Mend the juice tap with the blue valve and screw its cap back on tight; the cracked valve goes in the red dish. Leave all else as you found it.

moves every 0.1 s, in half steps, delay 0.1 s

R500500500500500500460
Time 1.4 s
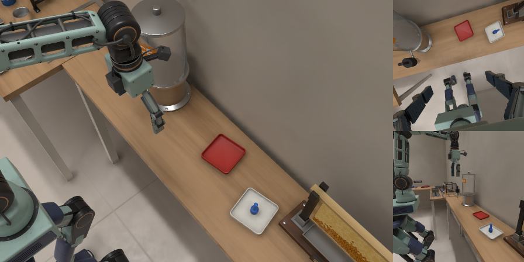C558 R458698395500600501564500424138e380620355

R500500500500530500460
R500500500500574500460
R495504514500582500460
R487512533500560500460
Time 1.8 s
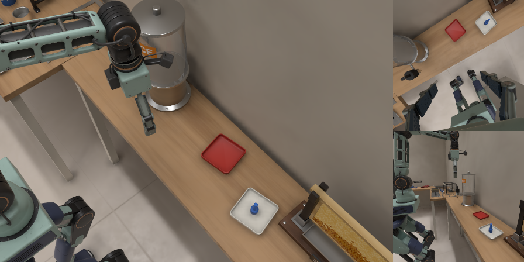C558 R458698397500600501528500404105e380620355

R480520554499540502471
R475526572500536500500
R472530583498536499500
R470532583500536500500
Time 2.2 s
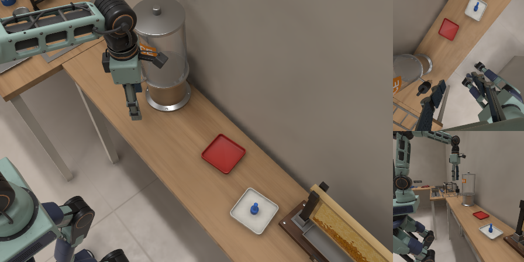C558 R453704411500600499499499400076e383621360

R470532586501536498500
R471530585501536498500
R473528578502536501500
R476526571502536501500
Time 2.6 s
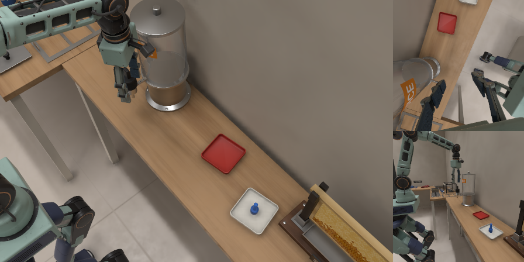C558 R446711429500600499472499404076e386623368

R480522557501536498500
R484516545501534498500
R489510526503526499500
R495504511502512501500
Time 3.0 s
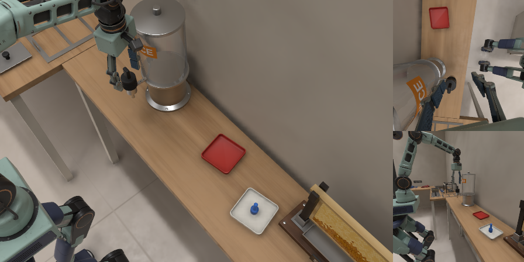C558 R443714440500600500449500414076e388625373

hold
hold
R501502503500502500482
R500514517500516500500
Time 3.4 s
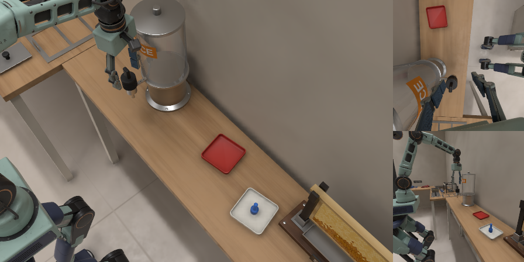C558 R442715440500600500448500415075e388625374

R501528534500530500500
R494546552501536498500
R487558559501538498500
R485560543500538500500
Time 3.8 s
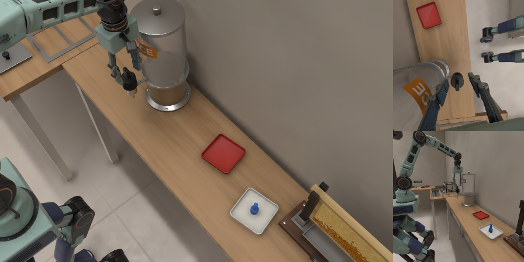C558 R441724450500600500428500431058e390629382

R490556522500538500500
R495546507501538498500
R497536501501534498500
R498520499500520500500
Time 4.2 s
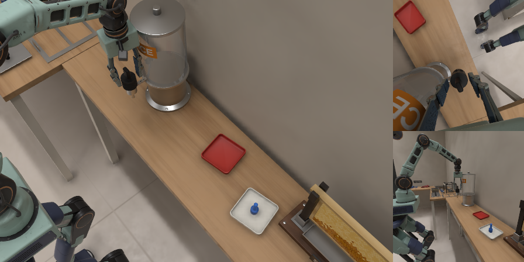C558 R440734453500600500411500453058e391631387

hold
hold
R500500500503500499500
hold
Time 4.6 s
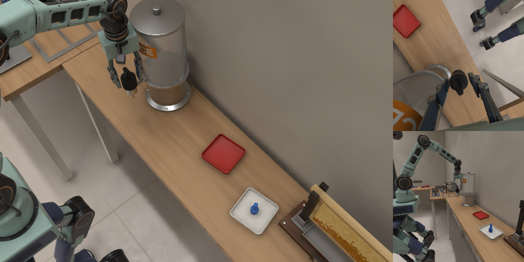C558 R439735453500600500410500456058e391631387

R501500498500500500500
hold
R499500497500500500460
R498500499500500500460
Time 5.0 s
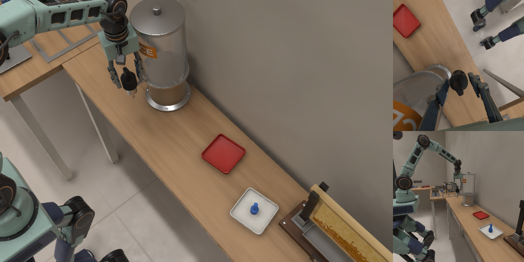C558 R439735453500600500410500456058e391631387

R500500500500500500460
R500500500500500500460
R500500500500500500490
R500500500500500500490
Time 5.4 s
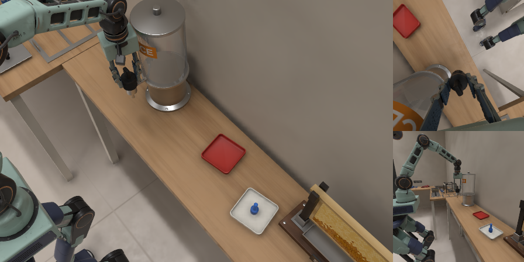C558 R439735452500600500410500456045e391631387

R500500500500474500490
R500500500500430500500
R500500500500400500500
R500500500500388500500
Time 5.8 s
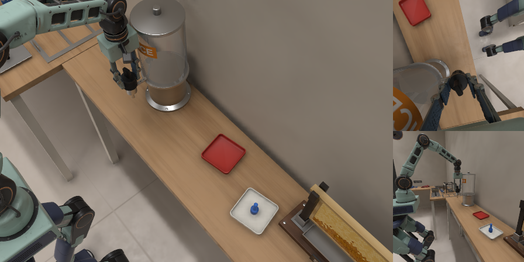C558 R439735452500600500437500422044e392631386

R500500500500388500500
R500500500500388500500
R502500501499390502500
R502502501499390502500
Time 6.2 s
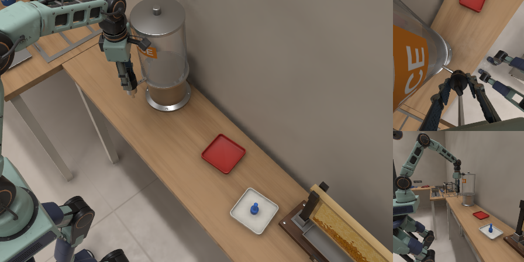C558 R439735452500600500516500401044e396631383

R502502501500390500500
R502502501500388500500
R501502503500388500500
R501502503500390500500
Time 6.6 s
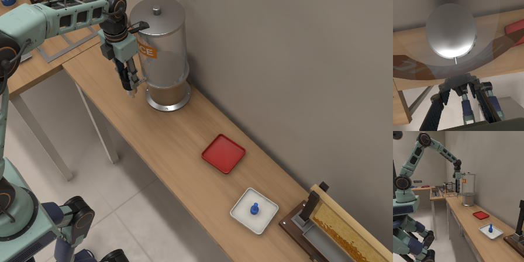C558 R439735452500600501584500446044e399631381

R501502503500390500500
R501502503500390500500
R501502503500390500500
R499502502500390500500
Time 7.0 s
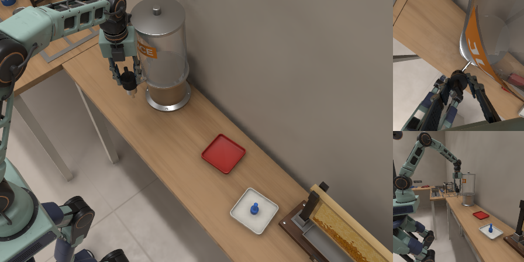C558 R440735452500600501593500536044e403632379

R499502502500388500500
R499502502499388502500
R499504502499390502500
R499504502500390500500
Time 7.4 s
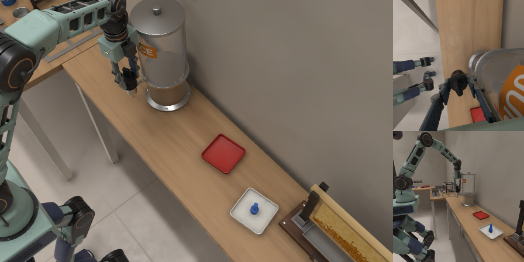C558 R440735452500600501545499589044e407633377

R499504502499414502500
R499504502499458502500
hold
hold
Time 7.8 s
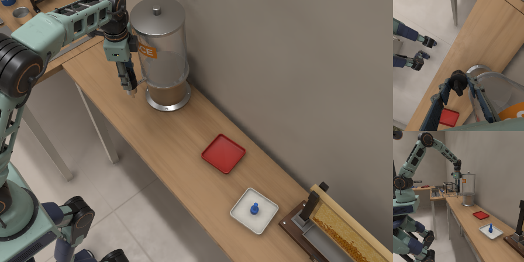C558 R440735452500600501507499600044e409633375

R499504502500548500514
R499504502500594500500
R499502502500610500500
R501500498500612500500
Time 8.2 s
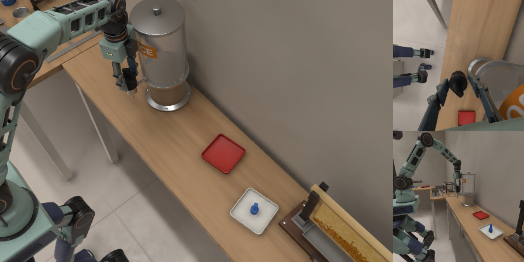C558 R439735453500600501558499581059e406632377

R500498500500612500500
R500500500500610500500
R500500500500610500500
R500500500500610500500
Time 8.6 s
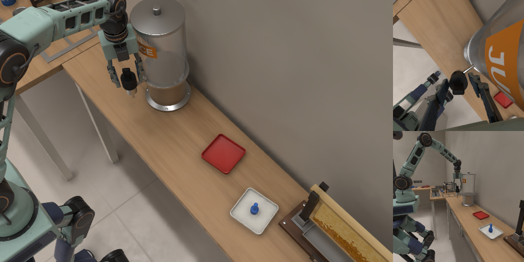C558 R439735452500600500600500500059e402632380

R502500501500610500500
R500500500500610500500
R498498499500612500500
R498500499500610500500
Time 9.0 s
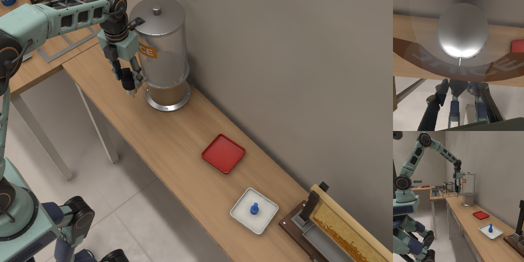C558 R439735452500600500574500433059e398631382

R500500500500610500500
R500500500500610500500
R500500500500610500500
R500502500500610500500
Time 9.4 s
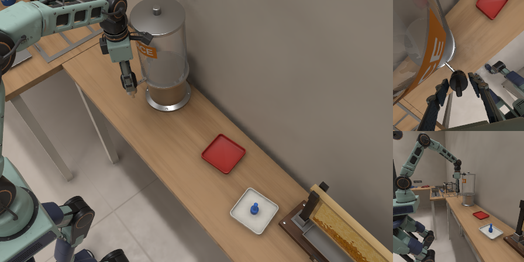C558 R439735452500600500500500400059e395631385

R500500500498610499500
R500500500498610499500
R502500501500610500500
R500500500500594500460e493500503
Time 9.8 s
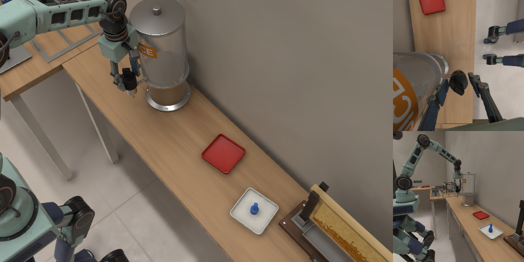C558 R440735453500600500426500433059e391631387

R498500499500516500460
R501500498502434501460
R500500500502398501460
R500500500500388500490
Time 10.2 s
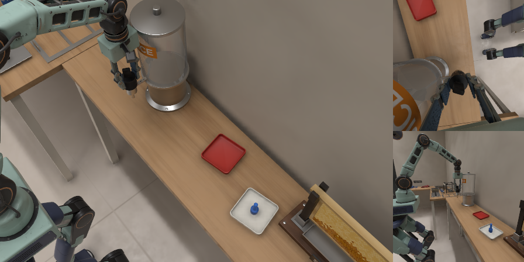C558 R439735452500600501446500416045e393631385

R499500502500388500490
R499500502500388500490
R499500502497388501500
R499500502497390501500
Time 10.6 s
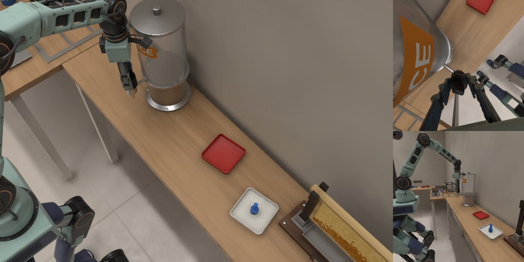C558 R439735452500600501527501404044e396631383

R499502502497390501500
R499502502498388499500
R499502502498388499500
R499502502498390499500
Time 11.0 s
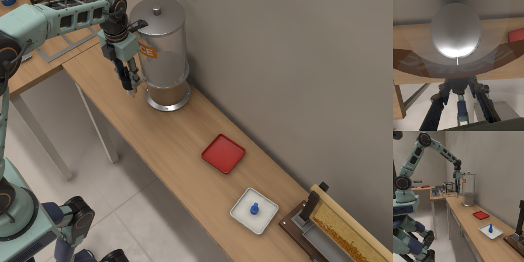C558 R439735452500600501589500455044e400631381

R499502502500390500500
R499502502500388500500
R499502502500388500500
R500502500496388499500
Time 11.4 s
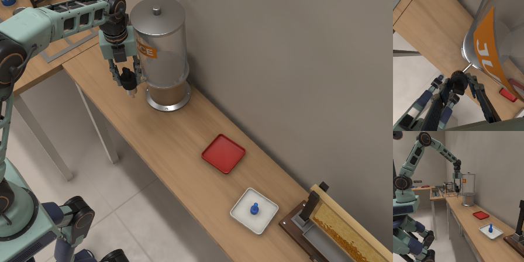C558 R439735452500600502593499536045e403632378

R500502500497390501500
R500502500499388502500
R500502500499388502500
R500502500499398502500
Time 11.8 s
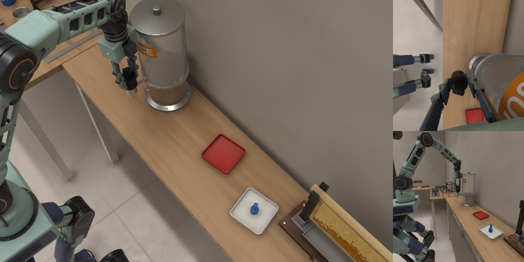C558 R439735452500600501526499597044e407633376

R502502501499436502500
hold
hold
R501502503498500499500
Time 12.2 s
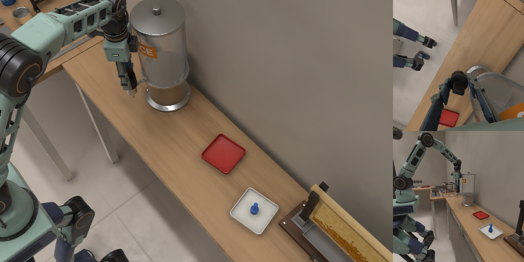C558 R439735452500600501507499600044e409633375

hold
hold
R502502501500548500514
R502502501500594500500
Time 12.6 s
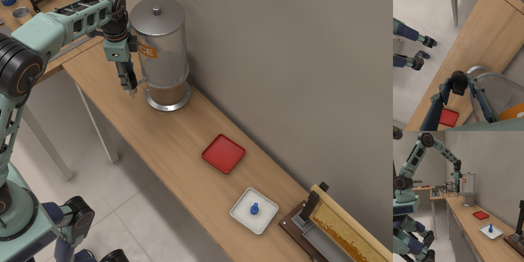C558 R439735452500600501520499598044e408633376

R502502501500612500500
R500500500500612500500
R498498499498612499500
R500500500498610499500
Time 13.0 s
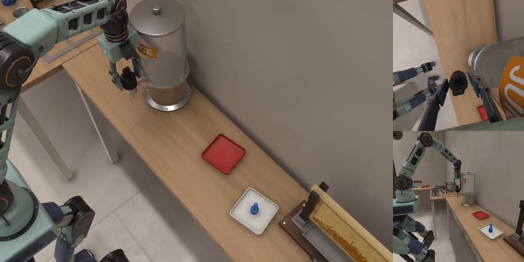C558 R439735452500600500587500550059e404632379

R500500500500610500500
R500500500500610500500
R503500499500610500500
R502500501500610500500
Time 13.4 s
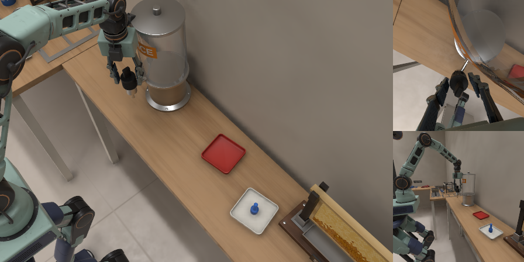C558 R439735453500600500595500470059e400631381

R500500500501610498500
R498500499501612498500
R498500499500610500500
R500500500500610500500
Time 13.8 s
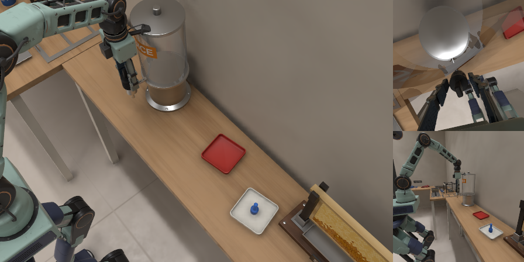C558 R439735452500600500532500405059e396631383

R500500500500610500500
R500500500500612500500
R500500500500610500500
R500500500500608500500
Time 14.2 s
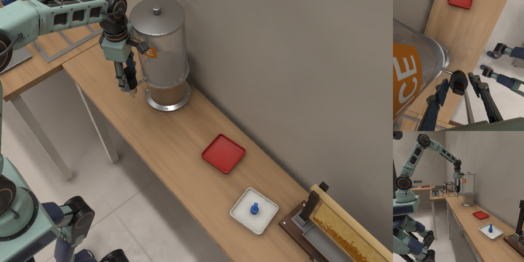C558 R439735452500600500450500413059e392631386

R503500499500610500500e493500507
R500500500500596500460
R500500500500518500460
R500500500500434500460
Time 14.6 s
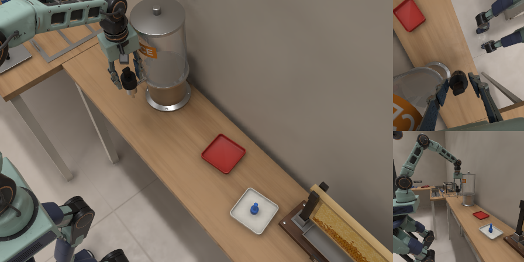C558 R439735452500600500418500442052e391631387

R500500500500396500460
R500500500500390500490
R500500500500388500490
R500502500500390500490
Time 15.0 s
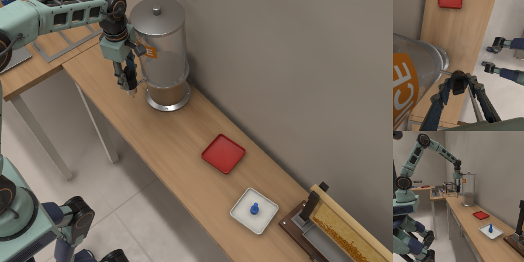C558 R439735452501600501495501400045e394630384

R500500500497390501500
R500502500499388502500
R499502502497390501500
R499502502497388501500
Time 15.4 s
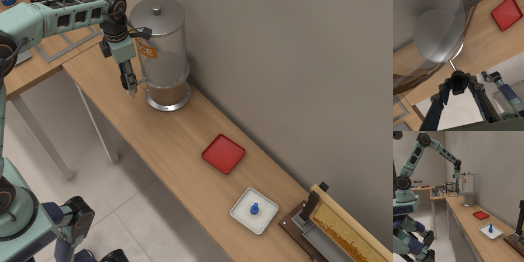C558 R439735452500600501563501422045e398631382

R499502502500388500500
R499502502500390500500
R499502502500390500500
R499502502500390500500
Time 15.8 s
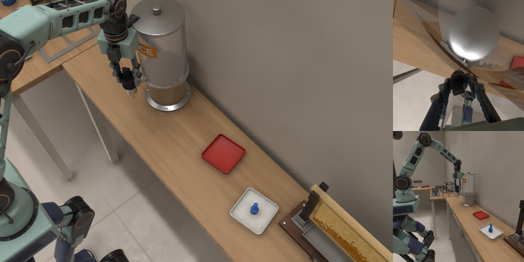C558 R439735452500600501600500506045e401631380

R499502502500390500500
R499502502497388501500
R499502502497388501500
R499502502499390502500
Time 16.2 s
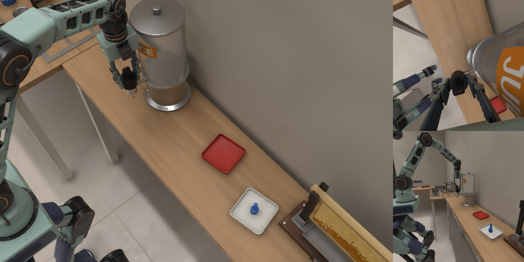C558 R439735452501600501571499571045e405632378

R499502502499388502500
R499502502499396502500
R499502502499436502500
hold
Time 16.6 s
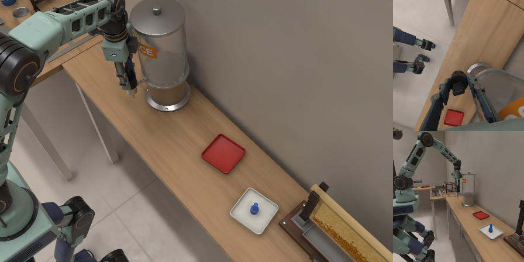C558 R439735452501600501509499600045e409633375

hold
hold
R500500500499516502513
R500496500499536502500
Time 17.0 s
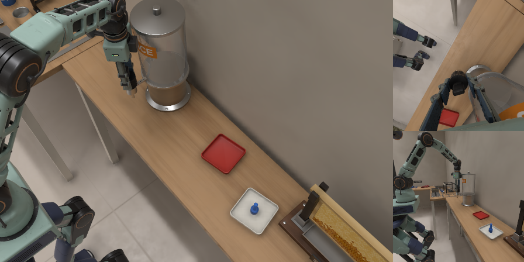C558 R439735452500600501512499599047e409633375

R500496500498566499500
R500498500498592499500
R501500498500604500500
R501500498500608500500
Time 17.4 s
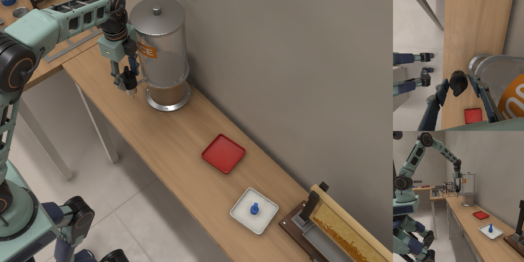C558 R440734452500600500568500574058e405632378

R498498499500608500500
R500500500500608500500
R501500498500606500500
R500500500500606500500
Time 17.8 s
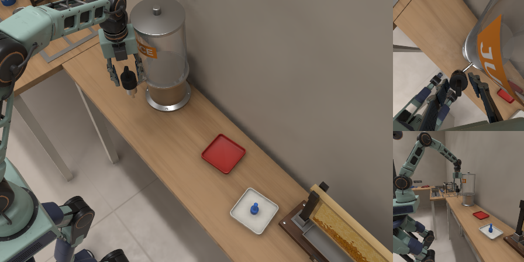C558 R439734452500600500600500502058e401631380

R502500501500608500500
R502500501500606500500
R500500500500606500500
R500500500500606500500
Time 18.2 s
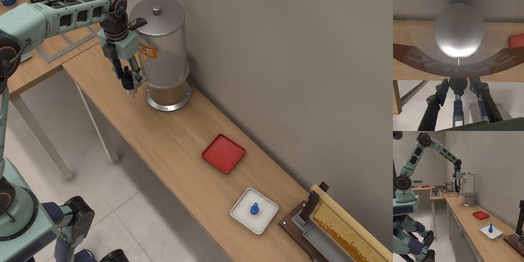C558 R440734452500600500570501428058e398631382

R500500500500606500500e489500505
R500500500500608500500
R500500500498608499500
R500500500498606499500
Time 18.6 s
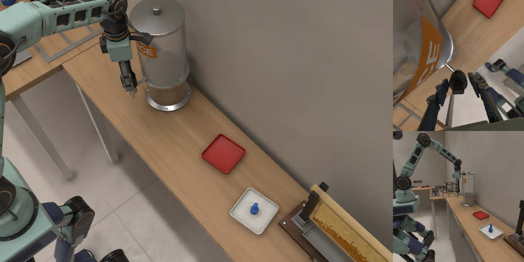C558 R440734452500600500496500400058e395631384

R498500499500604500500
R501500498501606498500
R503500499500606500500
R500500500500592500460
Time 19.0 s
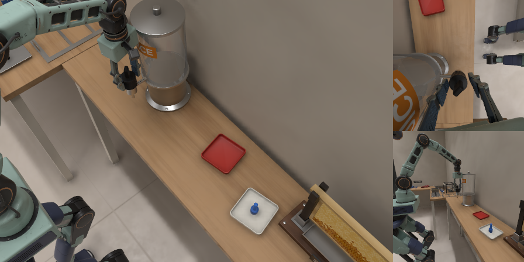C558 R440734452500600500420500440058e391631386

R500500500500516500460
R500500500500434500460
R500500500500396500460
R500500500500388500490
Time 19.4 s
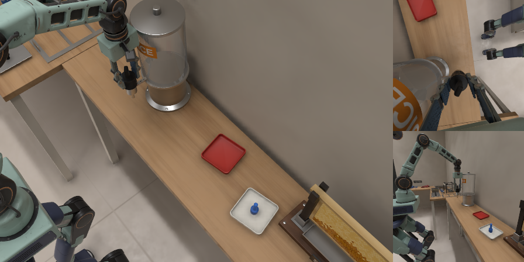C558 R440734452500600500446501416045e392631385

R500500500499388502490
R498502499499390502490
R498502499497388501500
R498502499499390502500
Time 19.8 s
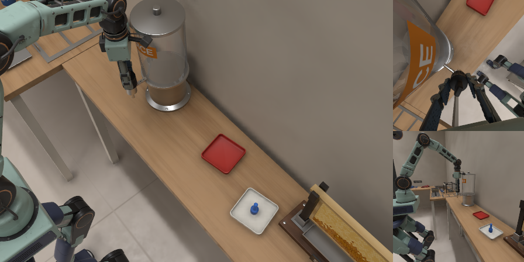C558 R440734452500600501527501404045e395631383

R498502499499390502500
R498502499498390499500
R498502499498388499500
R499502497497390501500
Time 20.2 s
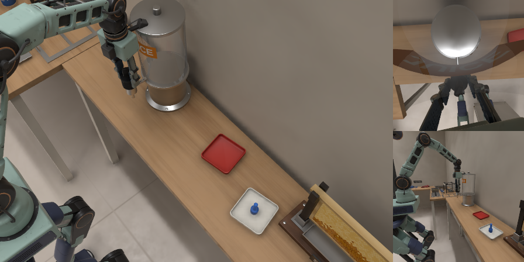C558 R440734452500600501589500455045e399631381

R499502497497390501500
R499502497500390500500
R499502497500390500500
R500502500496388499500e527508492
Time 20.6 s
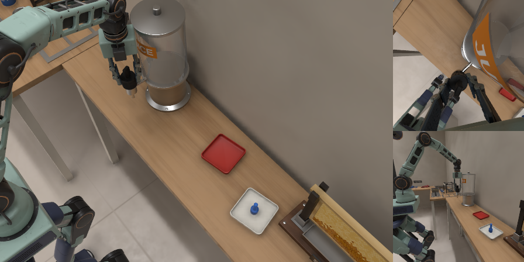C558 R439734452500600502593499537045e402631378

R501502498496390499500
R501502498499390502500
R501504498499388502500
R501504498499396502500
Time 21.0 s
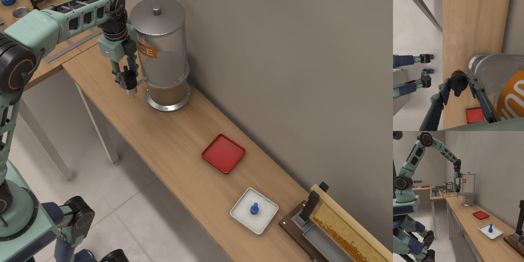C558 R439734452501600501535499594045e407632376

R501504498499436502500
hold
hold
hold
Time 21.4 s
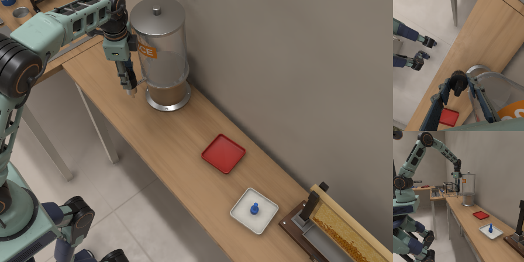C558 R439734452500600501507499600045e409633375

R500504500498546499513
R500504500498594499500
R500502500500612500500
R502498501500610500500
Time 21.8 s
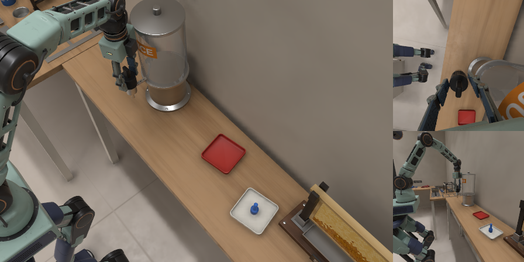C558 R439734452500600500559500581058e406632377

R500498500500610500500
R500500500500610500500
R500500500500610500500
R500500500500610500500
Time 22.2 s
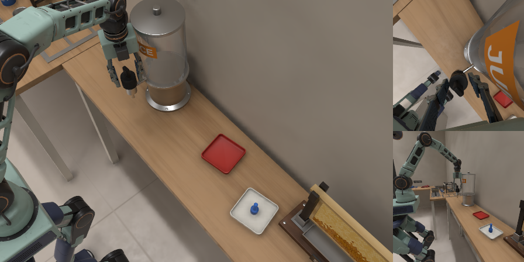C558 R439734452500600500599500512058e402631379

R503500499500610500500
R501500498500610500500
R500498500500610500500
R500500500500608500500
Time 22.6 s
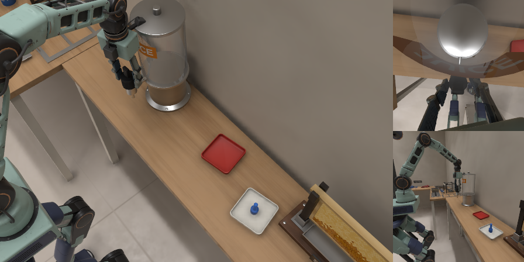C558 R439734452500600500576500434058e398631382

R500500500500610500500
R500500500500610500500
R500500500500610500500
R500500500498610499500
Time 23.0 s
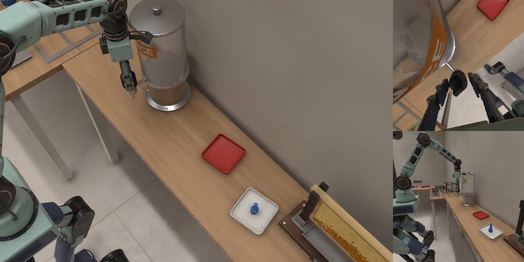C558 R440734452500600501502501400058e395631384

R500500500498608499500
R500500500501594498460
R503500499500518500460
R500500500500438500460
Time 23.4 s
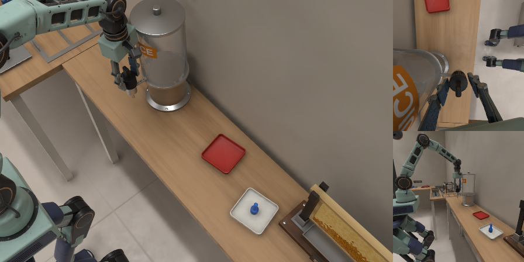C558 R440734452500600500451501413045e392631385

R498502499499402502460
R498502499499394502490
R498502499499394502490
R498502499499394502490
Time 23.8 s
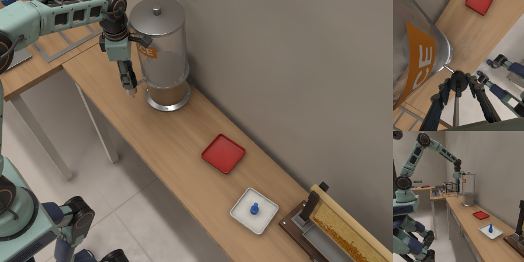C558 R440734452500600501534501406045e395630383

R498502499499394502500
R498502499500394500500
R498502499500392500500
R499502497497394501500
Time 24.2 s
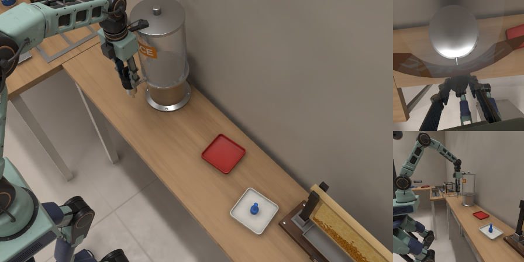C558 R440734453500600501587500450045e398631381

R499502497497394501500e522504489
R499502497500394500500
R499502497500394500500
R499502497498394499500
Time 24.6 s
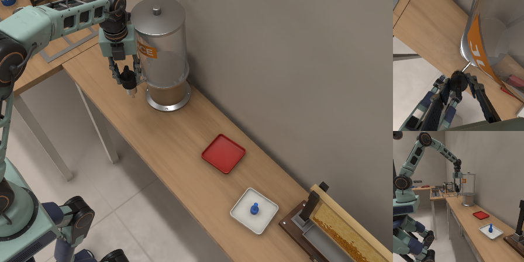C558 R439734452500600502596499528045e402631378

R501502498496394499500
R501502498497396501500
R501504498497396501500
R501502498497398501500
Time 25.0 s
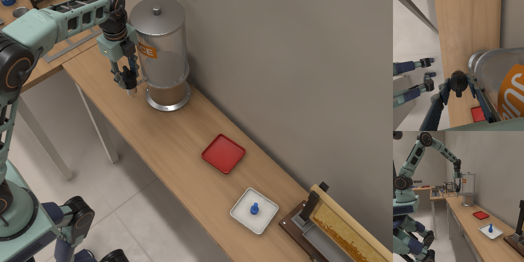C558 R439734452500600501547499588044e406632376

R501498498499424502500
R501496498500452500500
R501496498500476500500
hold
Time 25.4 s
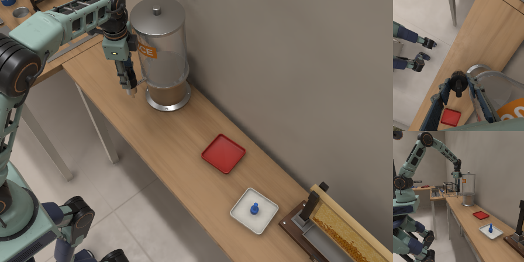C558 R439733452500600501507499600044e409633375

R502498501
hold
hold
hold
R500476500500502500507
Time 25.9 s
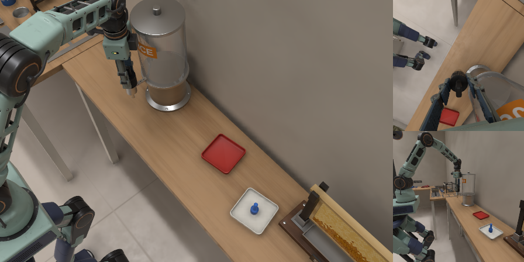C558 R439733452500600500507500600044e409633375

R501452498500504500500
R501446496500514500500
R508456488500522500500
R524480473500526500500
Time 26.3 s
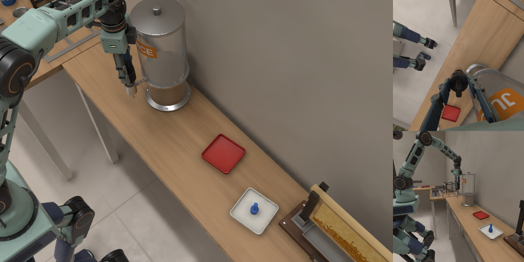C558 R440724451500600501515499599045e405630373

R539502457500526500500
R551530447500526500500
R554552445500526500500
R551568450500524500500
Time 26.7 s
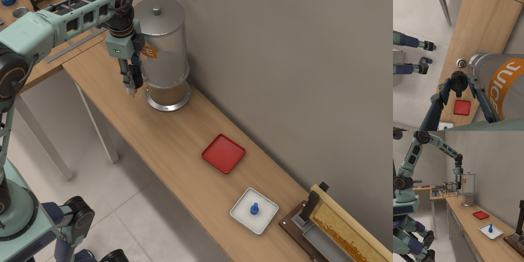C558 R449727442500600501534499594045e407630369

R544576457498524499500
R539584464498526499500
R536586469500526500500
R534588472501526498500
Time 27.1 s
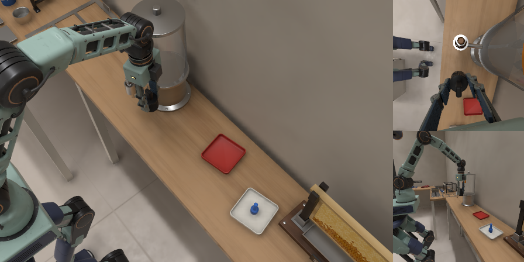C558 R459744433500600500552500586045e414634370

R531590475501526498500
R525588481500524500500
R520582485498524499500
R514568490499524497500
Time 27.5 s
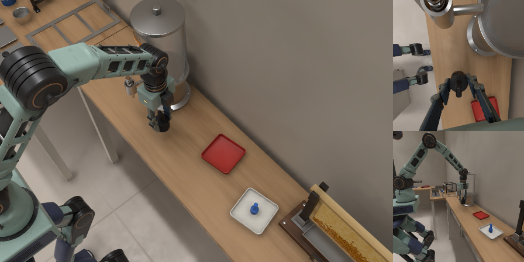C558 R465764428499600500567500574045e423641374

R506556495501522498500
R502540497501514498500
R500526500
R500512500500500500500
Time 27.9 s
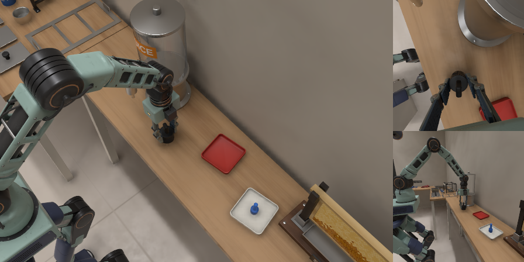C558 R467775427500600500576499564045e426645377

hold
hold
hold
R500500500500500500515
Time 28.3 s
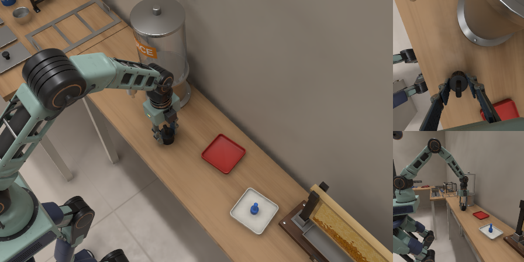C558 R467776427500600500576500565045e426646377

hold
hold
hold
hold
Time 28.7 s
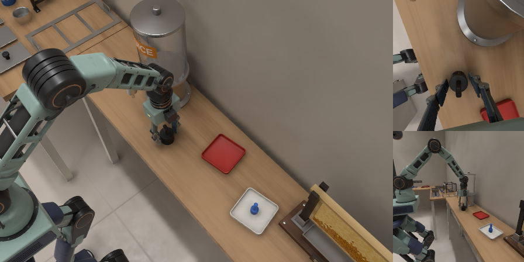C558 R467776427500600500576500565060e426646377

hold
R500474500
R499444502
R492422509
R482412519
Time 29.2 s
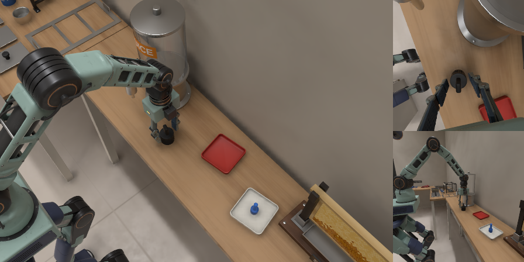C558 R466768427500600501576499565060e422641374

R466414535
R452422545499500502476
R444430549
R442432553500500500500
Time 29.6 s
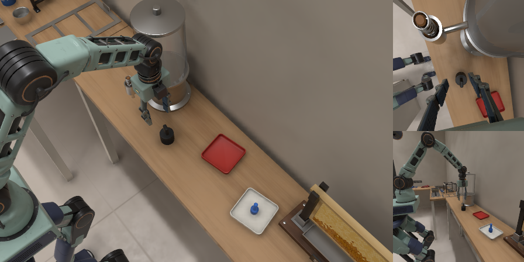C558 R458750435500600500576500565056e412634374

R441436554
R442438553
R447444549
R456454543
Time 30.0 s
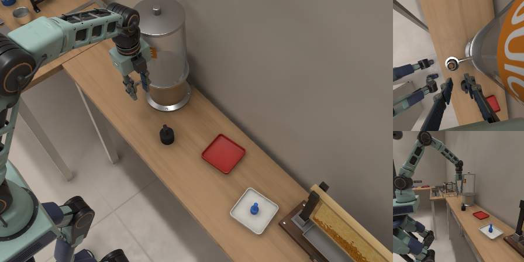C558 R445735446501600501576499565036e404631375

R471474531
R485494519
R494514508
R501524503
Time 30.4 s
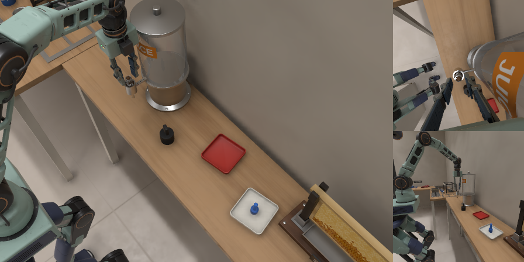C558 R439731452500600500576500565036e403631378

R500518500
hold
hold
hold
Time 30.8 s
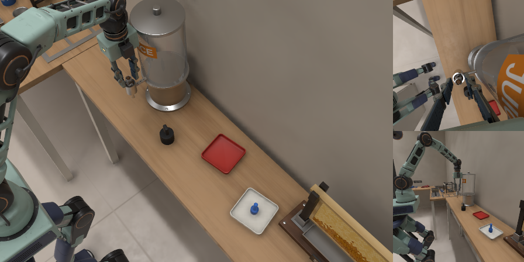C558 R439734452500600500576500565036e404632378

hold
R501500498500500500482
hold
hold
hold
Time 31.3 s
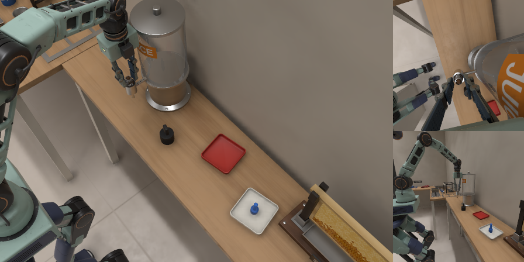C558 R439734452500600501576500565020e404632378

hold
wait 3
R499472502
R500446500
R501438498
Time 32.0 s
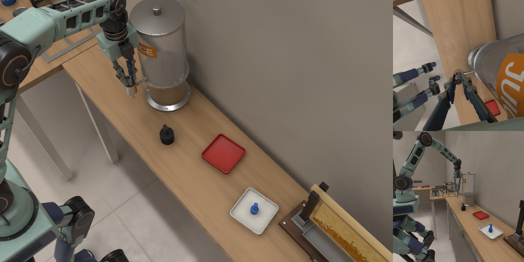C558 R439730452500600501576500565020e403630377

R506450495
R518476481
R531506465
R540542455
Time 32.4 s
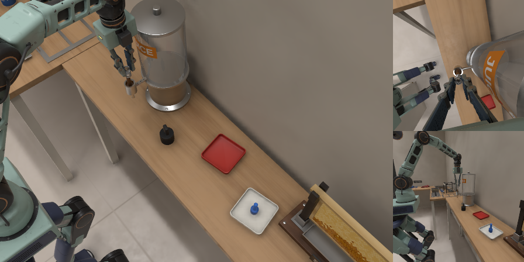C558 R443722448500600501576499565020e401629374

R545570456
R540590462
R534598472
R525600481
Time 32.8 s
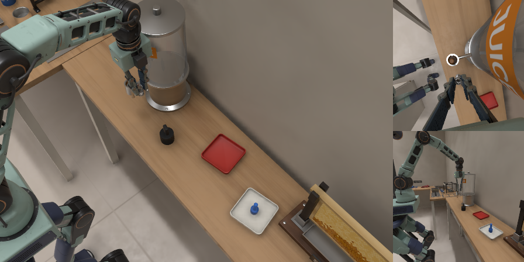C558 R451738441500600500576500565020e408632374

R517602485
R512600489
R509594494e541536521
R504580498
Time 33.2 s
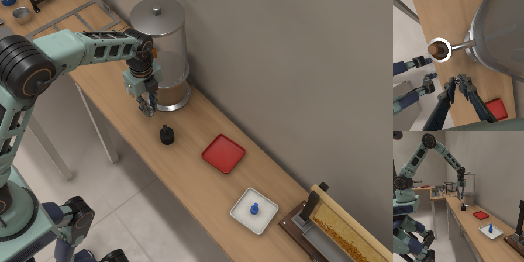C558 R455760438500600500576500565020e417639378

R501566498
R500546500
R500530500
R501514498
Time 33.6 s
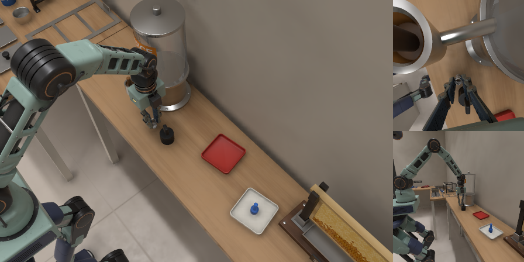C558 R455773437500600500576500565020e422644382

hold
R500500500
hold
hold
R500500500500500500514
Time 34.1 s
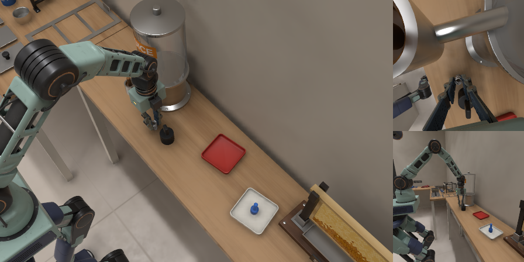C558 R455775437500600500576500565020e422644382

hold
hold
hold
hold
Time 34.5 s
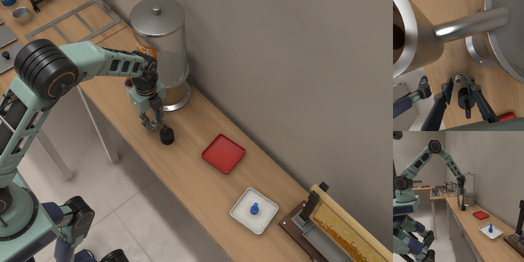C558 R455775437500600500576500565034e422644382

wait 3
R499474502
R496444502
R488420507
R481410514
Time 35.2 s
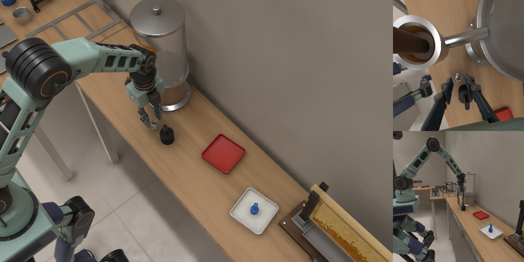C558 R454764438500600501576499565034e417640379

R474404521
R470404523499500502496
R469406527
R467410531
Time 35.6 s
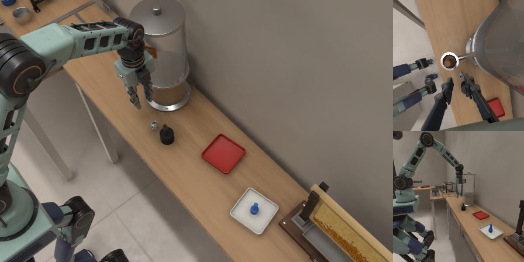C558 R448743443500600501576499565030e408633375

R465424537
R465440541
R473470535
R481500524
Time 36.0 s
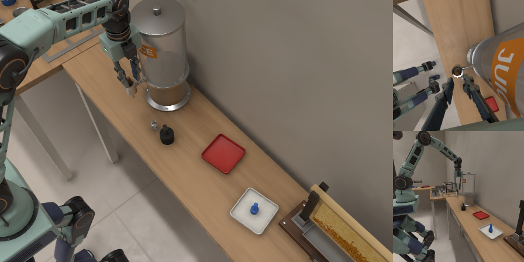C558 R441730451500600500576500565030e403631376

R492520512500500500500
R497526505
R500518500
hold
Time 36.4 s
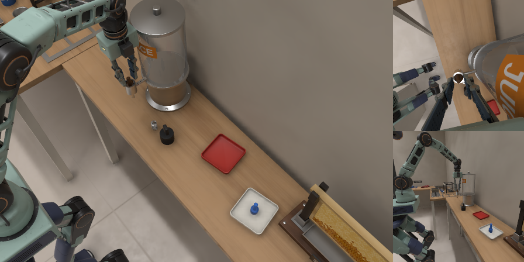C558 R439734452500600500576500565030e404632378

hold
R501500498500500500480
hold
R500500500
hold
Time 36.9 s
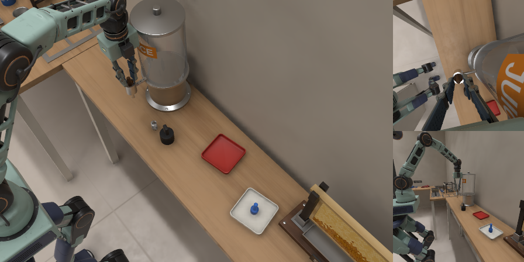C558 R440734452500600500576500565015e404632378

hold
hold
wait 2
R500476500
R500448500
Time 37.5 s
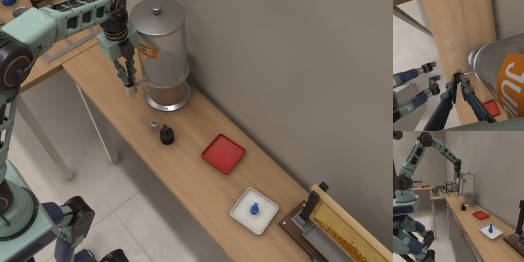C558 R440732452500600500576500565012e404632377

R502430497500506500500
R507432493500514500500
R516458484500518500500
R525488474500518500500
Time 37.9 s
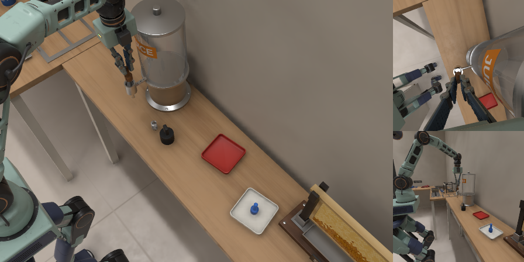C558 R441719450500600501581499558012e401629374

R542520463499518502500
R555540455499518502500
R564550449500520500500
R571550446498520499500
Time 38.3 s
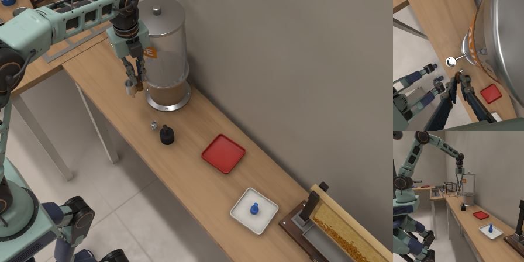C558 R453726441499600500589500546012e404630372

R576546450498518499500
R579544452500518500500
R580542453501520498500
R578542457501518498500
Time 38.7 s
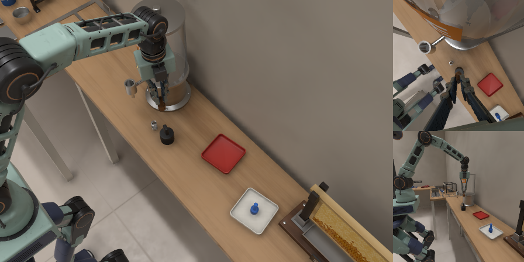C558 R470736430499600500595501532012e413634371

R580546458499518497500
R581546459498520499500
R582548462500520500500
R581548463501518498500
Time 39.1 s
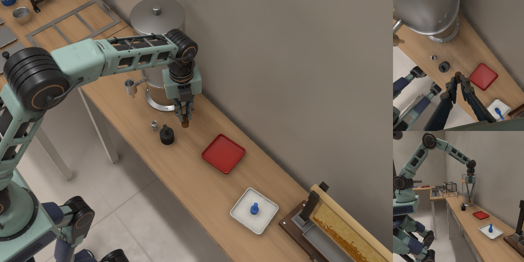C558 R488746421499600500598501518012e424642372

R580548465501518498500
R577544468499518497500
R571542471499520497500
R559536475501520498500
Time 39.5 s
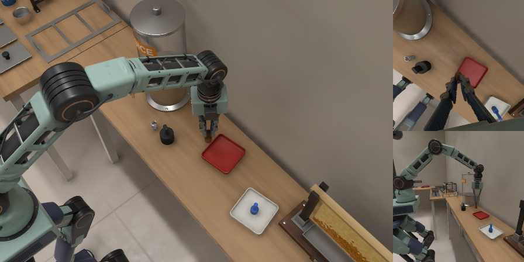C558 R504756414500600500600500504012e435653372

R545528480501518498500
R532520488498518499500
R516510494
hold
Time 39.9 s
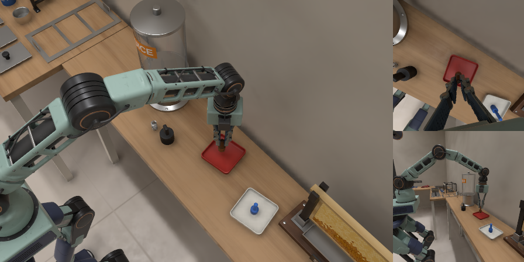C558 R512761411499600499600501492012e440659373

R500498500501500498500
hold
hold
R500518500
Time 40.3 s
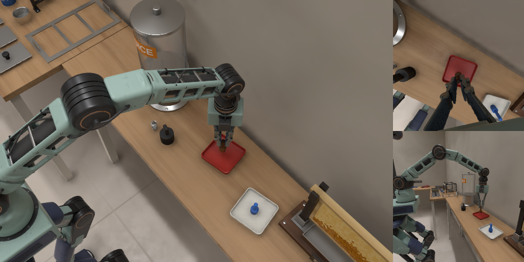C558 R512761411500600500600500492012e439659373

R500536500
R500536500
R500524500
R500512500
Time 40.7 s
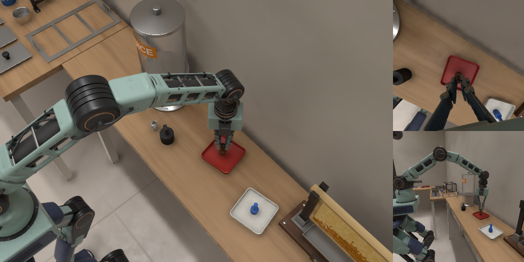C558 R512768411500600500600500492012e441661373

hold
hold
R500502500500500500522
hold
hold
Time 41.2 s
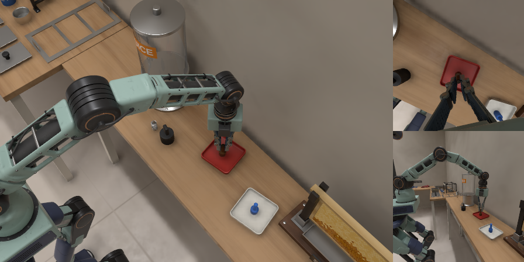C558 R512768411500600500600500492014e441662373

hold
hold
hold
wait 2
R500478500
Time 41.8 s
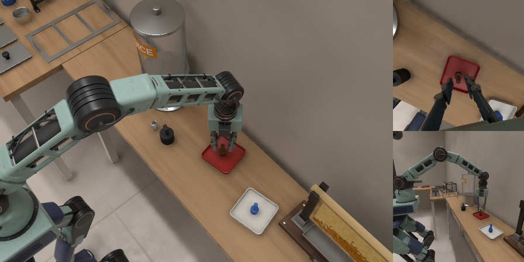C558 R512768411500600500600500492034e441662373

R502458494
R511452474
R522460450
R532478425
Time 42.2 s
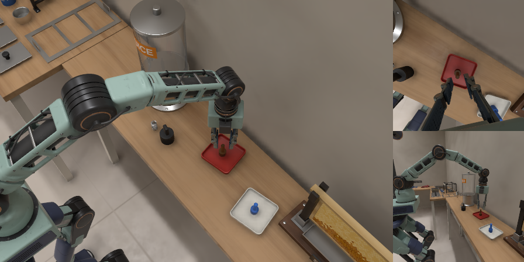C558 R514760407500600500600500492034e440658370

R538492409
R541504405
R541508405
R540508406
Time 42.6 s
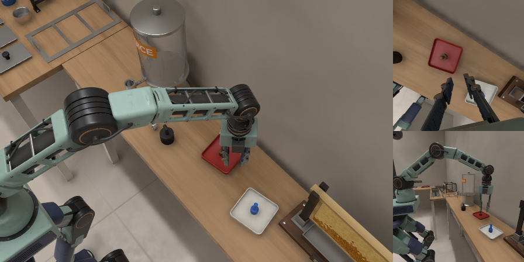C558 R523759385500600500600500492034e444660360

R540506409
R534504422
R527504436
R522502450
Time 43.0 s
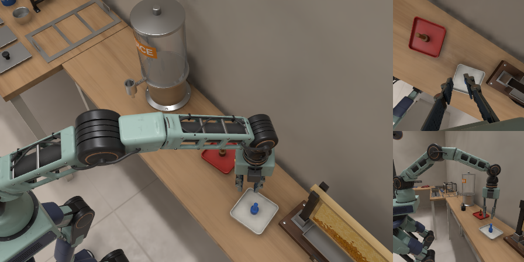C558 R530760369500600500600500492034e448665352

R515504464
R508502481
hold
hold
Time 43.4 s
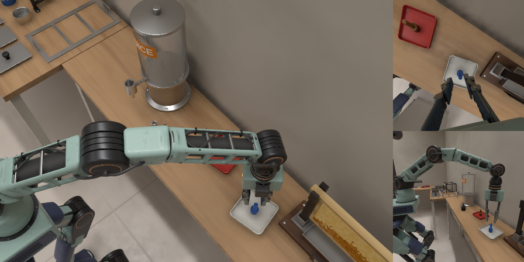C558 R533760362500600500600500492034e449667350

hold
R505518496
R510534492
R507538493
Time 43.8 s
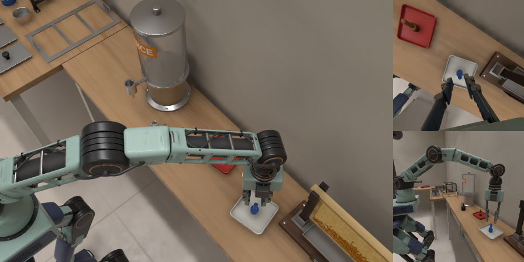C558 R533763362500600500600500492034e450670350

R501526498
R500512500
hold
hold
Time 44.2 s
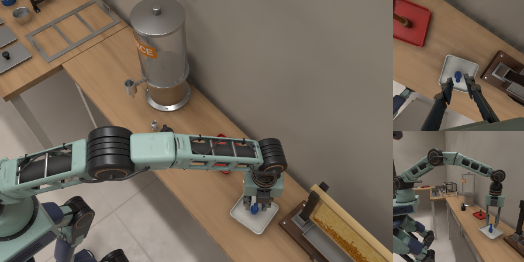C558 R534768361500600500600500492034e451671350

R500500500500500500476
hold
hold
hold
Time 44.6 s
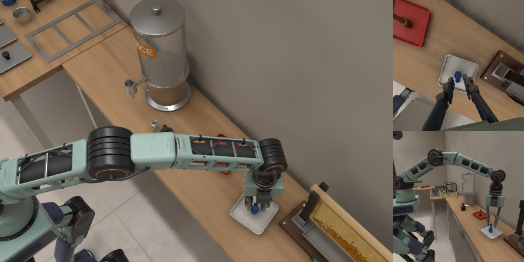C558 R534768361500600500600500492015e451671350

hold
hold
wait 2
R498478503500498500500
R492454509500494500500
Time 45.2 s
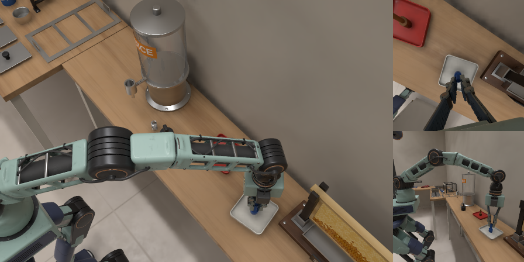C558 R534766361500600500600500493012e450671350

R472442527500490500500
R452446545502486501500
R439452560502484501500
R430458566500484500500
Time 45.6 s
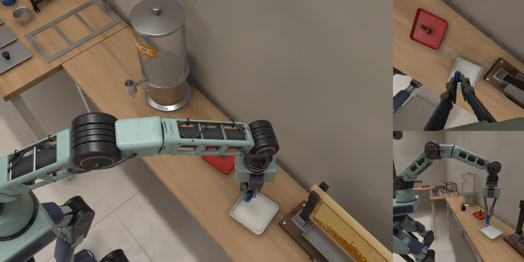C558 R525755370500600500600500502012e443657352

R428466570500484500500
R428468570499486502500
R427470571501486503500
R427470571501484503500
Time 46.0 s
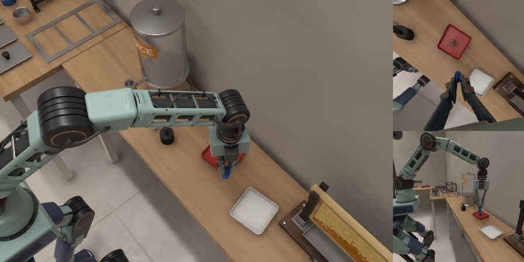C558 R509747386501600500599499514012e432645357

R426470568499484502500
R428468570500486500500
R428468570502486501500
R428468570501484503500
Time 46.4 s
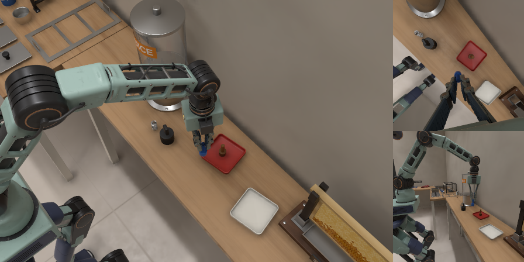C558 R493740401501600500597499525012e421637361

R428468570499484502500
R429468568500486500500
R426470568502486501500
R428470570501484503500
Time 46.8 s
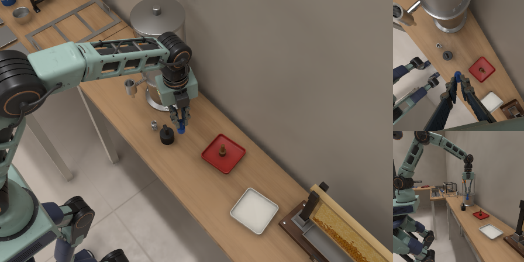C558 R477733416501600500593499536012e412632365

R427470571499484502500
R427472571500484500500
R428474570500484500500
R430476571502486501500
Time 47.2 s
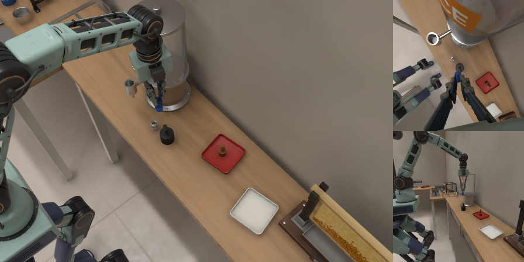C558 R460727432501600500588499547012e405629369

R428480570501486503500
R432482565499486502500
R440488559500484500500
R450494548502484501500
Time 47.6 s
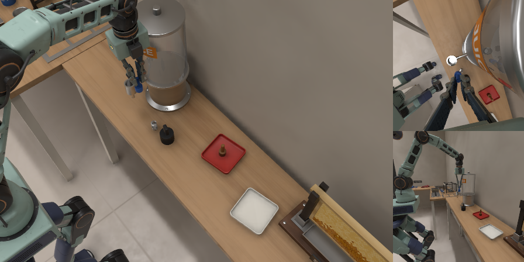C558 R445723446501600499582500557012e402629373

R466500535502486501500
R479504524502486501500e507506507
R489504512500490500500e509504501
R496502502
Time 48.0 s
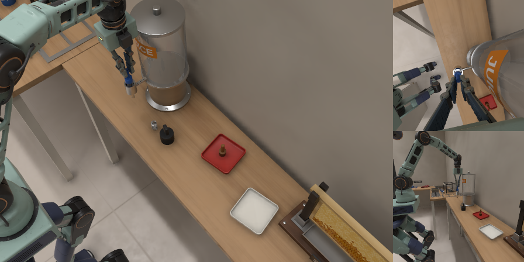C558 R440724452500600500576500565012e403630375

R498500499502500501500
R500500500
hold
hold
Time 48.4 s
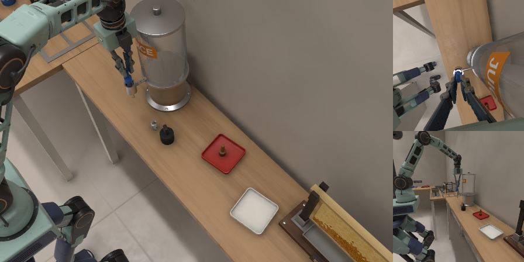C558 R440724452500600500576500565012e403630375

R502510501
R502520501
R502526501
R500526500498500499500
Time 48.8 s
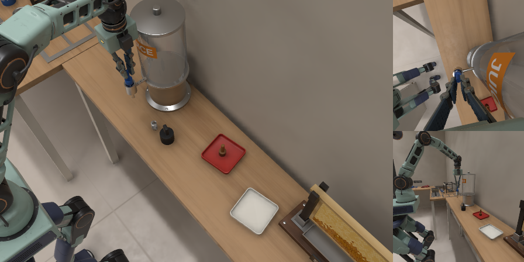C558 R440727452500600500576500565012e404631376

R500528500
R500528500
R500524500
R500518500
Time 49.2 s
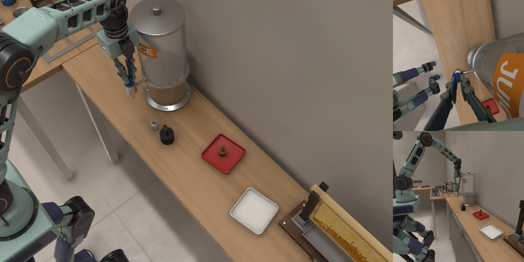C558 R440733452500600500576500565012e405632377

hold
R500504500
hold
hold
R500504500500500500522
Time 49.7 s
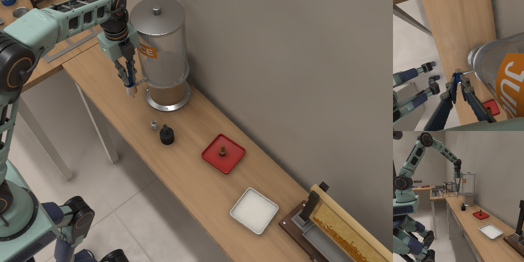C558 R440734452500600500576500565012e406632377

hold
hold
hold
hold
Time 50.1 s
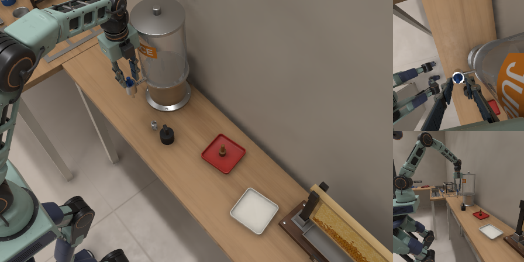C558 R440734452500600500576500565034e406632378

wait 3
R500484500
R501472498500500500503
R507484490
R515508481
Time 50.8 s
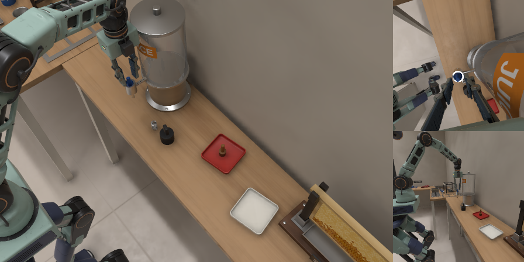C558 R440731452501600500576500565037e405631376

R525534466
R532554457
R535570459
R533582469
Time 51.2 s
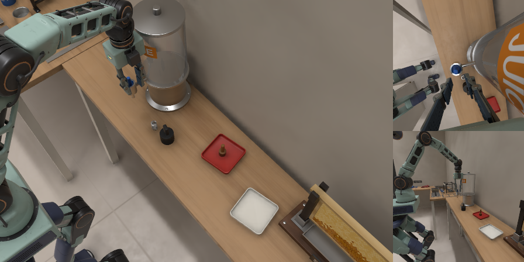C558 R446739444500600500576500565037e408632375

R530586477
R528582480500500500500
R524572483
R519560486
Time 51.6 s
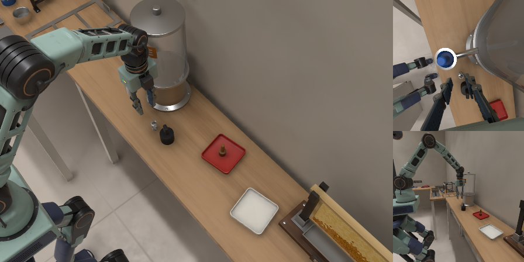C558 R453758439500600500576501565037e417638377

R514544490
R509532494
R504518498
hold
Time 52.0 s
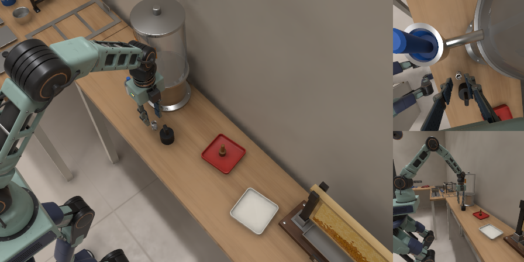C558 R455767437500600500576500565037e420642379

hold
hold
R500518500
R500534500
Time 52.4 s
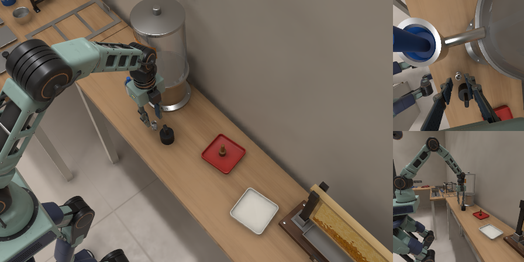C558 R455768437500600500576500565037e420642379

R500536500
R500524500
R500512500
R500504500
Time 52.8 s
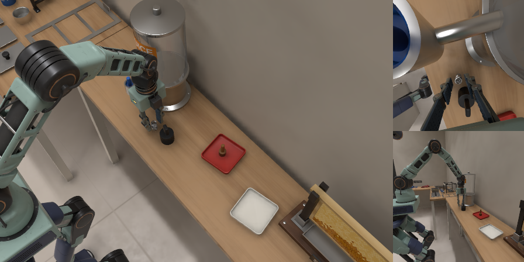C558 R456774437500600500576500565037e423645381

hold
R500500500500500500481
hold
hold
hold
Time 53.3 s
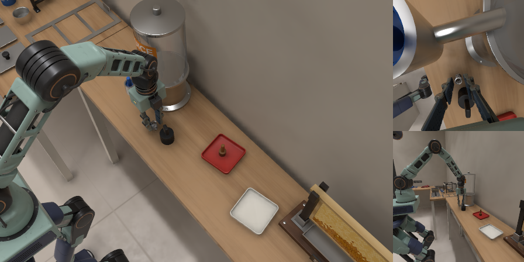C558 R456774437500600500576500564020e423645381

hold
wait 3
R499474502
R495444504
R493418507
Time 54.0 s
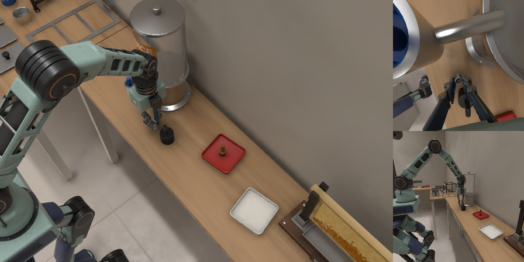C558 R455770438500600500576500565020e420642379

R490406510
R487398515
R484398516
R482400519
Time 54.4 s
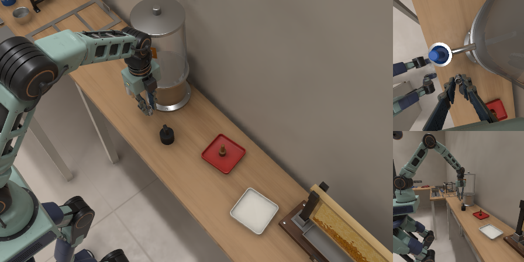C558 R452746441501600500576500565020e412634375

R481402521
R476408525
R468416529
R463442533
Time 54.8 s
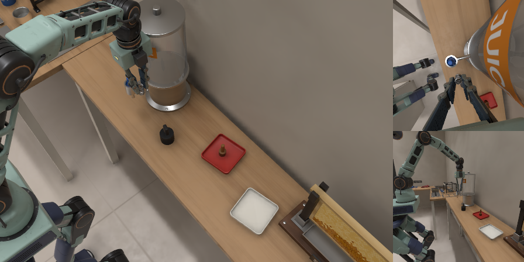C558 R448728445500600500576500565020e404630373

R462468534
R470494530
R476508520
R488508511
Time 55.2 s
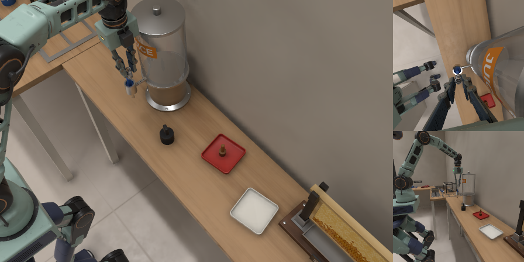C558 R440722452500600500576500565020e403630375

hold
hold
R502510501502500501500
R500522500
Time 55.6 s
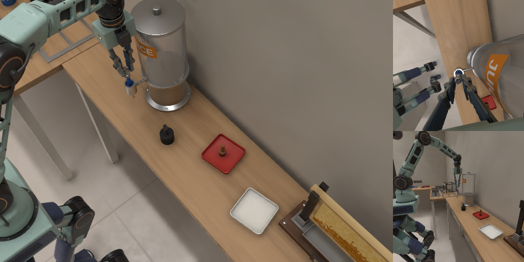C558 R439723452500600500576500565020e403630376

R500528500
R500528500
R500530500
R500530500
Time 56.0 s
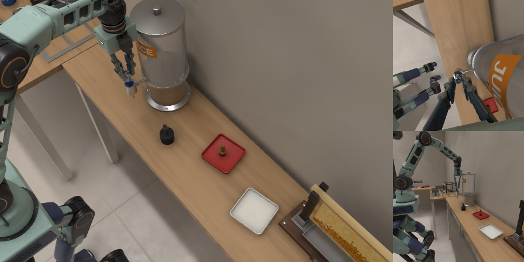C558 R439729453500600500576500565020e404631377

R500524500
R500518500
R501510498
hold
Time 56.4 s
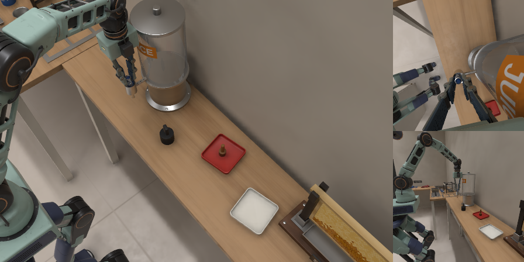C558 R439734452500600500576500565020e405632377

R500504500
hold
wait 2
R500502500500500500516
hold
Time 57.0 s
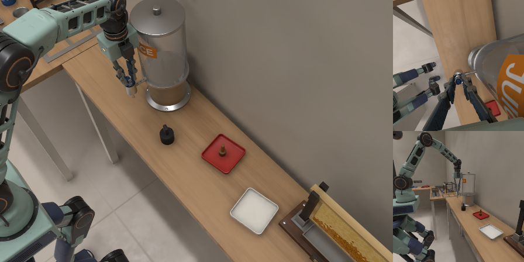C558 R439734452500600500576500565020e405632377

hold
hold
hold
hold
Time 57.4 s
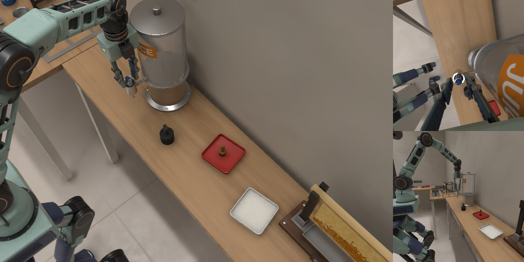C558 R439734452500600500576500565036e405632377

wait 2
R500484500
R501472498500498500524
R508486491500490500500
R519514479500482500500
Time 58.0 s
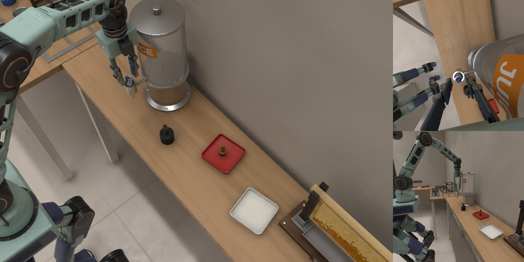C558 R440731452500600500574500567050e405631376

R534538465500480500500
R544550453500478500500
R554556445500478500500
R559560446500478500500
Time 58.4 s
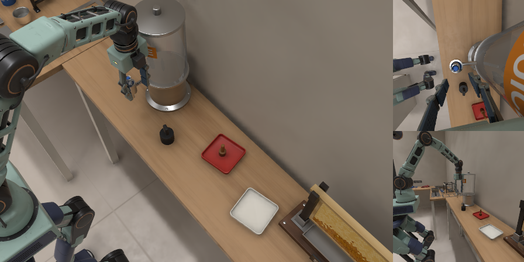C558 R450741442500600500562500578060e410633373

R558558447500478500500
R557558449500476500500
R549550456500476500500
R539540464500478500500
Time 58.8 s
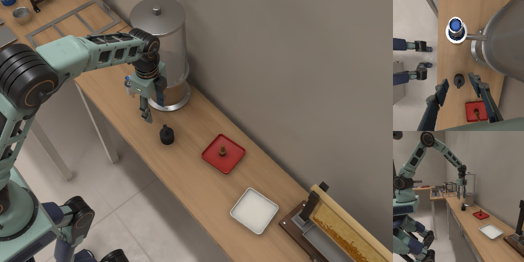C558 R462753431499600500547500588060e419637370

R531530473501478498500
R524522480501480498500
R511512491498488499500
hold
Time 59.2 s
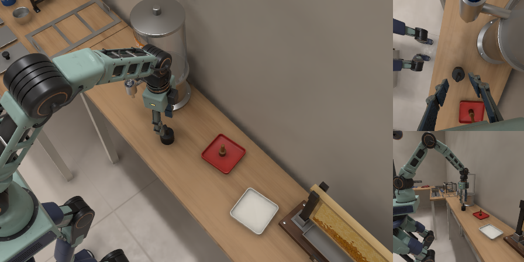C558 R467758427500600500535500594060e423640368

hold
hold
hold
R500526500
R500554500
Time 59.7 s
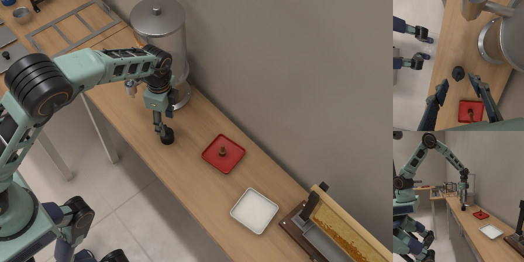C558 R467760427500600500535500594060e423640369

R498568499
R500564500
R499548502
R500532500
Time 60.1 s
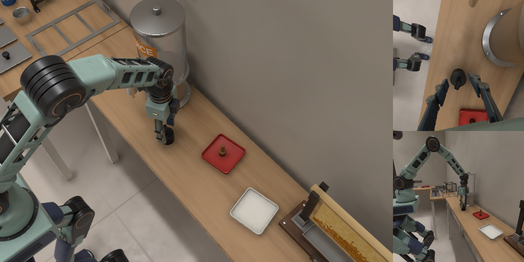C558 R467773427500600500535500594060e429646372

R498516499
hold
hold
R500498500500500500482
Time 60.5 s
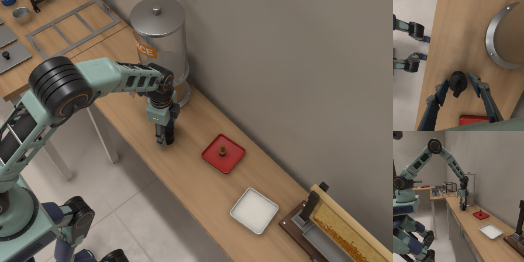C558 R467776427500600500535500594060e429647373

hold
hold
hold
hold
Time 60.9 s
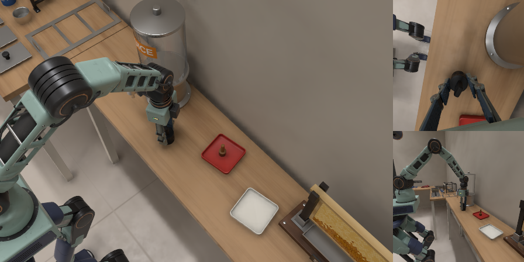C558 R467776427500600500535500594045e429647373

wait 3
R499476502500498500500
R497448505500496500500
R488424511500492500500
R480414518500490500500
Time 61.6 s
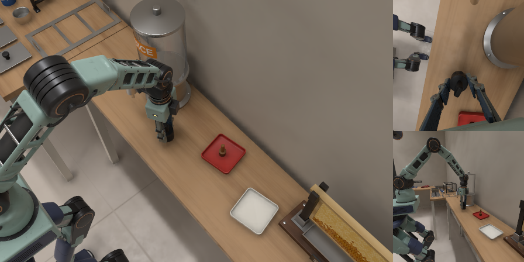C558 R466768428500600500533500594045e425642370

R472410527500492500500
R467412533500492500500
R464414536499490502500
R462414537499490502500
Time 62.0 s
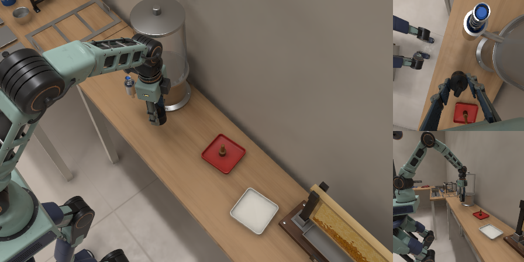C558 R459749434501600500526499597045e416635369

R460418538499492502500
R461420536500492500500
R457420538502492501500
R454422539500492500500
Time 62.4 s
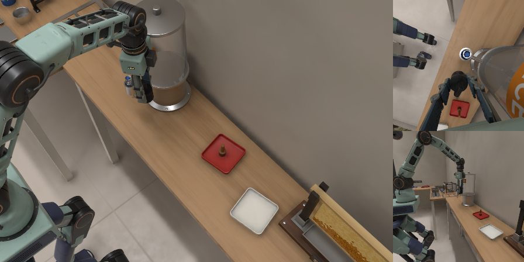C558 R450730442501600500519500598045e408631369

R456438540500490500500
R460462538499490502500
R471496528499492502500
R481526521500492500500
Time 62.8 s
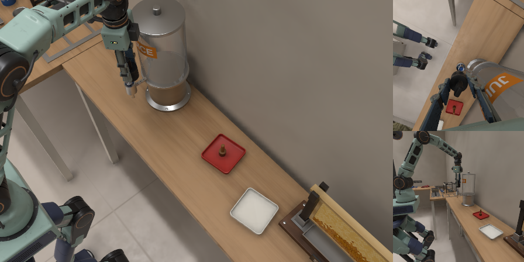C558 R441719450500600500512500599045e406630372

R491546513502492501500
R497552505502494501500
R500544500
R500530500
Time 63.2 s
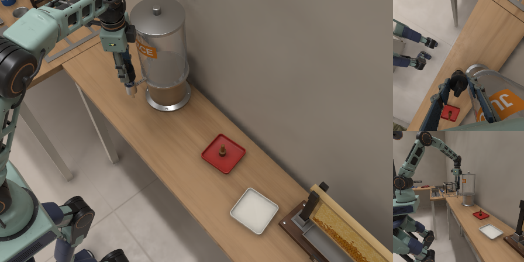C558 R439729452500600500508500600045e408632374

R498516499
hold
R500500500
hold
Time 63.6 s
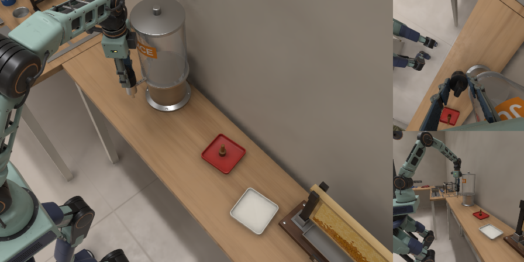C558 R439731452500600500508500600045e409633374

hold
R500506500500500500490
R502512501498500499500
R502514501
R500512500
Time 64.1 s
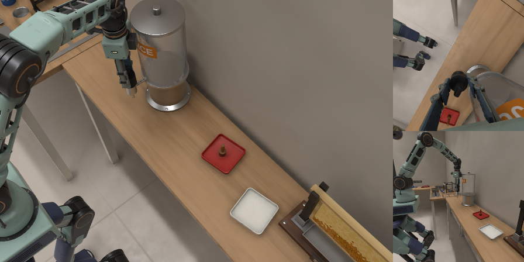C558 R439733452500600500508500600045e409633375

hold
R500506500
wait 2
R500506500501546498500
R500506500501592498500
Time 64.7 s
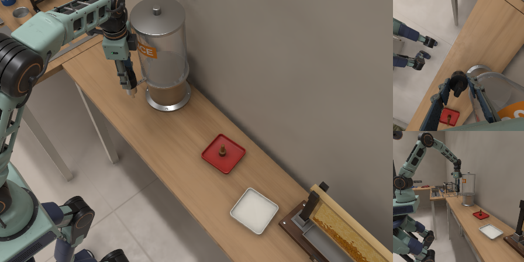C558 R439734452500600500512500599045e409633376

R500506500501610498500
R501506498501612498500
R501506498501614498500
R499506497501612498500
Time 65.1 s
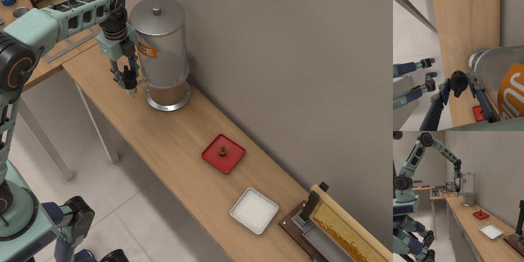C558 R439734453500600500580500560045e404632378

R499506497501612498500
R499504497500612500500
R499504497500614500500
R498504496500614500500
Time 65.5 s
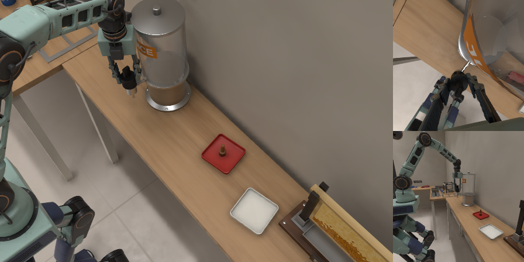C558 R439734453501600500598499481045e400631381

R497504498500612500500
R497504498500612500500
R497502498500612500500e491500506
R497502498500612500500
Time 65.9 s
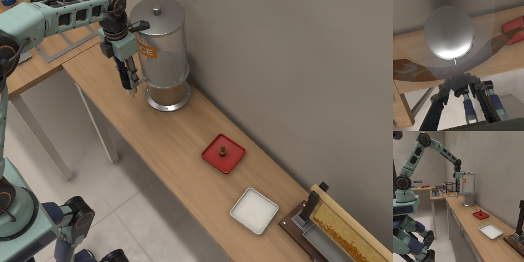C558 R440734453501600500541500409045e397631383

R497502498500612500500
R496502499500612500500
R496502499500612500500
R496502499501614498500
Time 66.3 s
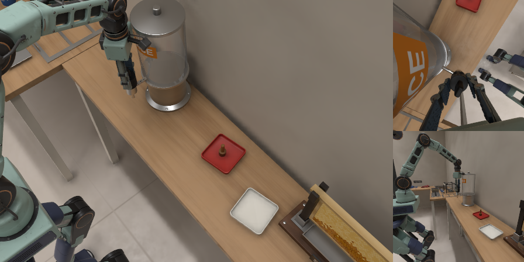C558 R440734452501600500470500405045e394631385

R497502501502612501500
R497502501502604501500
R497502501503564499500
R497502501501524498500
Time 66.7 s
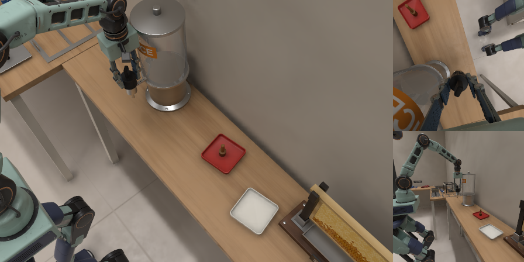C558 R440734452500600500412500453045e391631387

R497502501500504500500
hold
hold
R497502501500452500513
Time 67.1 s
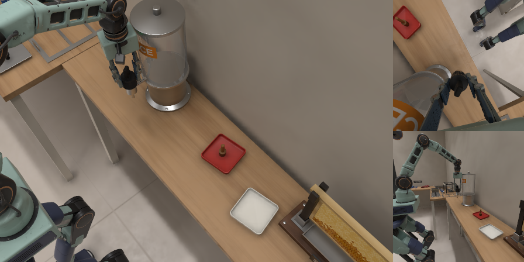C558 R440734452500600500412500452045e391631387

R497502501500406500500
R497502501501390503500
R502498501501390503500
R503500499500390500500
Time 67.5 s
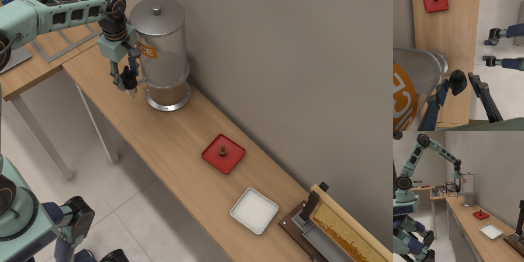C558 R439734452500600500465500406058e394631385

R500500500500388500500
R499500502499390502500
R502500501499392502500
R500500500500390500500
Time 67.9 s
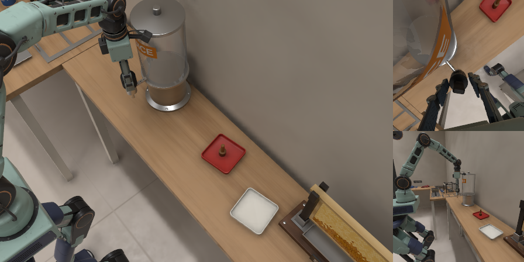C558 R439734452500600500546500411058e397631383

R500500500500390500500
R500500500499390502500
R500502500499388502500
R500500500500390500500
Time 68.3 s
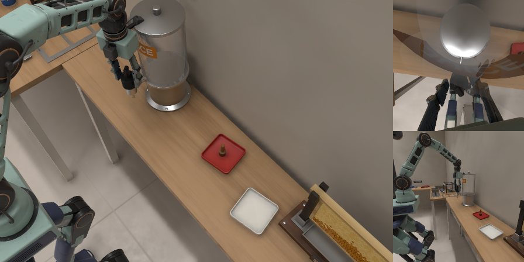C558 R439735453500600500597500475058e401631381

R500500500500392500500
R500500500499390502500
R500500500499390502500
R500500500499390502500
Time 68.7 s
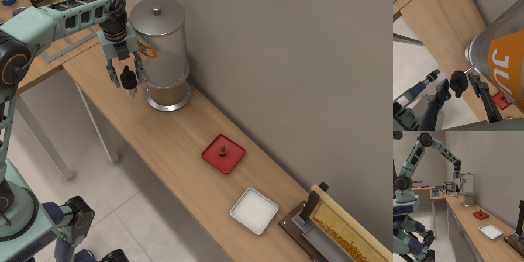C558 R439734452500600500584500555058e404632378

R500500500499390502500e527508485
R500500500502390501500
R501500498502404501460
R500500500500482500460
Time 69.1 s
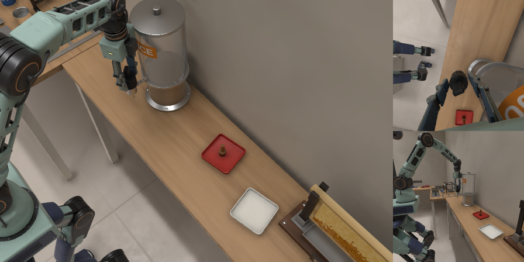C558 R439734452500600501519499598056e409633375

R501502503498566499460
R497500501500604500460
R500500500500612500490
R498500499500610500490
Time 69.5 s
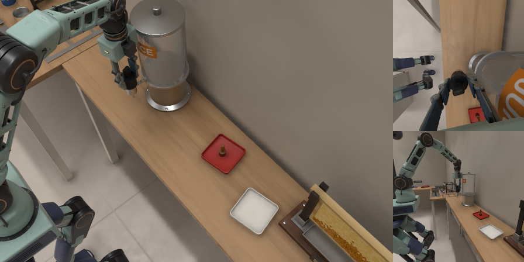C558 R439734452500600500574500567045e406632377

R498500499501612498490
R498500499501612498500
R498500499501610498500
R498498499501612503500
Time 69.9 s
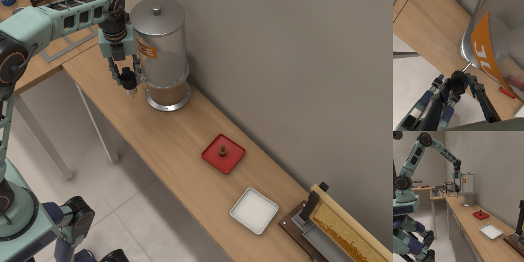C558 R439735453501600500599499490045e401631380

R498498499500610500500
R498498499500610500500
R498498499500610500500
R498498499500612500500
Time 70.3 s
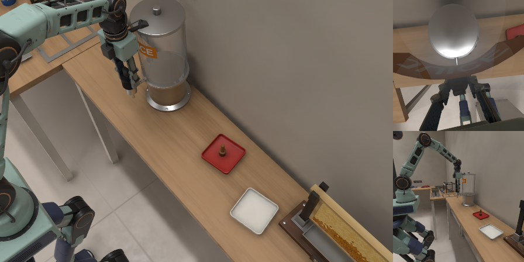C558 R440735452501600500559500420045e398631382

R497498498500612500500
R496498499500612500500
R496498499501610498500
R497498501501610498500
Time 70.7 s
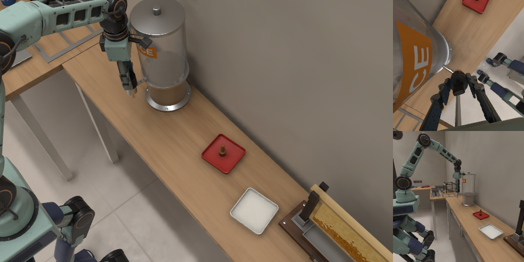C558 R440735452501600500470500405045e394631385

R497498501500610500500
R497496501502612501500
R497496501502604501500
R497496501500564500500
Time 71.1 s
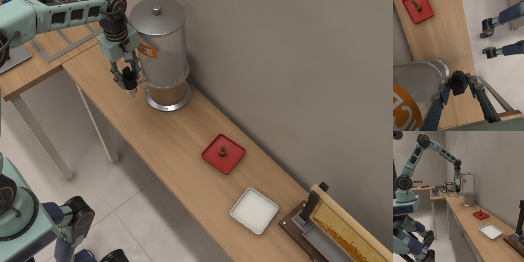C558 R440735452500600500415500448045e391631387

hold
hold
hold
R497496501502454501513
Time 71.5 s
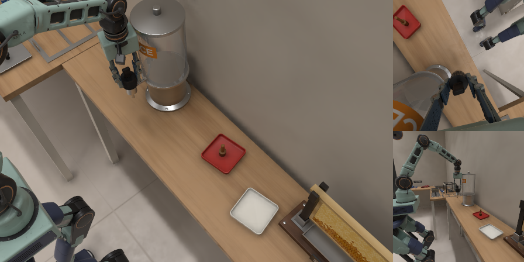C558 R439735452500600500410500456045e390631387

R497496501502406501500
R497498501500388500500
R500500500500390500500
R502500501499388502500
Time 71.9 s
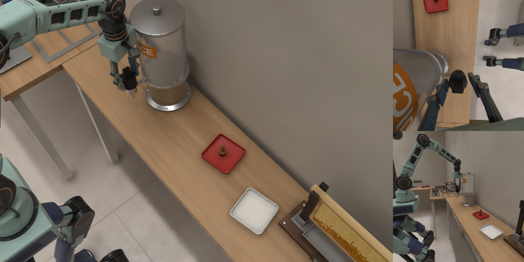C558 R439734452501600500465500406058e393631385

R501500498499390502500
R500502500499390502500
R500500500500390500500
R500500500500388500500
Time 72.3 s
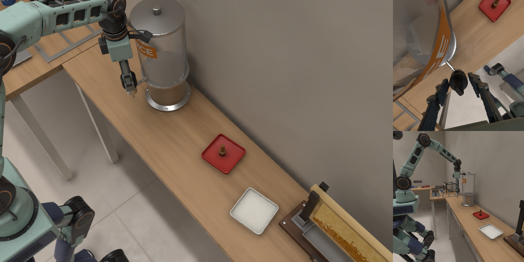C558 R439734452501600500546500411058e396631383

R500500500499388502500e523502487
R500500500499392502500
R501500498499392502500
R500500500499388502500
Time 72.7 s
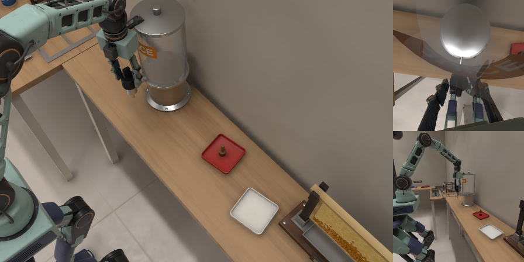C558 R439734452500600500597500475058e401631380

R500500500502390501500
R500500500502390501500
R500500500499392502500
R502502501497392501500
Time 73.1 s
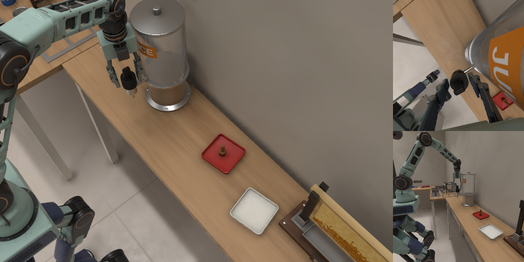C558 R439734452500600501583500555058e405632378

R500502500498390499500
R499500502500388500500
R500500500499404502460
R500500500499484502460
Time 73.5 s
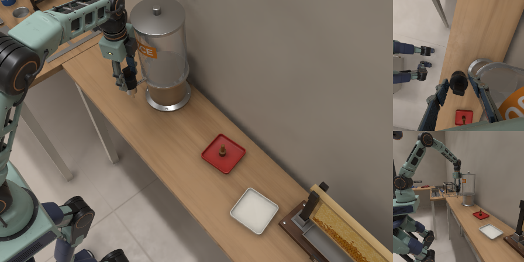C558 R439734452500600500519500598057e409633376

R500500500500566500460
R500498500501604498460
R501498498501612498490
R501498498501612498490
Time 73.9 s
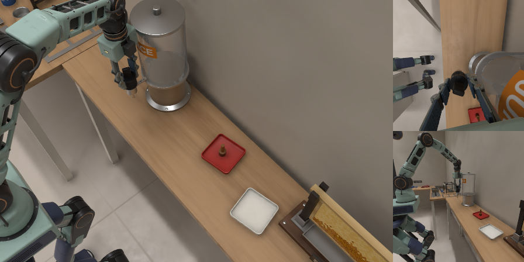C558 R439735453500600500574500567044e405632378

R499498497501610498490
R499498497501610498500
R499498497501612498500
R499498497501612503500
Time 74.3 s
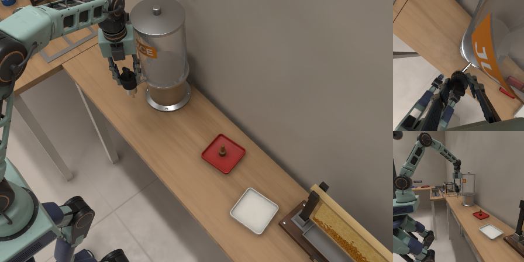C558 R439735453501600500600499490044e401631380

R498498496500612500500
R498498496500612500500
R497496498500610500500
R497496498500610500500
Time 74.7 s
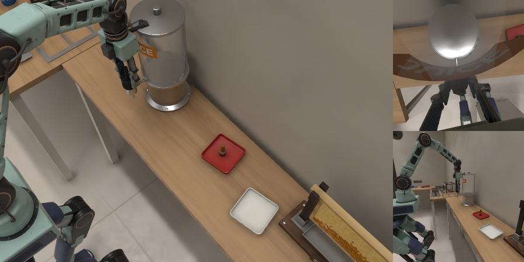C558 R440735453501600500559500419044e397631383

R497496498500610500500
R496496499500612500500
R496496499501612498500
R496496499501610498500
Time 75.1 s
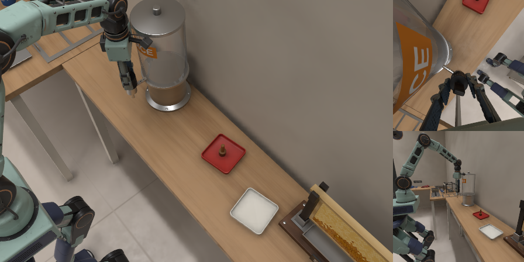C558 R440735452502600500470501405044e394631385

R496496499502610501500
R496496499501612503500
R496496502500602500500
R496496502500564500500e497500501
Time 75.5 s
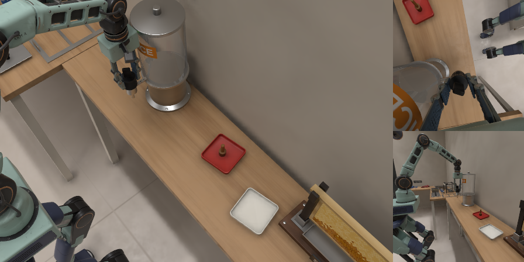C558 R440735452501600500412500453044e390631387

hold
R496496502502504501500
hold
hold
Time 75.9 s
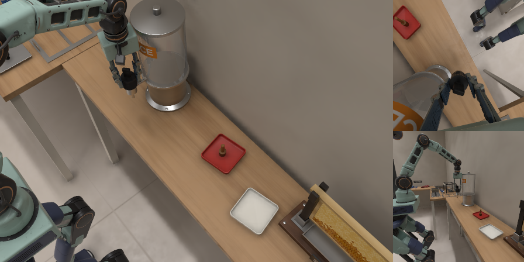C558 R440735452500600500410500457044e391631387

R496496502502452501514
R496496502502406501500
R496496502501388503500
R500500500499388502500
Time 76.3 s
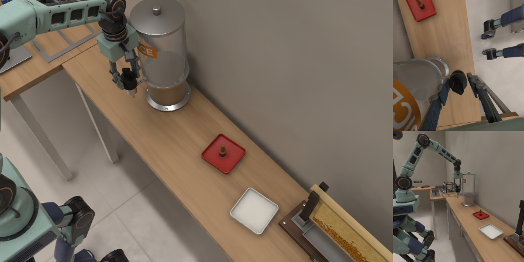C558 R439734452500600500455500411059e393631385

R503502499500388500500
R500500500500388500500
R500500500499390502500
R500500500499390502500
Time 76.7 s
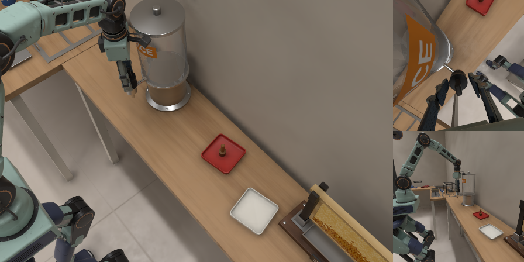C558 R439734452501600500527500404059e396631383

R500500500499390502500
R500500500500390500500
R500500500501390503500
R500500500499390502500
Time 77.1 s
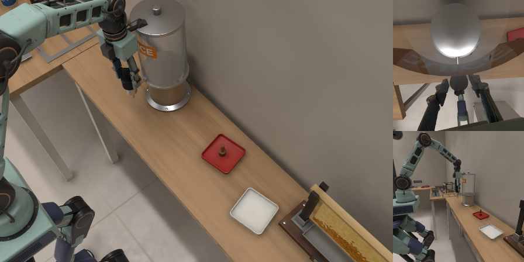C558 R439734452500600500589500455059e400631381

R500500500500390500500
R500500500500390500500
R501500498499390502500
R500500500499390502500
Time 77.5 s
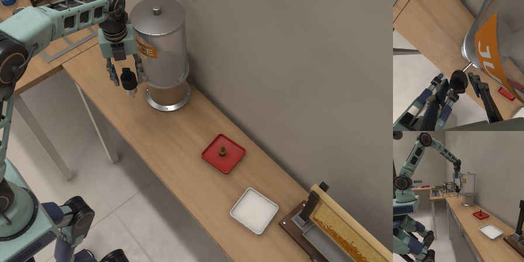C558 R439734452500600500593500537059e403632379

R500500500500390500500
R500500500500390500500
R499500502499390502500
R499500502499404502460
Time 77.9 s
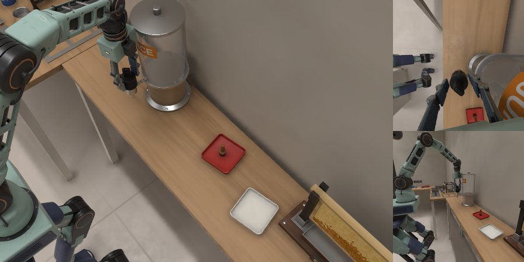C558 R439734452500600500535500594059e408633376

R500500500500482500460
R501500498500566500460
R500500500501604498460
R501500498500610500490
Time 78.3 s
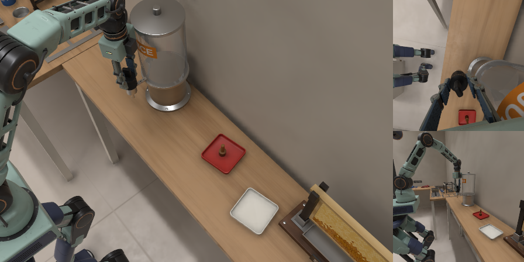C558 R439734453501600500558500581045e406632377

R501500498500612500490
R499500497501610498490
R499500497501610498500
R499500497501610498500
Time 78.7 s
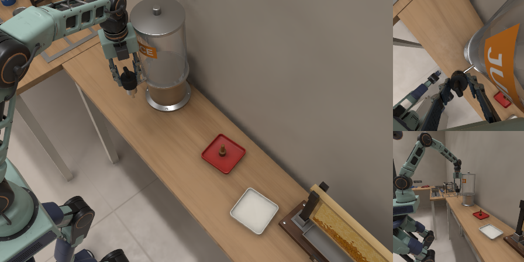C558 R439735453501600500599499511045e402631380

R499498497499612502500
R497498498500612500500
R497498498500612500500
R497498498500612500500
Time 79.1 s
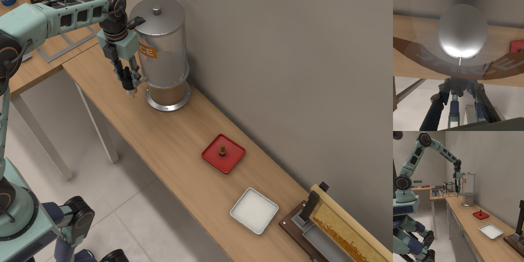C558 R440735453501600500575500433044e398631382

R497498498500610500500
R497498498500610500500
R496498499500610500500e489498505
R496498499500610500500
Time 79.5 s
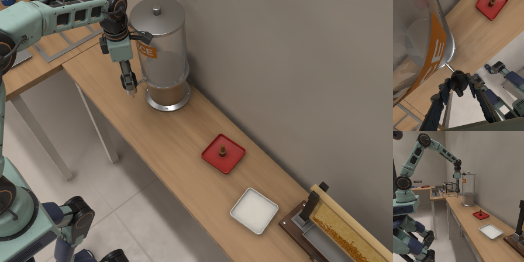C558 R440735452500600500501500400044e395631384

R496498499500612500500
R496498499500612500500
R497498501502610501500
R497496501500602500500
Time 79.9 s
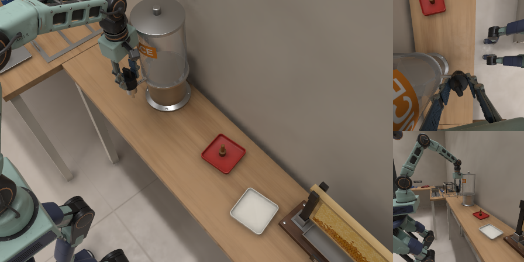C558 R440735452501600500426500433044e392631386

R497496501500564500500
hold
hold
hold
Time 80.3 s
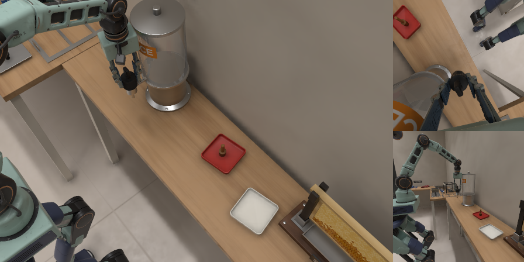C558 R440735452500600500410500457044e391631387

R497496501500454500514
R497496501502408501500
R497498501502390501500
R502502501500390500500
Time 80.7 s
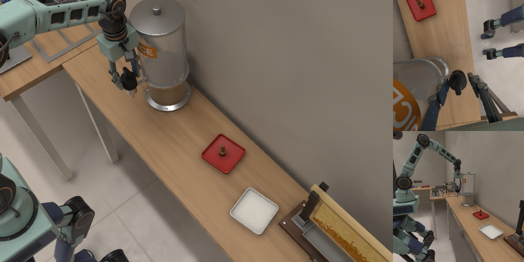C558 R439734452500600500445500416059e393630385

R502502501500388500500
R500500500499390502500
R500500500499392502500
R500500500500392500500
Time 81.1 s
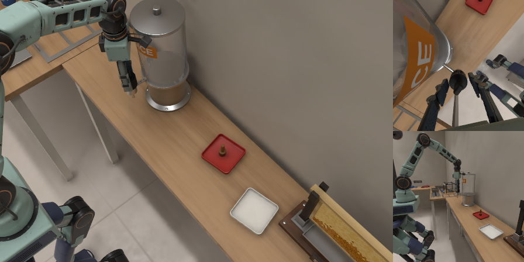C558 R439734452500600500525500403059e396631383

R501500498500390500500
R500500500499390502500
R500500500499392502500
R500500500500390500500
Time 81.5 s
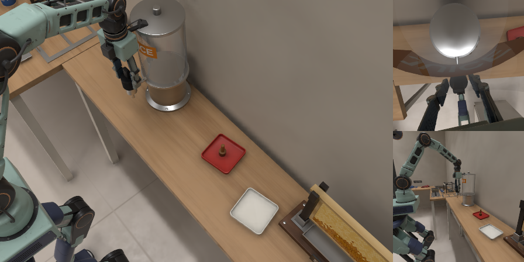C558 R439734452500600500588500453059e399631381

R498500499500390500500
R500500500499392502500
R500500500499392502500
R500500500500390500500
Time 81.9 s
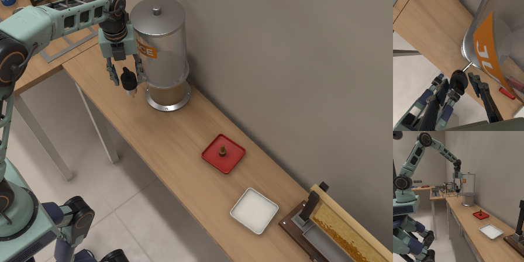C558 R439734452500600500594500534059e403632379

R500500500500390500500e525506485
R500500500499406502460
R500500500499482502460
R499500502500564500460
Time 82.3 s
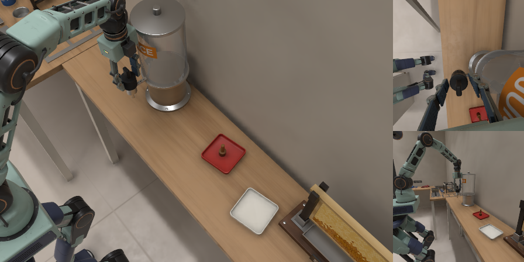C558 R439734452500600500569500572059e407633377

R499500502501602498500
R500500500501608498500
R501500498501608498460
R498500499500608500460
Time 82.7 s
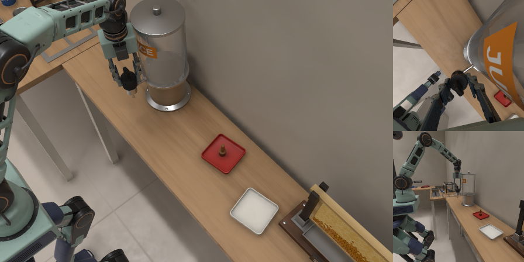C558 R439734453501600500599499510045e402631379

R498500499500610500490
R498500499500610500490
R498500499500608500490
R497500498500608500500
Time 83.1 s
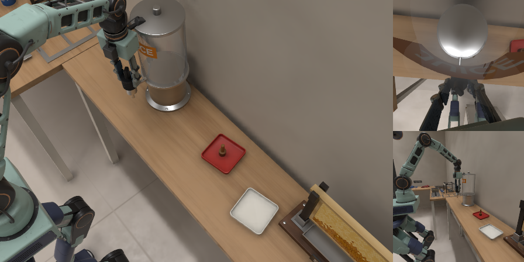C558 R440735453500600500568500427045e399631382

R497500498500608500500
R497498498500608500500
R496498499500608500500
R496498499501608498500
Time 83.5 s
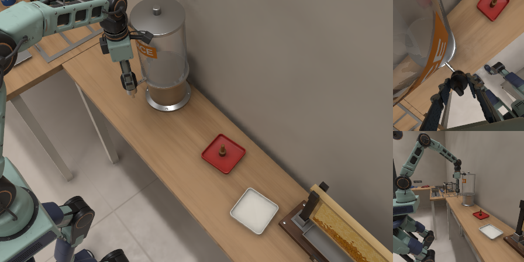C558 R440735452500600500503500400045e395631384

R496498499501610498500
R496498499500602500500
R497498501501564503500
hold
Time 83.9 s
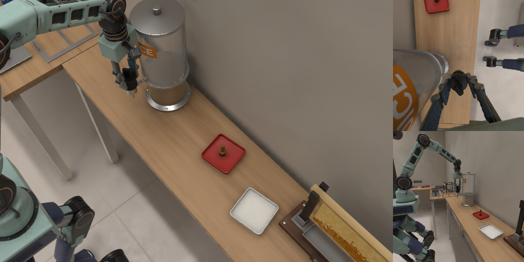C558 R440735452501600500439500420045e392631386

hold
hold
R497498501499456502513
R497498501499410502500
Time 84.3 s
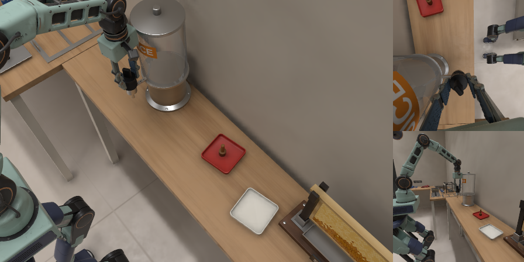C558 R440735452501600500448500414045e393631386

R497498501501392503500
R500500500501408503460
R501502498500482500460
R500500500500562500460
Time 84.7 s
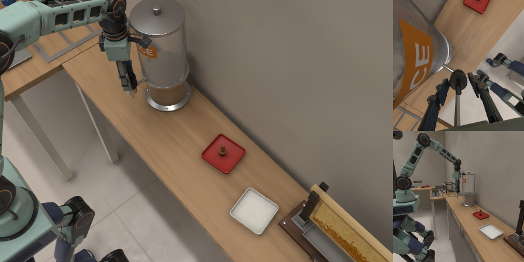C558 R439735452500600500499500400047e395631384

R499500502500600500460
R500500500500600500490
R500498500500562500490
R501498498500522500490
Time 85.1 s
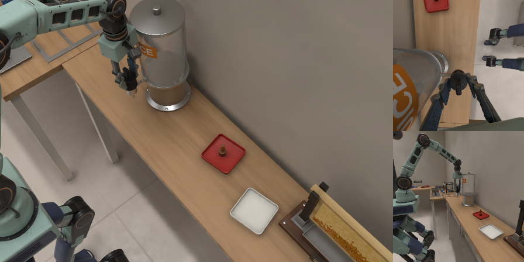C558 R439735453500600500440500420045e392631386

hold
hold
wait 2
R499498497500530500500
R499498497500556500500
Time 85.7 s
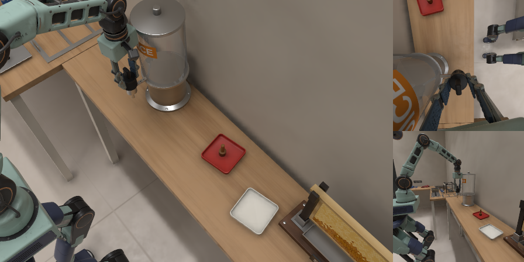C558 R439735453500600500429500430046e392631386

R498498499500562500500
R498500499498558499500
R498500499498536499500
hold
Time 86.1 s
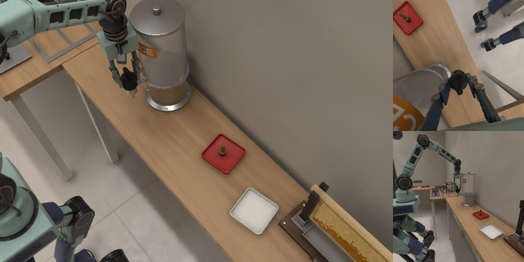C558 R439734453501600500411501455045e390631387

hold
R499500497500504500513
hold
hold
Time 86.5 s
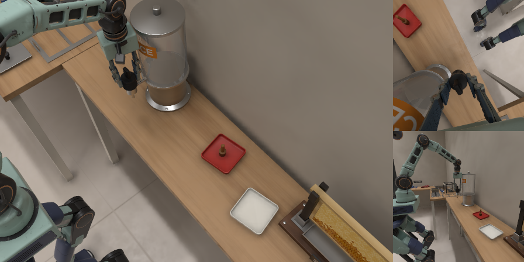C558 R439734452501600500410500456053e390631387

hold
hold
hold
R499474502500498500500
R497446501500496500500
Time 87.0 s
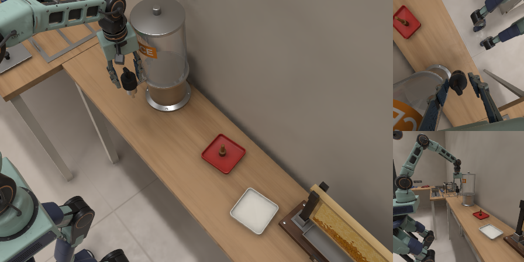C558 R439734452501600500410500456058e390630387

R492422494500490500500
R485414487499482502500
R471428475499478502500
R462448467500478500500
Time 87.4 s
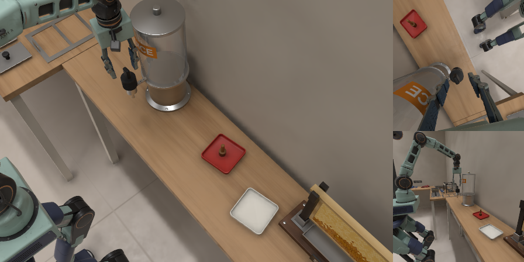C558 R437717450500600500415500448058e386626379

R460472466500478500500
R466488472499480502500
R481498485499488502500
hold
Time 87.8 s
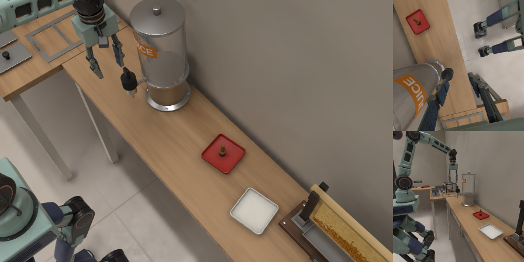C558 R429712444501600500424501435058e381623371

hold
hold
R500500500
hold
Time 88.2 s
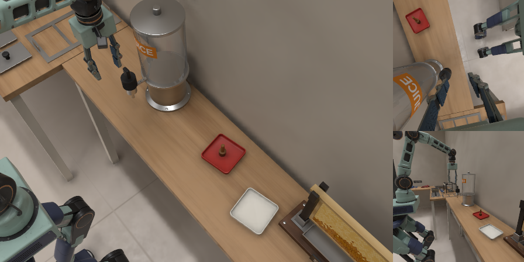C558 R429712444500600500424500435058e381623371

hold
hold
hold
hold
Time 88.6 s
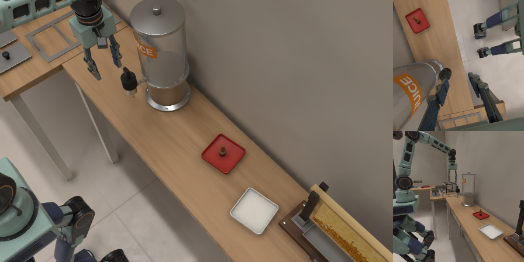C558 R429712444500600500424500435058e381623371

hold
hold
hold
hold
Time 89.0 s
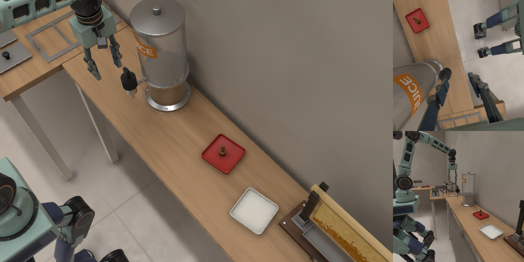C558 R429712444500600500424500435058e381623371

done
